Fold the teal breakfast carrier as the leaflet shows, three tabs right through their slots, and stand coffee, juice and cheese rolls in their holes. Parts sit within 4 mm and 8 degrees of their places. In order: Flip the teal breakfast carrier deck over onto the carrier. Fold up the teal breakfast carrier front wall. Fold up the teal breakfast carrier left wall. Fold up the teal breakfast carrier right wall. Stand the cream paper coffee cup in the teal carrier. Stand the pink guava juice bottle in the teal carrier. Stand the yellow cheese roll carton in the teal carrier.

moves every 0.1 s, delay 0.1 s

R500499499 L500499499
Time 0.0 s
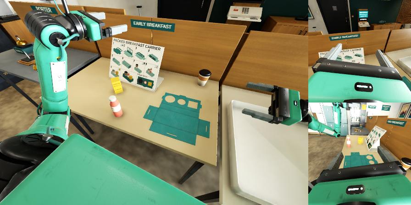C548 R581571324413507549546476586110e635619220 L463528382560508579577519439110e388605329 E525547

R500497499 L500497499
R500490499e500491501 L500490498e501491500
R500482498e499482500 L500482498e501483499
R500475498e500477501 L499474498e500477500
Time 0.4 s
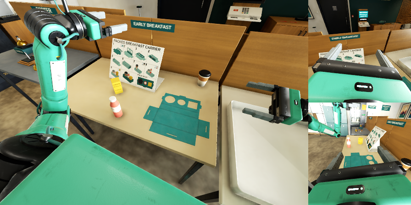C548 R581570323413507549546476586110e635619220 L463527382560508579577519439110e388605329 E525547

R499472498e501476503 L499472498e500473503
R500474499e501477503 L500474499e500475503
R500477499e500479502 L500477499e500478501
R500480499e499480501 L500480499e500481500
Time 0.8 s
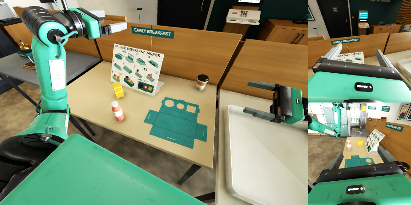C548 R581569323413507549546476586110e635619221 L463526382560508579577519439110e388604330 E525547

R500481499e499481500 L500481498e501483499
R500487499e498484499 L500486498e502488497
R500494499
hold
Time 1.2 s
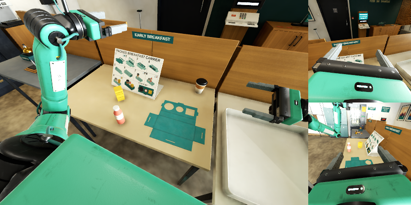C548 R581571324413507549546475586110e635619220 L463528382560508579577519439110e388606329 E525547

hold
hold
hold
B502501502
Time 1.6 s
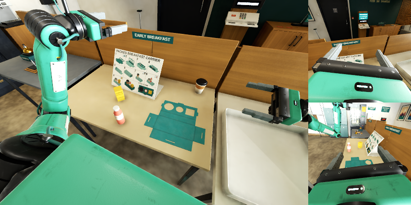C548 R581571324413507549546476586110e635619220 L463528382560508579577519439110e388605329 E525547

B510507510
B523516522
B533524532
B537527536
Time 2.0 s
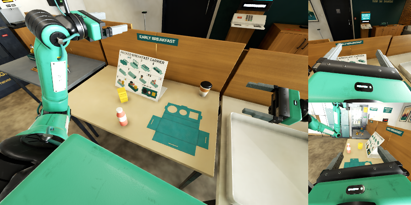C547 R581571324413507549546475585110e634619222 L463527383560508579577519440110e388605331 E525547

B533524532
B523517523
B510507510
hold
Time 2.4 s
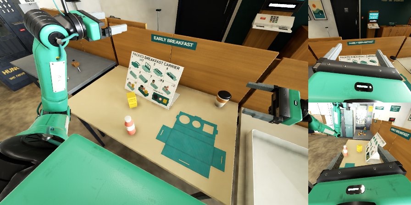C548 R581571323413507548546476586110e636619218 L463528381560508579577518439110e389605327 E525547

hold
hold
hold
hold
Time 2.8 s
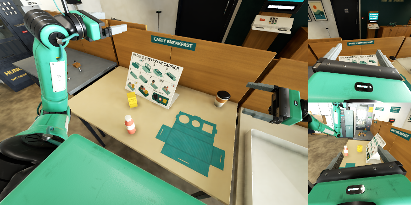C548 R581571324413507549546476586110e635619220 L463528383560508579577519439110e388605329 E525547

hold
hold
hold
hold
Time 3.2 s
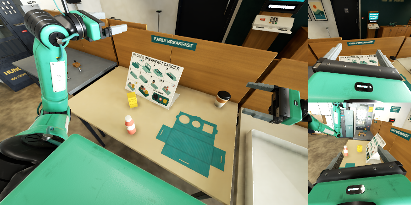C548 R581570324413507549546476586110e635619220 L463527382560508579577519439110e388605330 E525547

E497501
E479504
E449509
E417515
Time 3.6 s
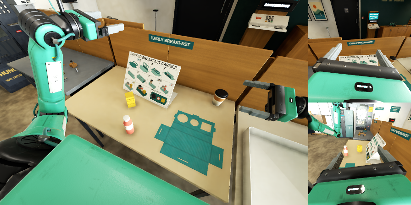C548 R574570330409507542539476589110e635619231 L452527379554508584582519445110e381605321 E521548

E397518
E395519
E414515
E446510
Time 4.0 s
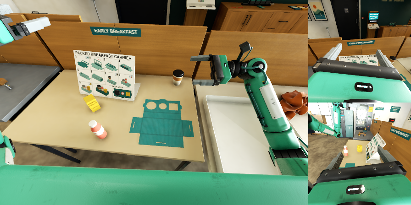C553 R526569353400507501499476597110e623618288 L395526348515508599597519484110e354604265 E496552

hold
hold
hold
hold
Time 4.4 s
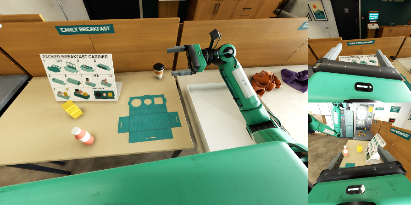C554 R515569355401507492490476596110e618617300 L385526338506508600598519493110e352603252 E491553

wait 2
Le498498497
Le491490485
Le484482473
Le482477467
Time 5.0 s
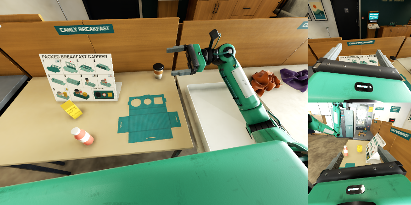C554 R515569355401507492490476596110e618617299 L385525338505508600598519493110e348599246 E491553

L501499498e484474467
Le486473469
Le488473472
Le490476475
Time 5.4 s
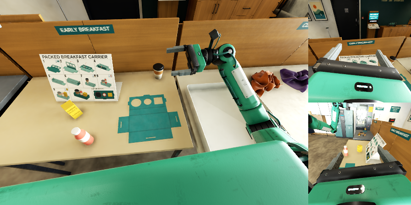C554 R515569355401507492490476596110e618617300 L385526338505508600598519493110e342588233 E491553

L501499499
hold
hold
hold
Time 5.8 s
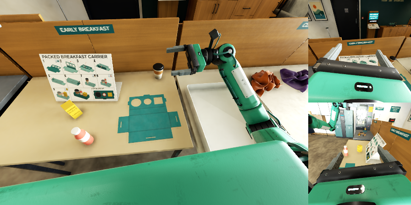C554 R515569355401507492490476596110e618617300 L385526338505508600598519493110e341585229 E491553

Re508491501
Re522477501
R501499498e529467501
Re528464502
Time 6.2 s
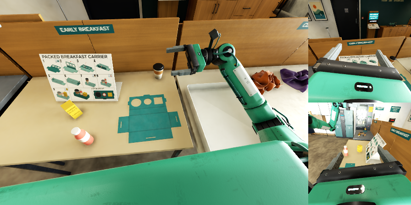C554 R515569355401507491490476596110e625609300 L385526338505508600598519493110e341585229 E491553

Re524465502
Re520466502
Re517466502
Re514469502
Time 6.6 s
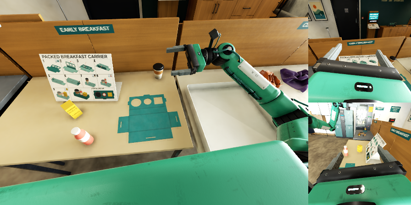C554 R515569355401507492490476596110e635594300 L385526338505508600598519493110e341585229 E491553

Re512471502
Re510471503
R501499499e507475503
hold
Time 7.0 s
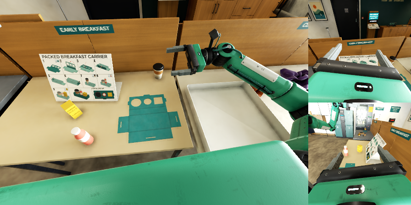C554 R515568355401507492490476596110e640582301 L385525338505508600598519493110e341585229 E491553

hold
hold
R500498499500500500495 L502499499500500500460
R497491500502501499500 L507501503
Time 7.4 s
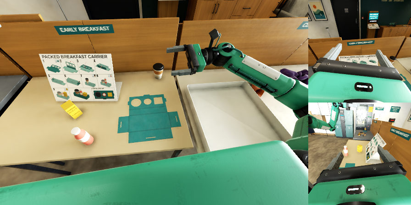C554 R515568355401507492490476597105e640581301 L385525338505508600598519493102e341584229 E491553

R494483501504502498500 L514504508499500501500
R490474502507504495500 L523508514499500502500
R487468502509506493500 L529511518498500502500e499491529
R485464504510507492500 L534514520498500502500e508511550
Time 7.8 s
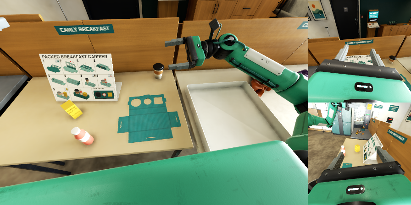C554 R511558357401514498494467594105e638574305 L393529344505510599598521493070e339578235 E491553

R484465505510508490500 L540517523497500502500
R484470505509510488500 L544519523497501503500
R486476504508511487500 L546521521497502503500
R488482503506511486500 L546524518496503502500
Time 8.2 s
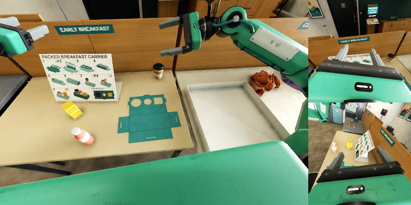C554 R504546359406530514499456590105e635558312 L412538354506514599597524491070e347587260 E491553

R490488503504512486500 L545526516496504502500
R491495503503513486500e487464510 L544529514496504503500
R492500503502513486500 L544531512495505502500
R493504503500513486500 L543532510495506502500
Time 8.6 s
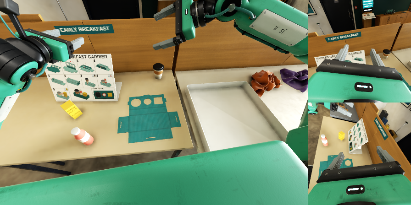C554 R499544361420549534506451587105e630543316 L434552361512522597595527482070e358595276 E491553

R494507503498513487500 L543534508495506502500e521516519
R495511503497514488500 L541536505495507502500
R495515502497514488500 L541538503494509502500
R496517502496514489500 L539540501494510502500
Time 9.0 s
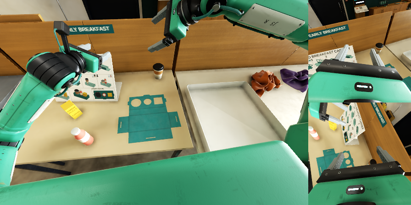C554 R497549362436563544514453587105e621534321 L449566364520529594592528471070e367602283 E491553

R496519502495514489500 L537541499494510502500
R497522502494515490500 L536543497494511502500
R497524501494515491500e475487512 L534544495494513502500e511520494
R498526501493515492500 L531547492493514502500e507519490
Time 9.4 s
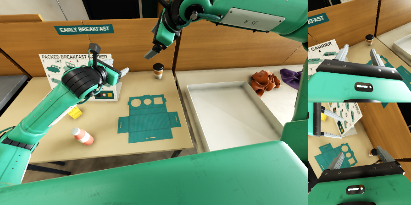C554 R496558364456575550527458587105e611528327 L465585363534538586584528454070e373611282 E491553

R498528501493515492500 L527547490492515502500
R498530501492515493500 L522547489492515502500
R497531501492516494500 L518546488493516502500
R498532500492516495500 L513544487493516502500
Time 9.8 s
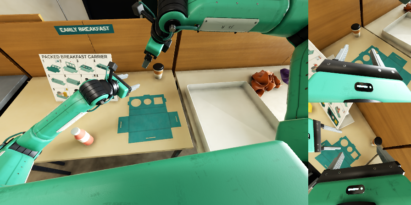C554 R495571365475584548543465583105e601527332 L475606359550548572571524434070e373615277 E491553

R498534500491516495500 L507541486493516502500
R498535501491516496500 L502539486493517503500
R497536501491515497500e477511511 L498537487493517503500
R498537500491515498500e479513510 L493534487493516503500
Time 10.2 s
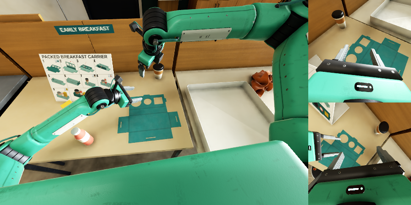C554 R494587366491591540560473575105e591531337 L477623353564557552551519416070e367611273 E491553

R498537500492516498500e480517510 L488531487493516503500
R498538500492516499500e482520509 L482529488493516503500
R497539500492516500500e485521508 L478527489493517504500
R497540501492517501500 L473524490493517504500
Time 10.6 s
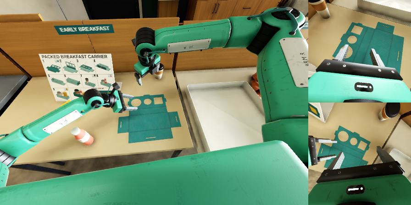C554 R492604366501596529576481562105e584538341 L470636348570565530529512405070e361604271 E491553

R497540501492517501500 L468522491493516504500
R497541501492516502500 L464519491494516504500
R497542501492516502500 L462516492494516504500
R497542501493516503500 L467512495495513503500
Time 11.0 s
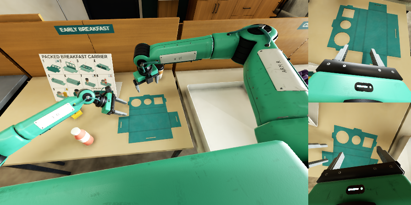C554 R491622367504599516590490543105e579550344 L454645345571570506506503400070e357601268 E491553

R496543501494517503500 L477507497496509502500
R496543502494517504500 L487503497498505502500
R497541502494516504500
R498534501495513503500
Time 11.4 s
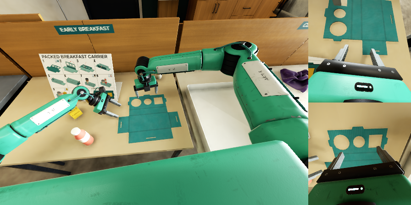C554 R489641369502600505598497520105e575563344 L447647344570572498497500400070e357600268 E491553

R498524500497509502500e495515499 L501499500
R499512500499505502500
R500504500
hold
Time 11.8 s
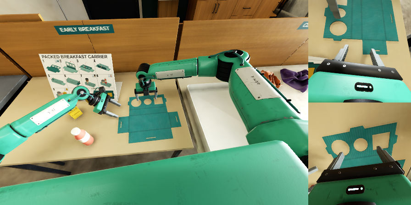C554 R488648369500600502599500511105e574567344 L447648344570572498497500400070e357600268 E491553

L501499499
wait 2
R502498499
hold
R501498499 L501498499
R501498499
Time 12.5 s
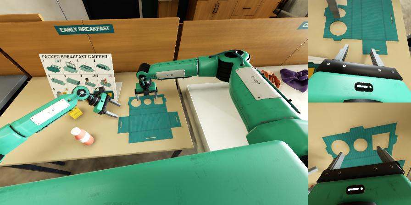C554 R488648369500600502599500511105e574567344 L447648344570572498497500400070e357600268 E491553

L501499499
hold
hold
Le498490506
Le495481509
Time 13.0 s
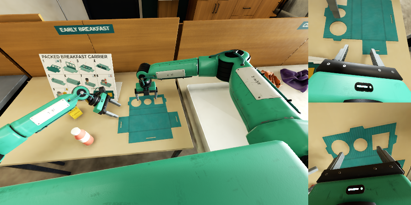C554 R488648369500600502599500511105e575567344 L447648344570572498497500400070e356598269 E491553

L501498499e495479510
Le496481510
L501499499e498485509
Le500492506
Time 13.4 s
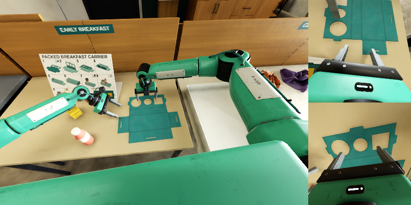C554 R488648369500600502599500511105e575567344 L447647344569572498497500400070e354589272 E491553

hold
hold
R501503500
R502507501
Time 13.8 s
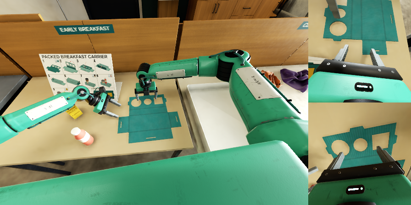C554 R488648369500600502599500511105e575567344 L447647344570572498497500400070e354589272 E491553

R502512502
R502515503
R502516502
R502513502
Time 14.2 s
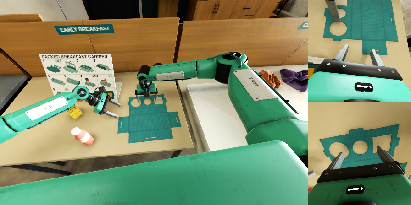C554 R489654370500600502599500511105e574571343 L447647344569572498497500400070e354589272 E491553

R501510500
R501508499
R501505499
R501504500
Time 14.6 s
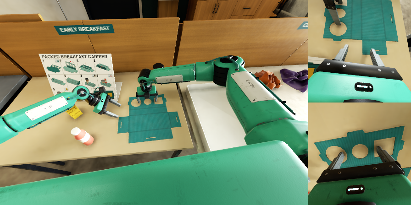C554 R489658371499600502599501511105e573573343 L447647344569572498497500400070e354589272 E491553

R501504500500500500500
hold
hold
R501503499500500500478
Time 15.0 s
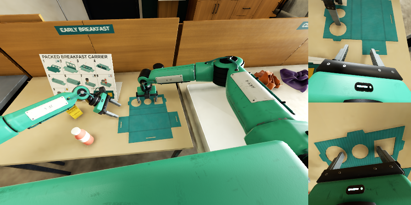C554 R489658371499600502599501511104e573573343 L447647345569572498497500400070e354589273 E491553

R502502499
R502501499
R501500499
hold
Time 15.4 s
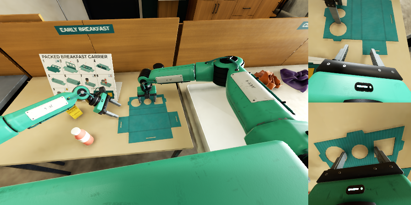C554 R489658371499600501599501511089e573573343 L447647344570572498497500400070e354589272 E491553

R501499499501500500492
R499499501501501500500
R497498505500502500500
R492498511500504500500
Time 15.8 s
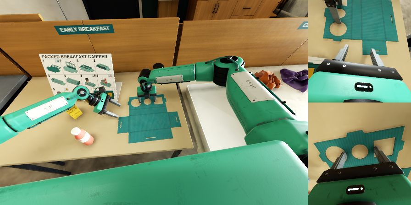C554 R488658372499600502599500510089e572573343 L447647344569572498497500400070e354589272 E491553

R487498515500505500500
R484498518500505500500
R484498518501505501500
R486499517501506501500
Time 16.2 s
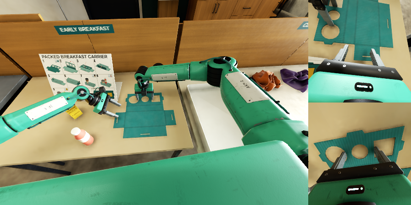C554 R483657379500600501600500503089e564574343 L447647344569572498497500400070e354589272 E491553

R488499514500505500500
R492499509500503500500
R497499504
hold
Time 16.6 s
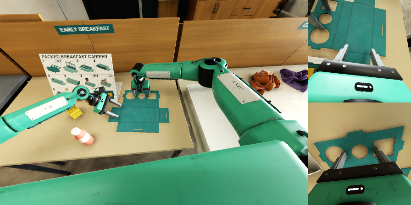C554 R478657384500600502600501497089e558575343 L447647344570572498497500400070e354589272 E491553

R501499499
hold
hold
R501499499500500500510
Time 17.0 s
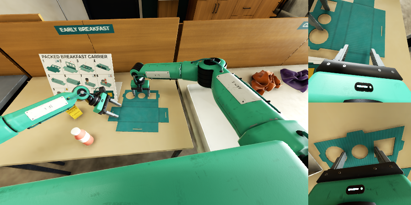C554 R478657384499600502600501497089e558575343 L447647344570572498497500400070e354589272 E491553

R501499499500500500506
hold
hold
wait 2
R501496500
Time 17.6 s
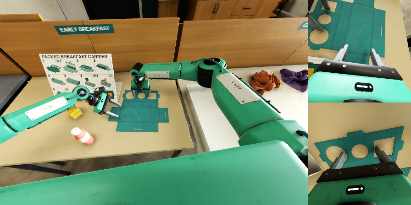C554 R478657384500600502600501497095e558575343 L447647344570572498497500400070e354589272 E491553

R502493501
R504491506501499500500 L501500499
R506491512502497499500 L502502500500500499500
R508492520502495498500 L505507501500500497500
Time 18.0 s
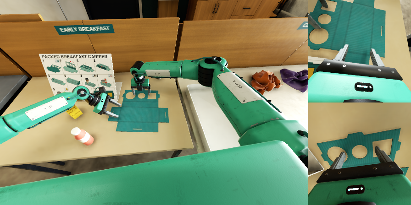C554 R479654387500600503600500499095e558573344 L447648344570571498497500400070e354589272 E491553

R509494525502494498500 L507513502500500496500
R508497527502494499500 L507516502499500496500
R507499527502496499500 L506515502500500497500
R505502523 L504512500500500498500
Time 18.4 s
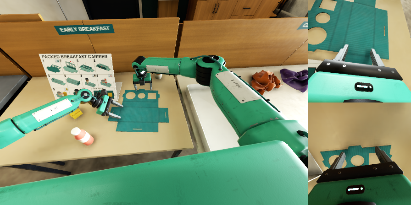C554 R482653399502600505600497507095e554573343 L450654345574567497497499400070e357594273 E491553

R502505516 L502510499
R501507509 L502508499
R501508503 L502508498
R501508500
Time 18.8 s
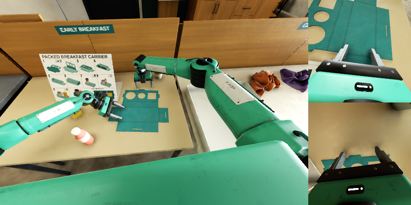C554 R482656404502600506600497507095e550576343 L450656346575566497497500400070e358596273 E491553

R501506499
R501503500 L500508498
hold
hold
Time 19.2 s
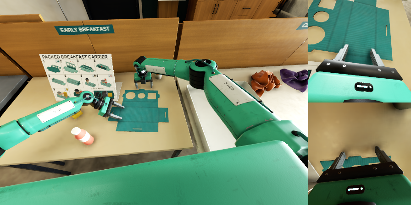C554 R482657404502600506600498507095e549576343 L450656346575566497497500400070e357596274 E491553

R500503496
R500502493500499499500
R500502490 L501508498
R500501490
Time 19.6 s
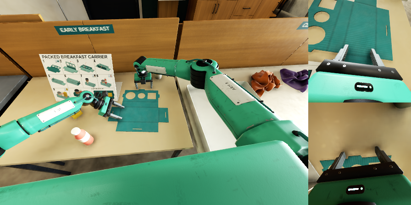C554 R482657403501600507600498507095e551576343 L450656346575566497497500400070e357596273 E491553

R500498492
R500496496
R500496500
R500498501
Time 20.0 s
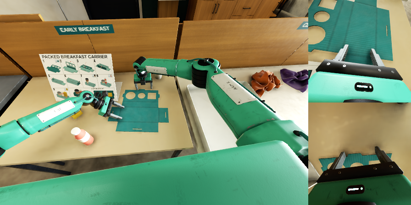C554 R482656401502600506600497508095e551575343 L450656346575566497497500400070e357596273 E491553

R501501501499500500500
R501503499498500500500
R501502497497500500500
R500499496495500499500
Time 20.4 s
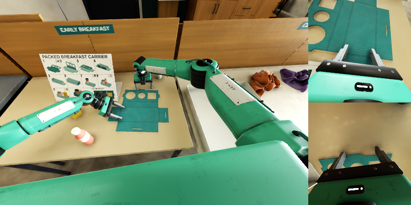C554 R482657401502600504600498508095e550576343 L450656346575566497497500400070e358596273 E491553

R500497496491500499500
R500493496488500499500
R500490496489500499500
R500488495490500499500
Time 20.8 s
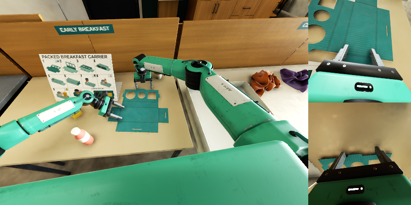C554 R482655401504599488600497507094e543577342 L450656346575566497497500400070e358596273 E491553

R500482493490500499500
R499476491488500499500
R499471487487499500500
R499468483488499500500
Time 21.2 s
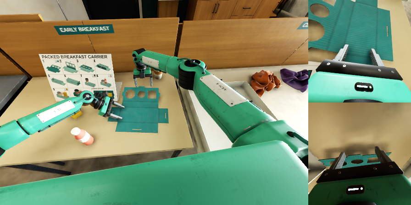C554 R482646398505596473600497507094e536574341 L450656346575566497497500400070e358596273 E491553

R500467479491500499500
R500468475494500499500
R500470469496499500500
R501474466
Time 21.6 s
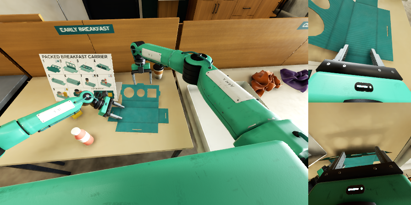C554 R482633388505593465600497507095e545569344 L450656346575566497497500400070e358596273 E491553

R501483461
R501494458
R501505457
R500512458e517506500
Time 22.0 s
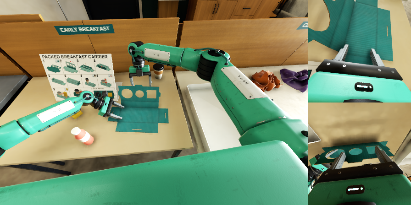C554 R481629371505593464600497507095e559568345 L450656346575566497497500400070e357596273 E491553

R500515460
R500515461500500500500
R500512464501500500500
R500510467
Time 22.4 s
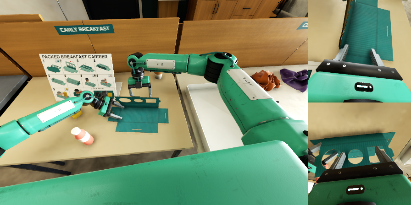C554 R481635355505594465600498507095e565570344 L450656346575566497497499400069e357596273 E491553

R500509474
R500507482
R501504491
R501501497
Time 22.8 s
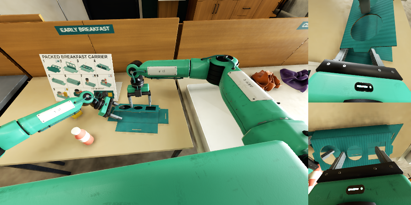C554 R481638347505594465600497507095e567573344 L450656346575566497496500400069e357596274 E491553

hold
hold
R500502497500500502500
R499504494500501504500
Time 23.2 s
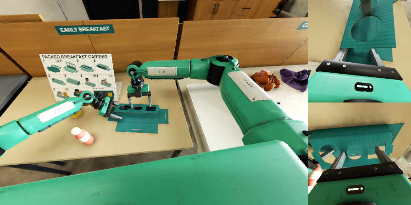C554 R481639346504594465600499506095e568573344 L450656346575566497496500400069e358596274 E491553

R498507490500503508500
R497509486500505512500
R497511485500506514500
R498512488501506515500
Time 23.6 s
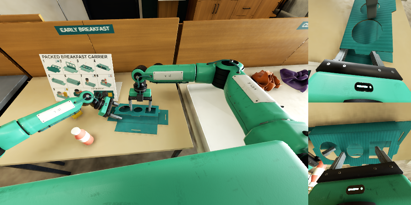C554 R479642341487593466599514499095e577578342 L450656346575566497496500400069e357596274 E491553

R498513491501506516500
R499513494500506515500
R500513495500505514500
R501511496501503512500
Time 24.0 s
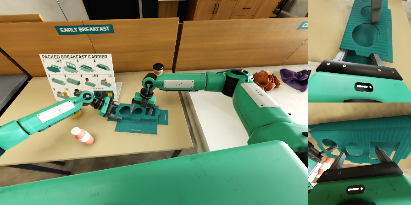C554 R478648338463588470593536491095e588587337 L450656346575566497497500400069e357596274 E491553

R501510496501501509500
R501509497500500506500 L499506498
R501507498500500503500 L498503498500501503500
R501505499 L496498498500502503500
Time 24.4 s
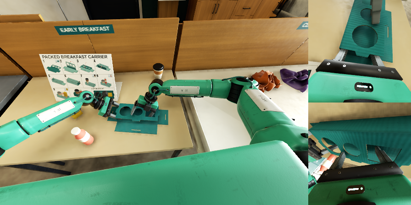C554 R479650337454584471589545490095e593591333 L450656346574567496496499400070e357596273 E491553

L490494497500502506500
L484489496501502510500
L481487489501501513500
L481485479500500516500
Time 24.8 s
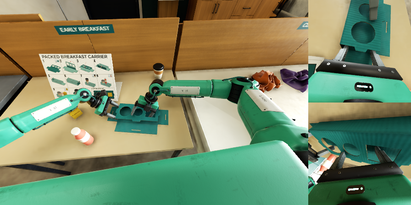C554 R479651337455584471589545490094e594591333 L444653344566575496494500400070e354590272 E491553

L484483467500500516500
L488480458501501515500
L493481454501501515500
L500484455500500515500
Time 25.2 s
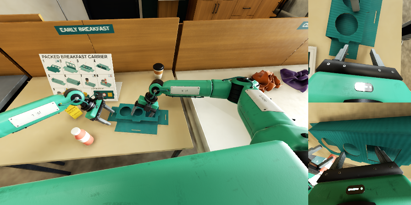C554 R479651337455584471589545490094e594591333 L438644325544590497494500400070e347580265 E491553

L514492458500500515500e500492505
L527499462500500515500e509500522
L536504465500501514500
L539506467500501514500
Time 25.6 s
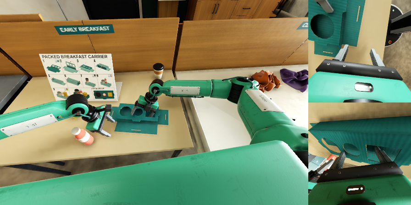C554 R479650337455584471589545490094e593591333 L447644311526597498494499400070e350579272 E491553

L538507473500500512500
L537507480500500510500
L536508486499500508500
L535509492498500506500
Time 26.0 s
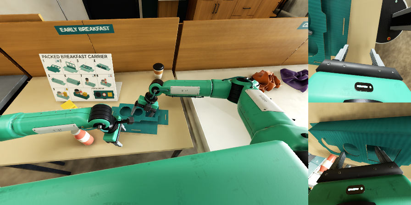C554 R479650337455584471589545490094e593591333 L463647302511599498494498400070e365587290 E491553

L534510495498500505500
L534510496498500505500
L534509495498500504500
L531509495499501504500e538510522
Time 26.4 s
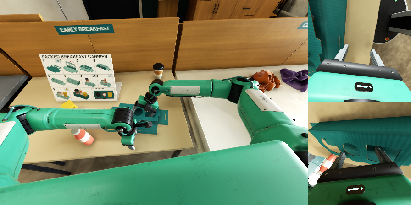C554 R479650337455584471589545490094e593591333 L477651300503600495494495400070e383595302 E491553

L524510497499501503500e530507516
L516510499500500502500
L508510499
L502510500500500500500
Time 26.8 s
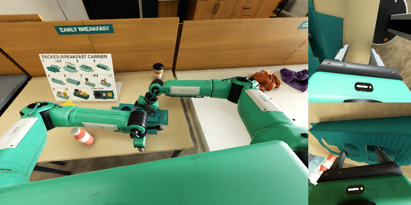C554 R478650337454584471589545490094e593591333 L484656299499600494494494400070e392598307 E491553

L500507500
L500504500
hold
L500503500
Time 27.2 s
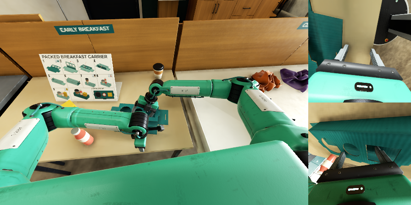C554 R479650337454584471589545490094e593591333 L485658299499600495494495400069e392598307 E491553

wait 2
L500503501
L499503503
L498502506499501500500
R500504499500500499500 L497502509
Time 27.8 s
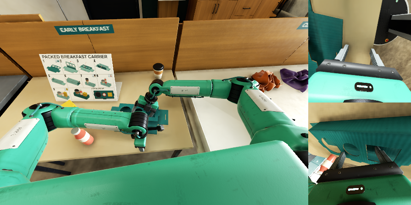C554 R479650337454584471589545491094e593591334 L484658300500600495493495400069e392598307 E491553

L497502508499501500500
L497501506500501500500
L498499505503500500500
L499497503506500500500
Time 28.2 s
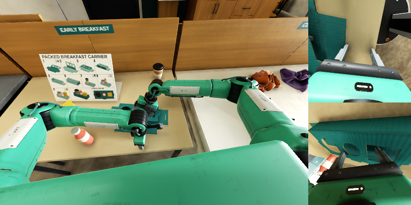C554 R478650337455585471589544491094e593591334 L484658302500600496491496400069e391597307 E491553

L500494503510500499500
L500493503514500499500
L500493505517500499500
L500493507519500499500
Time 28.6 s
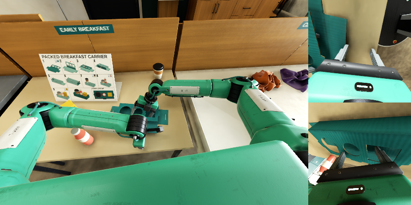C554 R479651337455585472589544491094e593590333 L484656303501599514491514401069e391597307 E491553

L500492510519499499500
L501492512518499498500
L501492515515500499500
L501492518511500499500
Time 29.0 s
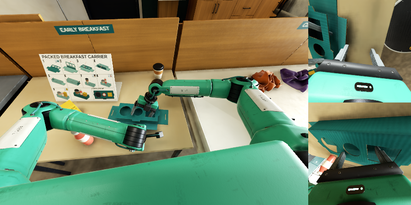C554 R479651338455585472589544491094e593590334 L484653307503593537492537408069e392596308 E491553

L501495519507500499500
L501498517
L500500514
L500498510
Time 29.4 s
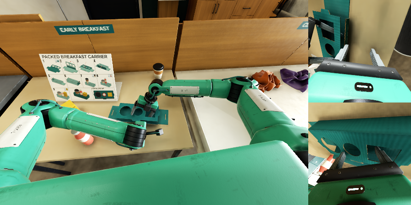C554 R479651337455585472589544491094e593590333 L485651313504590543492543410069e392594308 E491553

L500497507
L500498507
L500498506
L500499504
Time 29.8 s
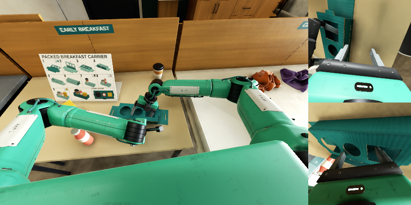C554 R478650337455585472589544491094e593590333 L485650316504590543492543410069e391593309 E491553

L500499502
hold
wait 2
R501504497501501501500
R501504496503500502500 L500499503
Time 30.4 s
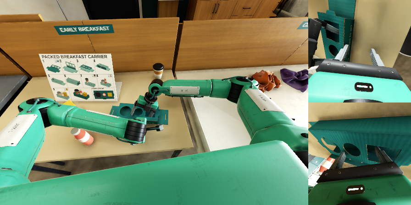C554 R479650337455585473589545491094e593590333 L485650317504590543492543410069e392593309 E491553

R501504496504500503500 L500500505
R501504496505500503500 L500500508
R501505496505500503500 L499500510500501500500
R501505496503500503500 L499501511
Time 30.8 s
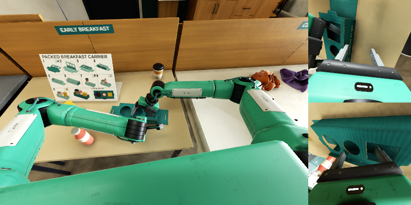C554 R479650337451585481587549497094e596590333 L485650319504590543491543410069e391592309 E491553

R501505497501501502500 L499501510
L499501505499500501500
R500506497499500501500 L499499500497500501500
L498497494494500501500
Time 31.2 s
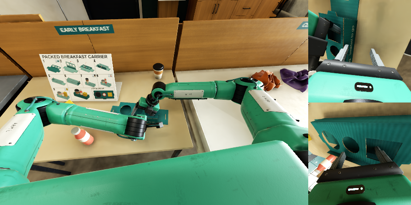C554 R479650337450585482587550497094e597590332 L485650320504591541490541409069e391592309 E491553

L496495488492499500500
L490491484490499500500
L482489484487500500500
L469488488485501500500
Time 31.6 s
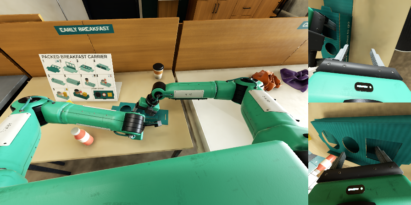C554 R479650336450585482587550497093e597590332 L480647314503596527490527404070e386589307 E491553

L459487491483501499500
L453487495483500499500e453476471
L451489498485500499500e457477468
L450494505490500501500e462480468
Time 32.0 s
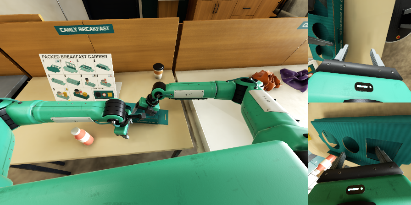C554 R479650336451585482587550497094e597590332 L461642312505600503490504401070e367580296 E491553

L450499511495500502500
L449502516498500502500
L449503519500500503500
L455505522501500503500
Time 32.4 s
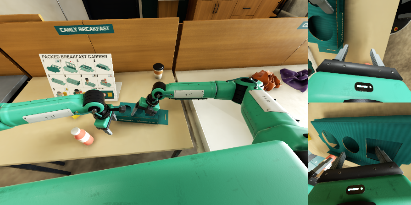C554 R479650336451585482587550498094e597590332 L439642319502600499490499401070e354574282 E491553

L464507524501500503500
L476510528501499503500
L486512531
L491513532501499502500e509502514
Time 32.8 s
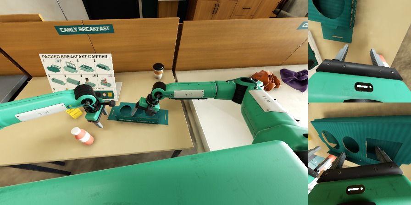C554 R479650336451585482587550498094e597590332 L427647333499600500491499400070e353574279 E491553

L492513532502499503500
L493512532
L493513530501499502500
L495512524
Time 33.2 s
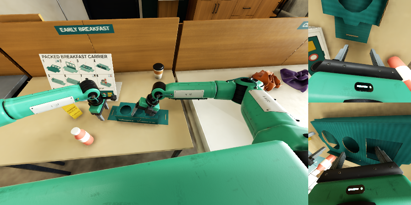C554 R479650336451585482587550497094e597590332 L424653345496600501492500400070e358575286 E491553

L498512516502499501500
L500511507
L501510501
L501507500
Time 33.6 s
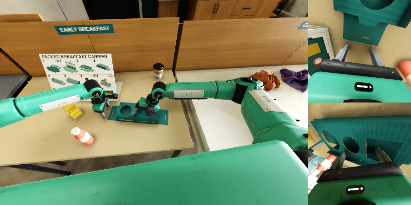C554 R479650336451585482587550497094e597590332 L424658349495600502493502400070e360578288 E491553

L501504500
hold
hold
L503503499
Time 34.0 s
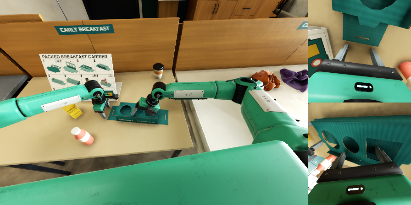C554 R479650336451585482587550498094e597590332 L424658349495600502493501400070e360578288 E491553

L505503499
L508502499501500500500
L511502498
L511502498
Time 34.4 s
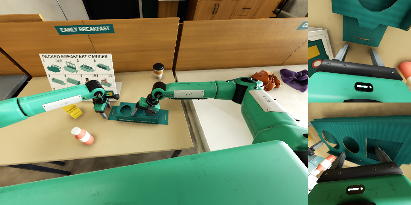C554 R479650336451585482587549498094e597590332 L426658349494600501492501400070e361578289 E491553

L508501498
L506499499501499497500
L504496499501499495500
L505493499500500491500
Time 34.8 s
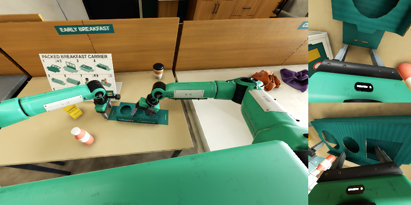C554 R479650336451585482587549497094e597590332 L427658349497600502492501400070e361578288 E491553

L505490499500500488500
L506489499499499485500
L507489499499499483500
L508490499499500481500
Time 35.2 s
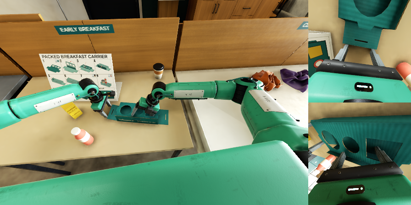C554 R479650336451585482587549497094e597590332 L428654349517599500492501400070e356578282 E491553

L508490499499500481500
L510490499499500482500
L511490499499500483500
L513490498499500488500
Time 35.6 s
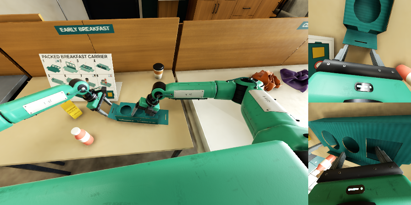C554 R479650336451585482587550498094e597590332 L431650348542591498492501400070e353581276 E491553

L515490498499501493500e502500503
L516492498499502496500
L514495499498501498500
L511498499498501500500
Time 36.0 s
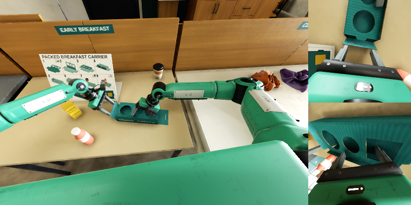C554 R479650336451585482587550497094e597590332 L437647348548587495490500400070e354581278 E491553

L509498499
L508498498
L507498498
L507499499
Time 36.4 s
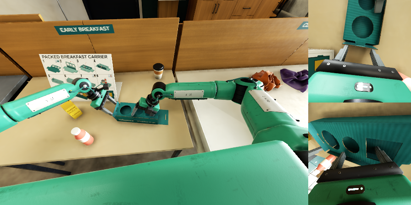C554 R479650336451585482587550497094e597590332 L440647347548588494490499401070e355581280 E491553

L507499499
L508498499
L508498499
L506499499
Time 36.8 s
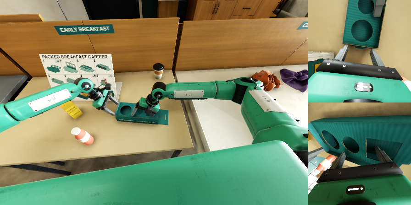C554 R479650336451585482587549497094e597590332 L443646347547588494490499401070e356582281 E491553

L506499498
hold
L506499499
L506499499
hold
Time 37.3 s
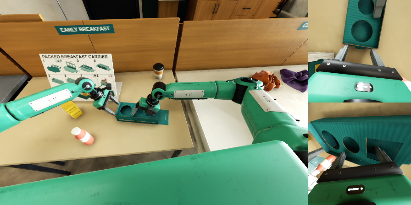C554 R480650336451585482587549497094e597590332 L443646347547588494490499401070e357582281 E491553

R500505498
R500503499497502501500 L503498499
R501501501494503500500 L501497499
R502495505492503500500 L498494500500500498500
R505487508491503499500 L496490500500500497500
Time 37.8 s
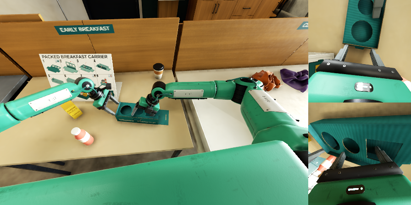C554 R479650337451585478587548493094e597590332 L443645347548588494489499401070e356581281 E491553

R510478510494502499500 L502483499500500496500
R515473510 L511479498500500494500
R522473506501501499500 L522482497500500494500
R527477502503502497500 L531488496499500495500
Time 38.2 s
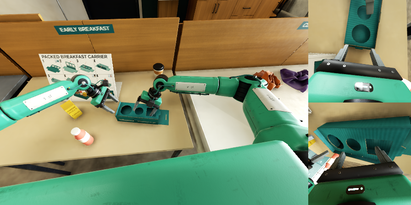C554 R485641341452584474588546487095e602585331 L445639347554584494489500401070e356581280 E491553

R535486495507502494500 L538495496
R542494489510502492500e530479489 L541501496500500499500e516505521
R547498484511503490500 L539506495
R549499483512503489500 L534509496
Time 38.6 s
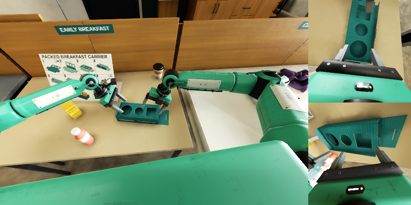C554 R500636338459590485591539489095e615576326 L461637345557582493489499401070e362583288 E491553

R548501484511502489500 L524513497
R547503485509502488500 L515515498
R546508488506502485500 L507515498
R544513492503501483500e510492493 L502513498
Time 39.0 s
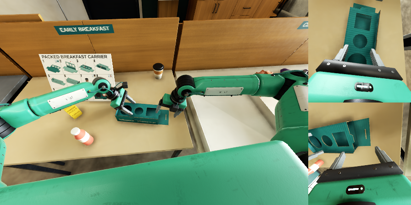C554 R521637331475597501596525490095e626572319 L470643345557582493489499401070e366587291 E491553

R539519495500500483500 L501509499
R533523496498500485500 L500506499
R522527498498500488500 L500506499
R513529499499500491500
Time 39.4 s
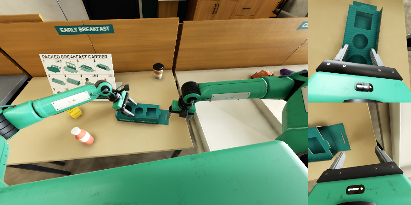C554 R536645330498600501599502489095e627573318 L470646345557582494489500401070e366588291 E491553

R505526499500500495500
R501521500500500498500
R499515499500500499500
R499511500
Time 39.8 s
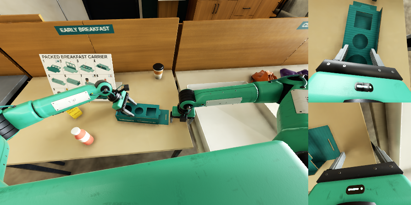C554 R538656330504600500599496489095e624577319 L470646345557582494489500401070e366588291 E491553

R499507500
R500507500
R500507500
hold
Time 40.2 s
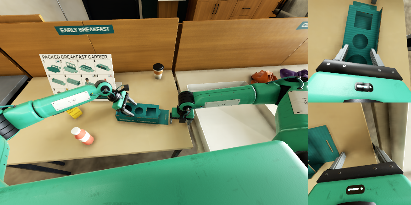C554 R538657330503600500599498489094e625578319 L470646345557582494489500401070e366588292 E491553

hold
R498506500e492500507
R497505500
R494503499
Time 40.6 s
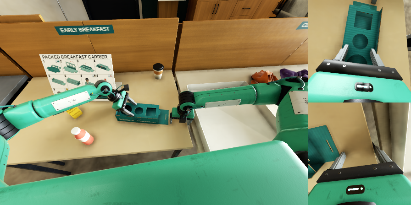C554 R538658330502600500599498489093e624577320 L470646345557582494489500401070e366588292 E491553

R491502499
R490502499
R493501499500500499500
R496499499500500502500
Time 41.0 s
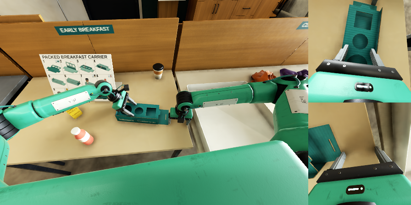C554 R535657330503600500599497489093e622578321 L470646345557582494489500401070e366588292 E491553

R497497499501500505500
R496494499501500510500
R494492499501500514500
R492492500502500517500
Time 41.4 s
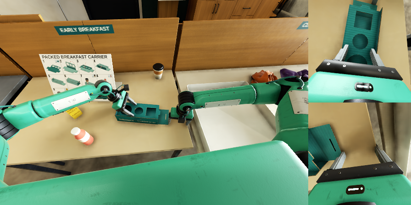C554 R535656329494600501599506489094e628577316 L470646345557582494489500401070e366588291 E491553

R489491500502499518500
R485491501502499517500
R482492501501500515500
R480494501501500511500
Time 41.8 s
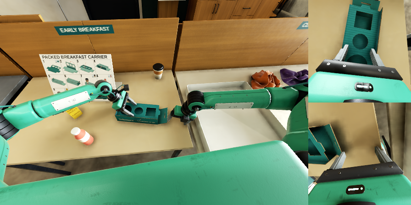C554 R531653330470595504595530490093e635577308 L470646345557582494489500401070e366588291 E491553

R480497501501500506500
R483499501e490503511
R489498501
R493497500500500500500
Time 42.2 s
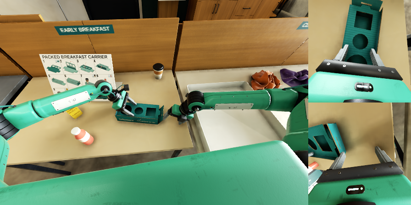C554 R524651331462593505592538490095e633578311 L470646345557582494489500401070e366588291 E491553

R493498500
R493499500
R493499500
R493499500
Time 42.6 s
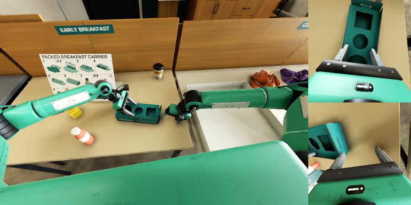C554 R521650331462593505592538490095e630579313 L470646345557582494489500401070e366588291 E491553

R493498500
R494498500
R494498500
R495499500
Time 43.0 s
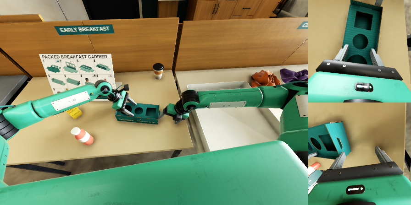C554 R519650331463593505592538490094e629579315 L470646345557582494489500401070e366588291 E491553

R495499500 L501505498
R497498500 L502501498
R501498500 L502496498
R507497499 L502487498
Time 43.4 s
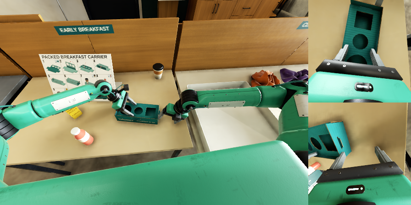C554 R518650331463593504592538490094e629579314 L470645345557582494489500401070e366587291 E491553

R513496497 L502479498
R516492496 L501481498
R516488497 L500487499
R512487498 L499493500
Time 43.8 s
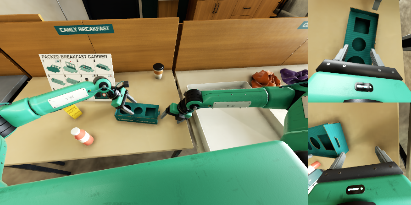C554 R524647330462592505592538490095e634576309 L471639344557582493489499401070e365584292 E491553

R508489498e507491495
R503493499e503494499
Re500497501 L500499499
R500499499
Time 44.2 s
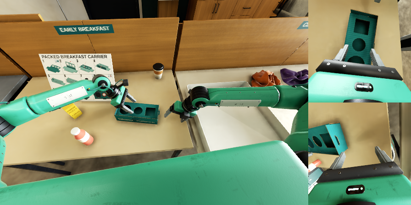C554 R527643330462592505592538490095e636573308 L471637345557582493489499401070e365584292 E491553

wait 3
R499500499
L499499499
R499500499
hold
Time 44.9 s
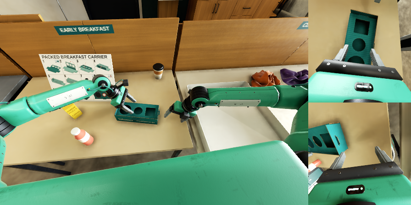C554 R527644330462593505592538490095e636574308 L471638345557582493489499401070e365584292 E491553

hold
R502495501500500500515 L496494499500500500520
R503490506501499499500 L490488499500499500500
R501486519504497497500 L479482500500495500500
R497486533507496496500 L468480500500491500500
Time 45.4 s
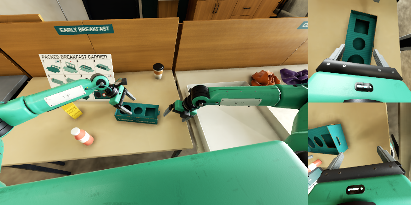C554 R527641332463593505593537492110e635572309 L468634345557582494491499400090e362582289 E491553

R492488545509495494500 L456481500500488500500
R489490553511495493500e475493527 L449484500500485500500e471483464
R488490556512495493500e474492527 L446488499500483500500
R488490556512496494500e473493525 L447490497500483500500
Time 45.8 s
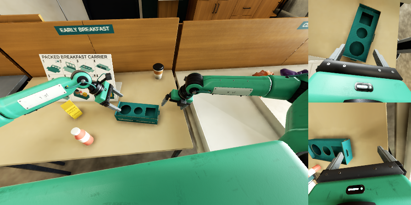C554 R525637353471594516596529503110e627569319 L448627345557582506511499401090e350575274 E491553

R488491556511496494500 L447493496500483500500
R489490557512496494500 L446495496500483500500
R489490557512497495500 L446498496500483500500
R489490557512497495500e472494519 L446499496500483501500
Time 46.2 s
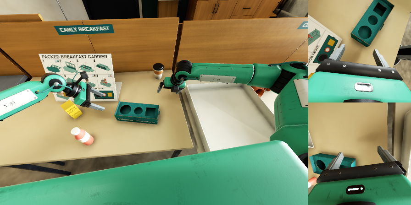C554 R520633377478593530597519513110e616567328 L425624344554582520536499407090e341570255 E491553

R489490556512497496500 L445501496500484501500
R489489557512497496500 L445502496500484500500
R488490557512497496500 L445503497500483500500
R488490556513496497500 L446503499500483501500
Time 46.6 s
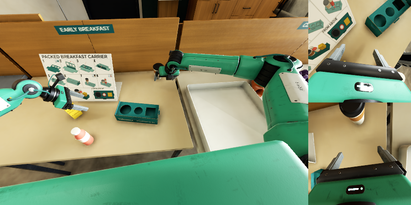C554 R515628402483588544598509520110e604566335 L401625343547582532558499418090e338566239 E491553

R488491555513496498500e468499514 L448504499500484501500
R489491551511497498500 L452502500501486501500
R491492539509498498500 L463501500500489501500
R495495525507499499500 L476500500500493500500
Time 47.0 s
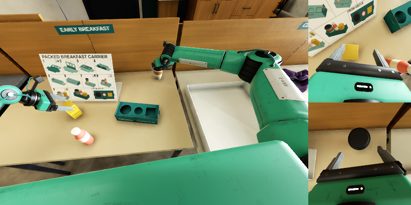C554 R510625425484581556597501526110e592565340 L379627344538583542575500433090e337563231 E491553

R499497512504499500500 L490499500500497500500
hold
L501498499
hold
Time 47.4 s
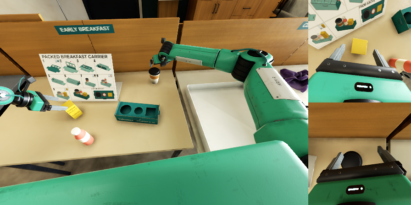C554 R509624430484579560596500527110e590565340 L375627344536583543577500437090e337562230 E491553

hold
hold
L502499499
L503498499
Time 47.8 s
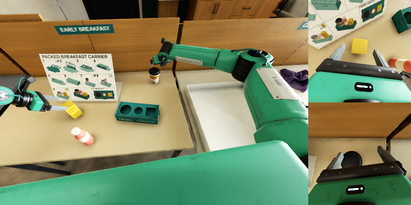C554 R509624430484579560596500527110e591566340 L375627344536583543577500437090e337562230 E491553

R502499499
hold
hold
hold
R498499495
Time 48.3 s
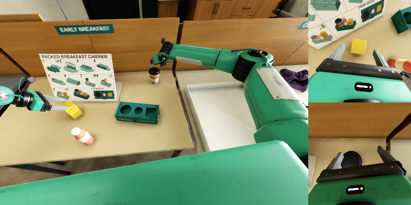C554 R509624430484579560596500527110e591566340 L375627344536583543577500436090e337562230 E491553

R495498490
R490497482
R487498478 L501499499
R486504480
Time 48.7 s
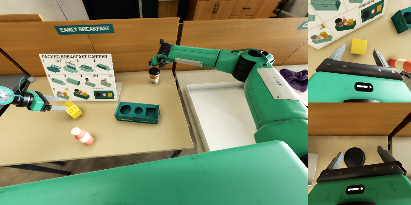C554 R505624424484578560596500527110e591565340 L375627344536583543577500436090e337562230 E491553

R488511487
R492519498
R496525506
R498525508
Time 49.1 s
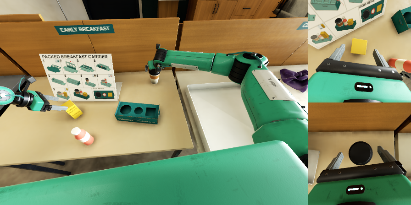C554 R501631422484579560596500527110e587570341 L375627344536583543577500437090e337562230 E491553

R499521507e489509501
R500514504
R500506502
hold
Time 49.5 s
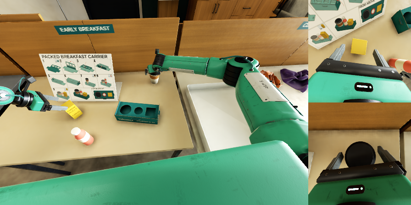C554 R500638425484579560596500527110e584573341 L375627344536583543577500437090e337562230 E491553

hold
R501500499
hold
R501499499500500500468
hold
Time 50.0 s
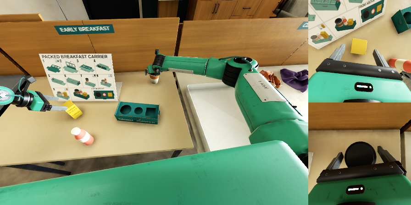C554 R500638425484579560596500527109e584573341 L375627344536583543577500437090e337562230 E491553

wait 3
R501499499500500500493
R501498499500500500504
R501493499
R501486498
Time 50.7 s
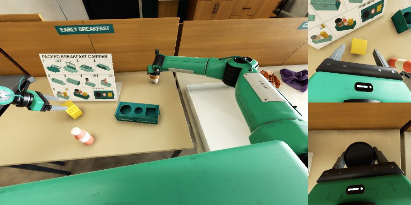C554 R500638425484579559596500527082e584572341 L375627344536583543577500437090e337562230 E491553

R497480492500499500500
R492478484500497500500
R483482471501495500500
R476487460500493501500
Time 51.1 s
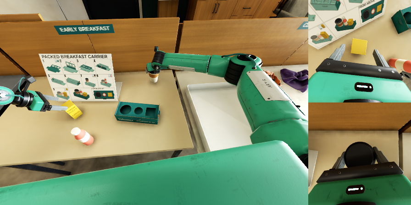C554 R497631420482579559596500530083e586569341 L375627344536583543577500436090e337562230 E491553

R472490454500492500500e498496501
R471490453500491500500e495495502
R470490451500490500500e494496502
R471490451500490500500e493497502
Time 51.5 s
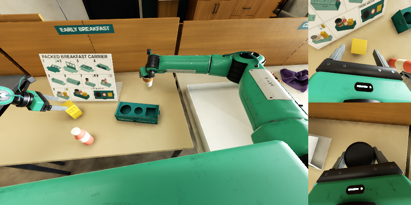C554 R485627401475578557591499541083e585567342 L375627344536583543577500436090e337562230 E491553

R471490451500490501500e488497503
R470490451499489500500
R471490451499489500500
R471490451500490500500
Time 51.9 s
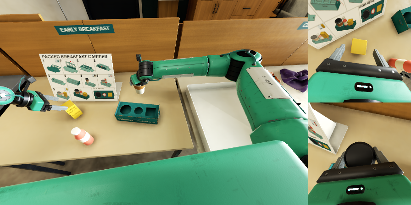C554 R471623380466579552584500555083e580566343 L375627344536583543577500436090e337562230 E491553

R471492451500490500500
R472492452500490501500e476499503
R476493457500491501500e480496503
R480494464500492500500
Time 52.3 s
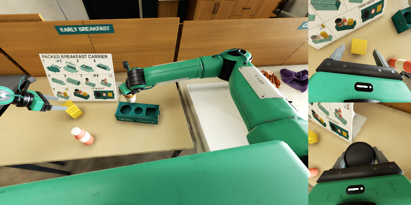C554 R459620360459578547575500566083e572566344 L375627344536583543577500436090e337563230 E491553

R486497474500495500500
R493498485500497500500
R498498493
hold
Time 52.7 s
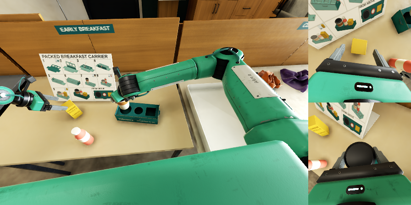C554 R453619351456579544570500571083e568565345 L375627344536583543577500437090e337562230 E491553

hold
hold
R502500499
R502503498
R503506497
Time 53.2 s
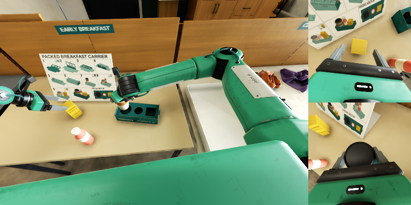C554 R453620351456579543570500572083e568566345 L375627344536583543577500436090e337562230 E491553

R504508497
R504511498
R503513499
R502515499
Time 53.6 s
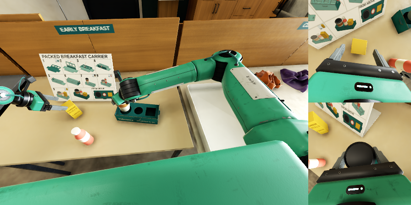C554 R454624350456579543570500572083e568570344 L375627344536583543577500437090e337562230 E491553

R501517499
R501518498e497511498
R501519498e498511498
R501515499e498510498
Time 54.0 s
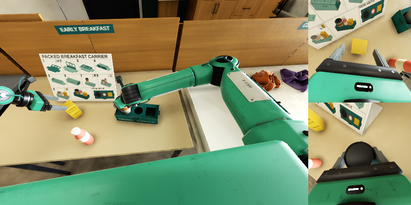C554 R454634350456578544570500572083e568575343 L375627344536583543577500437090e337562230 E491553

R502512499e500507499
R502507499
R501504499
hold
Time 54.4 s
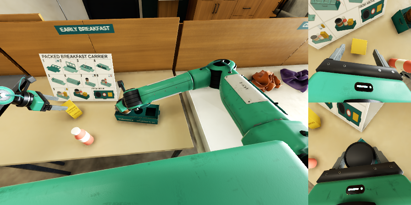C554 R454638350456579544570500571083e568577343 L375627344536583543577500437090e337562230 E491553

hold
hold
R501500498
R501501498
R501502499
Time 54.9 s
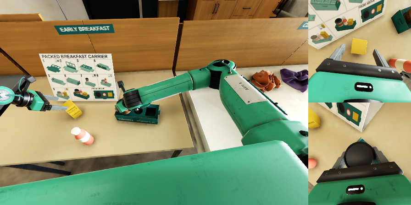C554 R454638350456578544570499571083e568577343 L375627344536583543577500437090e337562230 E491553

R501503499
hold
hold
R501504499500500500522
hold
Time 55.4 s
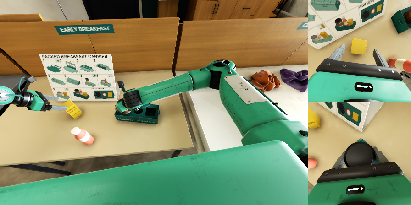C554 R454638350456578543570500572086e568577343 L375627344536583543577500437090e337563230 E491553

hold
R501498499
R501497499
R501497499
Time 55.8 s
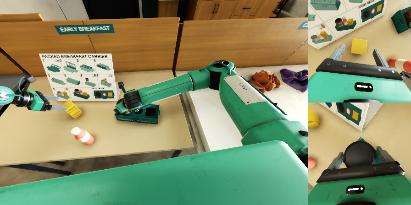C554 R454639350456578543570500572105e568578343 L375627344536583543577500436090e337562230 E491553

R502495498
R504492496
R508486493
R513479489
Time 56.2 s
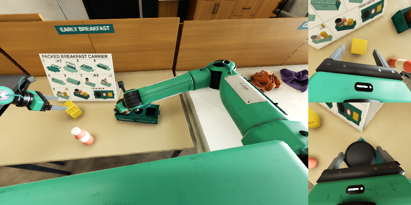C554 R455636349456578544570500572105e569576343 L375627344536583543577500437090e337562230 E491553

R514474484e509484502
R510472481500499500500e506481503
R498475477500496500500
R482480471499493499500
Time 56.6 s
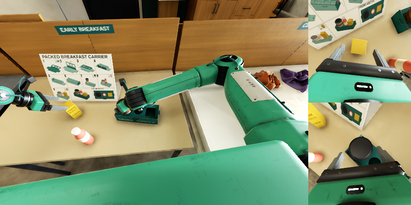C554 R458625341454578542568500573105e571570344 L375627344536583543577500436090e337563230 E491553

R470483466499490499500
R463485464499489499500e461492502
R461487463499488499500e457491500
R460488462500488500500e457493498
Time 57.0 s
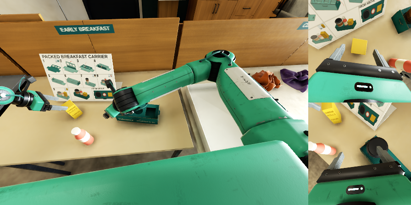C554 R445619328451580535558500582105e555566345 L375627344536583543577500437090e337563230 E491553

R460489463500489500500e455494495
R460489463499489499500
R460488464499491499500
R462488466500493500500
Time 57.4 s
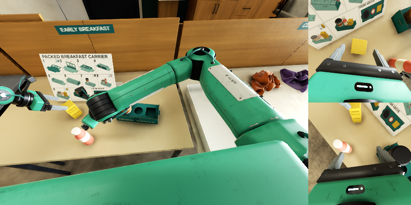C554 R427615313447581526543500590105e535564342 L375627344536583543577500437090e337563230 E491553

R468490472500495500500
R478492480500497500500
R489495489
R497497495500499501500
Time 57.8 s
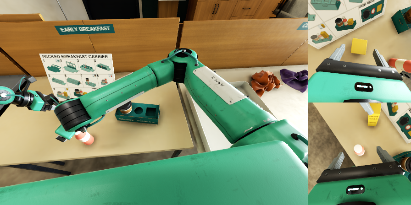C554 R415611303446581522537500593105e524563338 L376627344536583543577500437090e338563231 E491553

hold
hold
hold
R499504500500500500465
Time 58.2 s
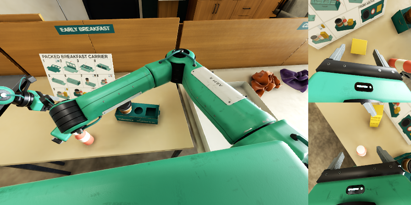C554 R414611302445581522537500593105e523563338 L376627344536583543577500436090e337563230 E491553

R497510501
R494518503e495508497
R492523503
R492524503
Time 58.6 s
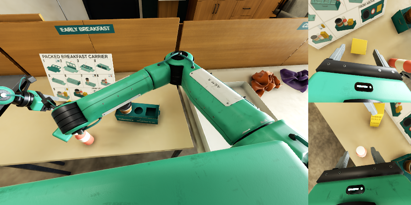C554 R412617303445581522537500593070e522566337 L375627344536583543577500437090e337563230 E491553

R493520502
R496514501
R499507500
hold
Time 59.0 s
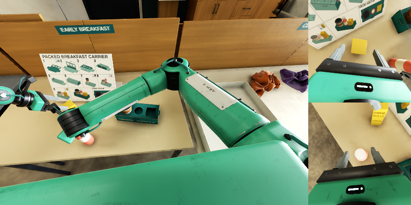C554 R409625304445581522537500593070e520571336 L376627344536583543577500437090e338563230 E491553

R501500499
hold
hold
R501499499500500500460
R501499499500500500460
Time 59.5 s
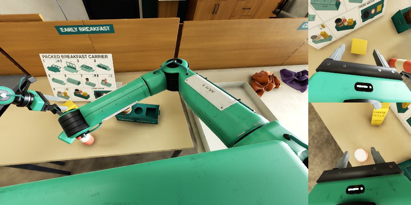C554 R409626304445581522537500593070e520571336 L376627344536583543577500436090e338563230 E491553

R502499499500500500464
hold
hold
R501499499
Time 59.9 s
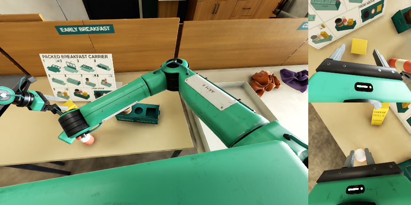C554 R409626304445581522537500593033e520571336 L376627344536583543577500437090e337563230 E491553

hold
R501499499500500500490
R501498499
R501494499
R502489500
R506483502
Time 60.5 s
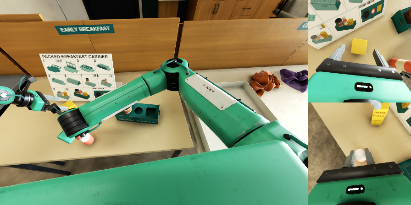C554 R409624304445581521537500593033e521570336 L376627344536583543577500437090e338563230 E491553

R512479505501501500500
R523480511501503500500
R535485517500505500500e530488513
R544487521500506501500
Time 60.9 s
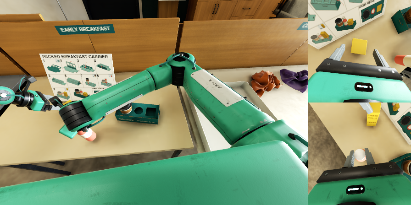C554 R420616310447581525542500591033e529565340 L376627344536583543577500436090e338563230 E491553

R549488522500507500500
R550489521500508500500
R550490520500509500500e546493509
R549490521500510500500e544491506
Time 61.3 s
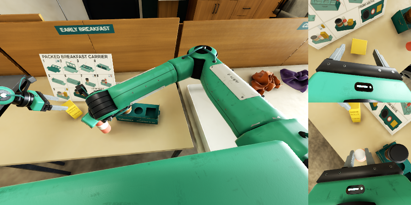C554 R439612318449581530551500586033e548562345 L375627344536583543577500436090e337563230 E491553

R549490523500510500500e547492504
R549490525500511500500e546493501
R548491528500511500500 Le500499504
R544492532501511500500
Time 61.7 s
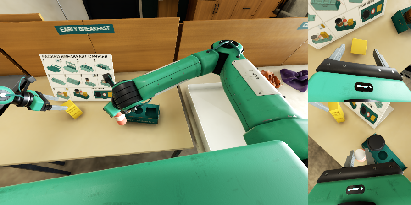C554 R459608329454581537564500577033e569558345 L375627344536583543577500436090e337562230 E491553

R540493534501511500500
R533496533500510500500
R525497531500508500500
R516498522500506500500
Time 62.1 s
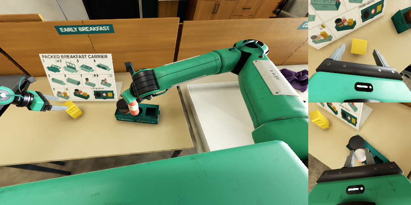C554 R473607343460581544574500567033e584558343 L375627344536583543577500436090e337562230 E491553

R509498513
R504498505
R502498501500501500500
hold
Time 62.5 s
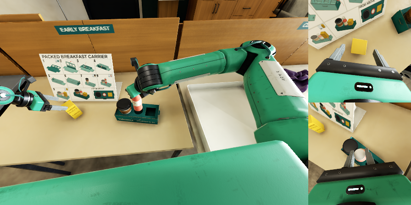C554 R475607347462581545576500565033e587558342 L375627344536583543577500437090e337562230 E491553

hold
R500505498e499500501
R500511498 Le500501502
R500513499
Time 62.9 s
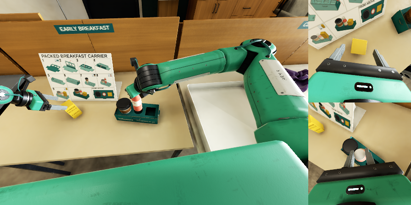C554 R475608347462581545576500565033e586557342 L375626344536583543577500437090e337562230 E491553

R501512499
R502514498
R501510499
R501509499
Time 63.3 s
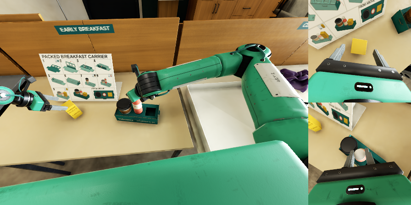C554 R475615347462581545576500565033e586562342 L375627344536583543577500436090e337562230 E491553

R501508498
hold
R501500499
hold
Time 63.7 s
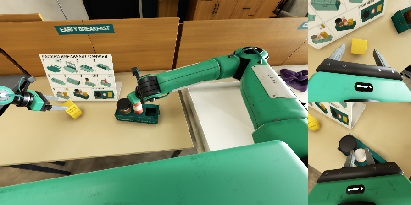C554 R475617347462581545576500565033e586564342 L375627344536583543577500436090e337562230 E491553

hold
R502500499
R502504499
R501509498
R501513498
R501514499
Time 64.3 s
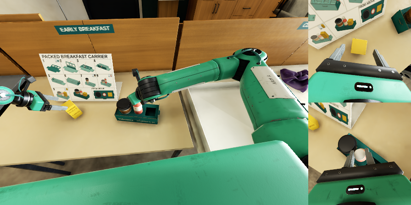C554 R475620346462581545576500565033e586566342 L375627344536583543577500437090e337562230 E491553

R501512499
R501507499
R501503499
R502502499
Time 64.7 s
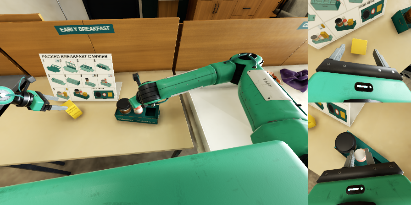C554 R475625347462581545576500565033e586569341 L375627344536583543577500437090e337562230 E491553

R501502499
hold
hold
R501503499500500500519 L502504501500499500500
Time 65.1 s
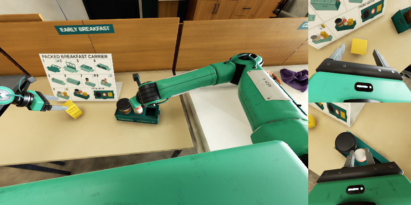C554 R475625347462581545576500565033e586569342 L375627344536583543577500437090e337562231 E491553

L503510503
R501501500 L505519505
R501497499 L507525507
R503494497 L507526507
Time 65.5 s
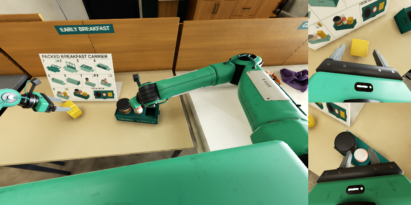C554 R475625346462581545576500565052e586569341 L377635347536583544578500437090e337565234 E491553

R505490495 L506523506
R509483491 L505515504
R515476489e512482499 L503508501
R523474493500499499500e523480496 L502502500
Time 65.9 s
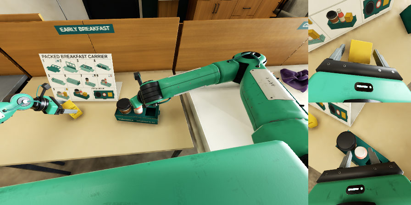C554 R478619343462581545576500565052e589565341 L379643348536583544578499437090e338568238 E491553

R530475499500497499500e533480491
R538478508499496500500e545482484 Le500498502
R543479515499495500500e552483477
R545479519499493499500e554484473
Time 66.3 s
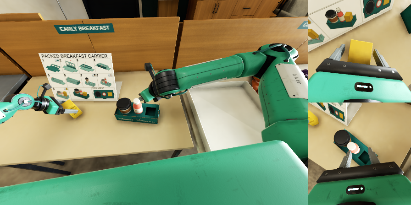C554 R493609346460581542572500569052e607557334 L378642349536583544578500437090e338567238 E491553

R544480521499492499500e550485469 Le501500504
R541480522499491499500
R537481521499490500500
R527485516500492500500
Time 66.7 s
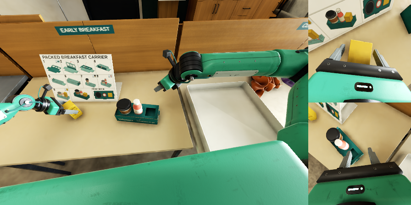C554 R512601357455582535561500579052e626552321 L378644349536583544578500437090e338568238 E491553

R518490511500495500500
R509495504
R503498501500499500500
hold
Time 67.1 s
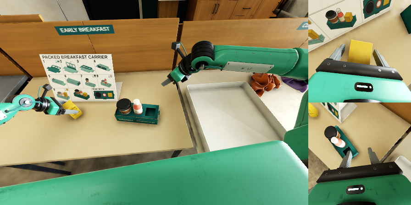C554 R515599359454582533559500581052e630552317 L378644349536583544578500437090e338568238 E491553

hold
L501499499500500500460
hold
hold
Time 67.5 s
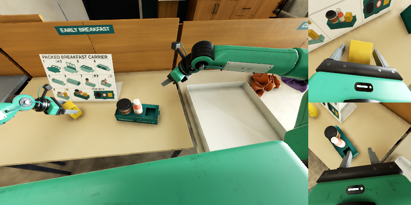C554 R515599359454582533558500581052e630552317 L378644349536583544578500437067e338568238 E491553

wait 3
L501498499500500500493
hold
L500497499
L500493499
L502487499
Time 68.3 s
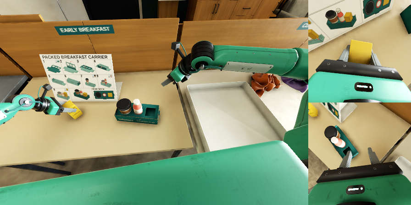C554 R515599359454582533558500581052e630552317 L378643349536583543578499437054e338567238 E491553

L508481497501499501500
L516478495
L530479492500499500500
L542482489499498499500
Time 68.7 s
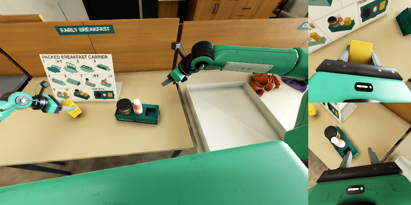C554 R515599359454582533558500581052e630552317 L383635347534583545579501438054e337565236 E491553

L549485486500498500500
L552487485500498500500
L554489485
L554491485500499499500
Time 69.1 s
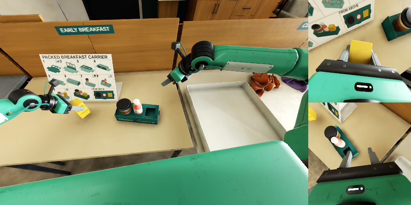C554 R515599359454582533558500581052e630552317 L403630342533583545581500441054e338566239 E491553

L553492485500498499500
L553493485500498500500
L554493486
L554494486500498500500e511514539
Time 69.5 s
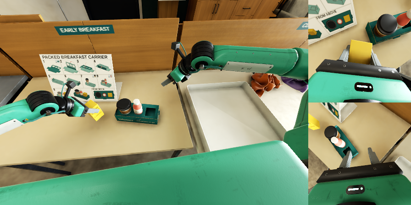C554 R515599359454582533558500581052e630552317 L426627335532583546582500443054e340571250 E491553

L554495487
L554496489500497499500
L555496490500496499500
L555497492500496500500e535522557
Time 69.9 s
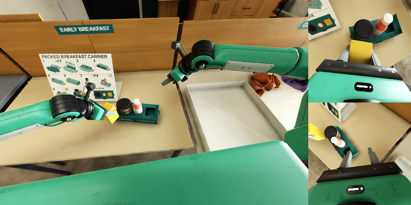C554 R515598359454582533559500581052e630551317 L452624330530582548585500447054e349579270 E491553

L555497495500495500500
L554498499500493500500
L553499504500491500500
L551499509500489500500e560519550
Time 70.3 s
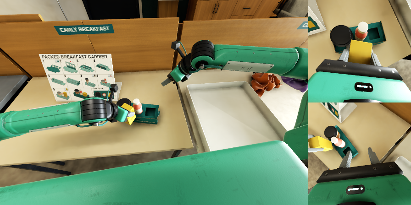C554 R515598358454582533559500581052e630551317 L473624329526583550589500454054e370590294 E491553

L545499516500486500500e560512544
L538499523500485500500
L528500526500485500500
L517499526501485500500
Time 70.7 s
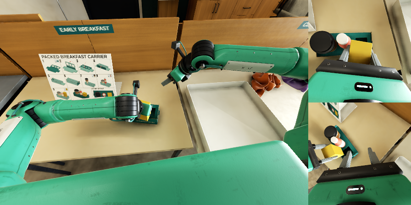C554 R515598358454582533559500581052e630551317 L491624337515583554596500473054e393594309 E491553

L508499520501489500500
L503499512500493499500
L501499505
hold
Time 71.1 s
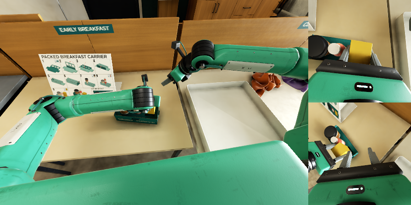C554 R515598358453582533559500581052e630551317 L495624345507583555599500488054e399595312 E491553

L499499499
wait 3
L498499499
hold
L498499498
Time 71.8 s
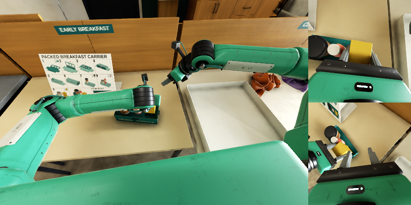C554 R515598358453582533558500581052e630551317 L495624345507583556599500487054e399595311 E491553

hold
L499499499
hold
L501501500498499504500e506491507
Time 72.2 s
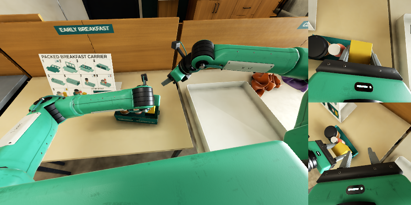C554 R515598358453582533558500581052e630551317 L495624345507583556599500487054e399595311 E491553

L503504501493499509500e516479515
L505507502490499513500e524472520
L505507503489499514500e527470520
L503508501491499511500e522479514
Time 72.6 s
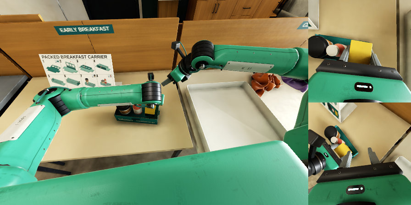C554 R515599358453582533559500581052e630551317 L496627346492589545598515488054e408584319 E491553

L501510500e510493505
L499510499499499501500
L500505500
L502501501501500499500
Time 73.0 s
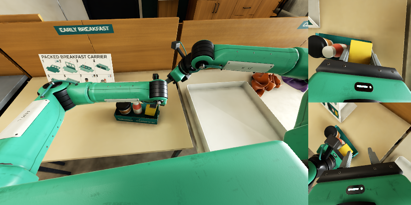C554 R515598358454582533558500581052e630551317 L497631347487590541597519489054e411583320 E491553

L502500501502501498500
L499501499504501495500
L495504497507501491500
L492507495510501488500
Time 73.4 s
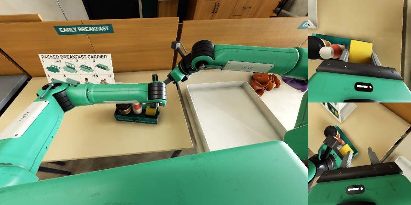C554 R515598358453582533558500581052e630551317 L496633347496588548599510489054e407585318 E491553

L492507493510501487500
L494505494508501490500
hold
L499499498501500499500
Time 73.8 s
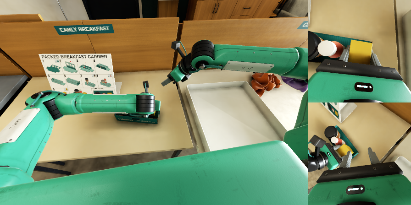C554 R515598358453582533558500581052e630551317 L495635345507583556599500488054e398590313 E491553

hold
L499499499
L499501499
L499503498
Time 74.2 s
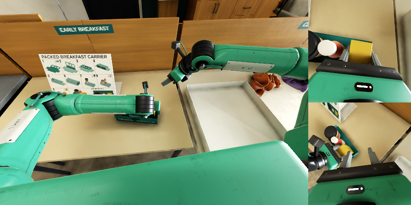C554 R515598358453582533559500581052e630551317 L495635345507583556599500488054e398590313 E491553

L500506498
L500511499
L500514499
L499513498
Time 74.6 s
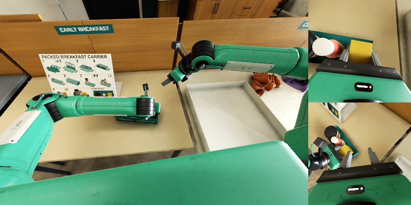C554 R515598358453582533558500581052e630551317 L495640345507583556599500488054e398593312 E491553

L499509498
L499506499
hold
L499502499
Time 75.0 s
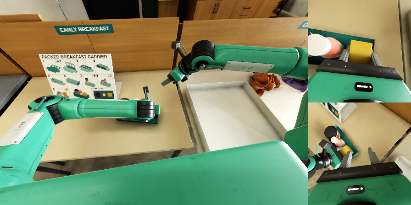C554 R515598358453582533558500581052e630551317 L495642345507583556599500488054e398594312 E491553

hold
hold
L499502499500500500510
L499502499500500500508
hold
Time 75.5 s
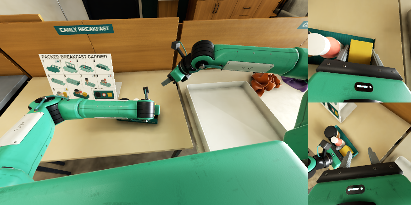C554 R515598358453582533558500581052e630551317 L495643345506583556599500488062e398594311 E491553

L500498499
hold
L499498499
L499495497
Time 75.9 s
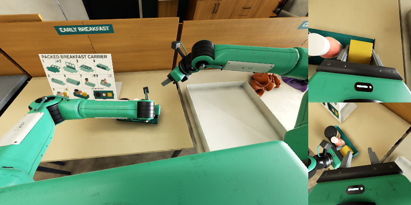C554 R515598358453582533558500581052e630551317 L495643345506583556599500488062e398594311 E491553

L499490494
L498483489
L497475482e498489504
L497467480e498486505
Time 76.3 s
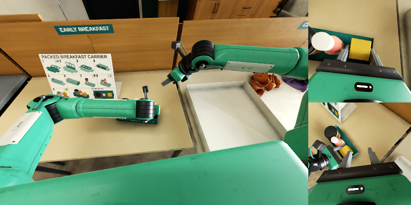C554 R515598358453582533558500581052e630551317 L494634340507582556599500488062e398591312 E491553

L497461481e499483506
L496455484e499480507
L495449489e499473509
L494446493501501500500e496455511
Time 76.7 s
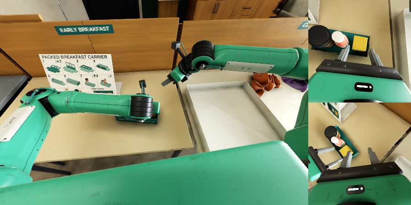C554 R515599358453582533558500581052e630551317 L493617334507582556599500488062e398583315 E491553

L494445497501502500500e494452509
L495453499500502500500e495465504
L496466500500502500500e496480501
L497481500e496489500
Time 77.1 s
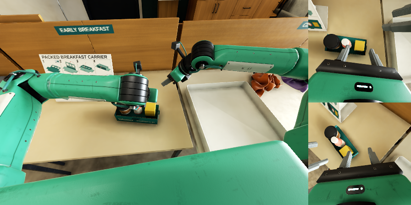C554 R515599358453582533558500581052e630552317 L491598334509582557599500485062e396567318 E491553

L498492500
hold
hold
hold
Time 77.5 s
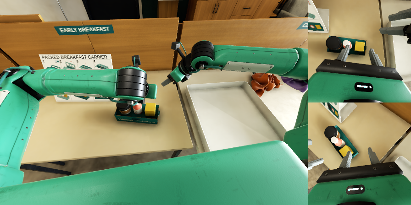C554 R515599358453582533558500581052e630552317 L491596334509582557599500485062e395566318 E491553

hold
hold
hold
hold
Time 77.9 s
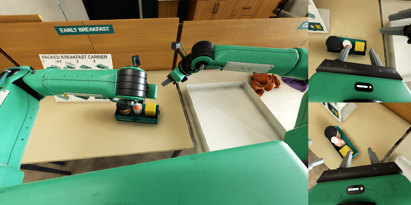C554 R515599358453582533558500581052e630552317 L491596334509582557599500485062e395566318 E491553

hold
hold
hold
hold
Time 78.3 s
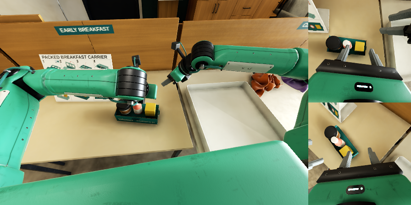C554 R515599358453582533558500581052e630552317 L491596334509582557599500485062e395566318 E491553

done
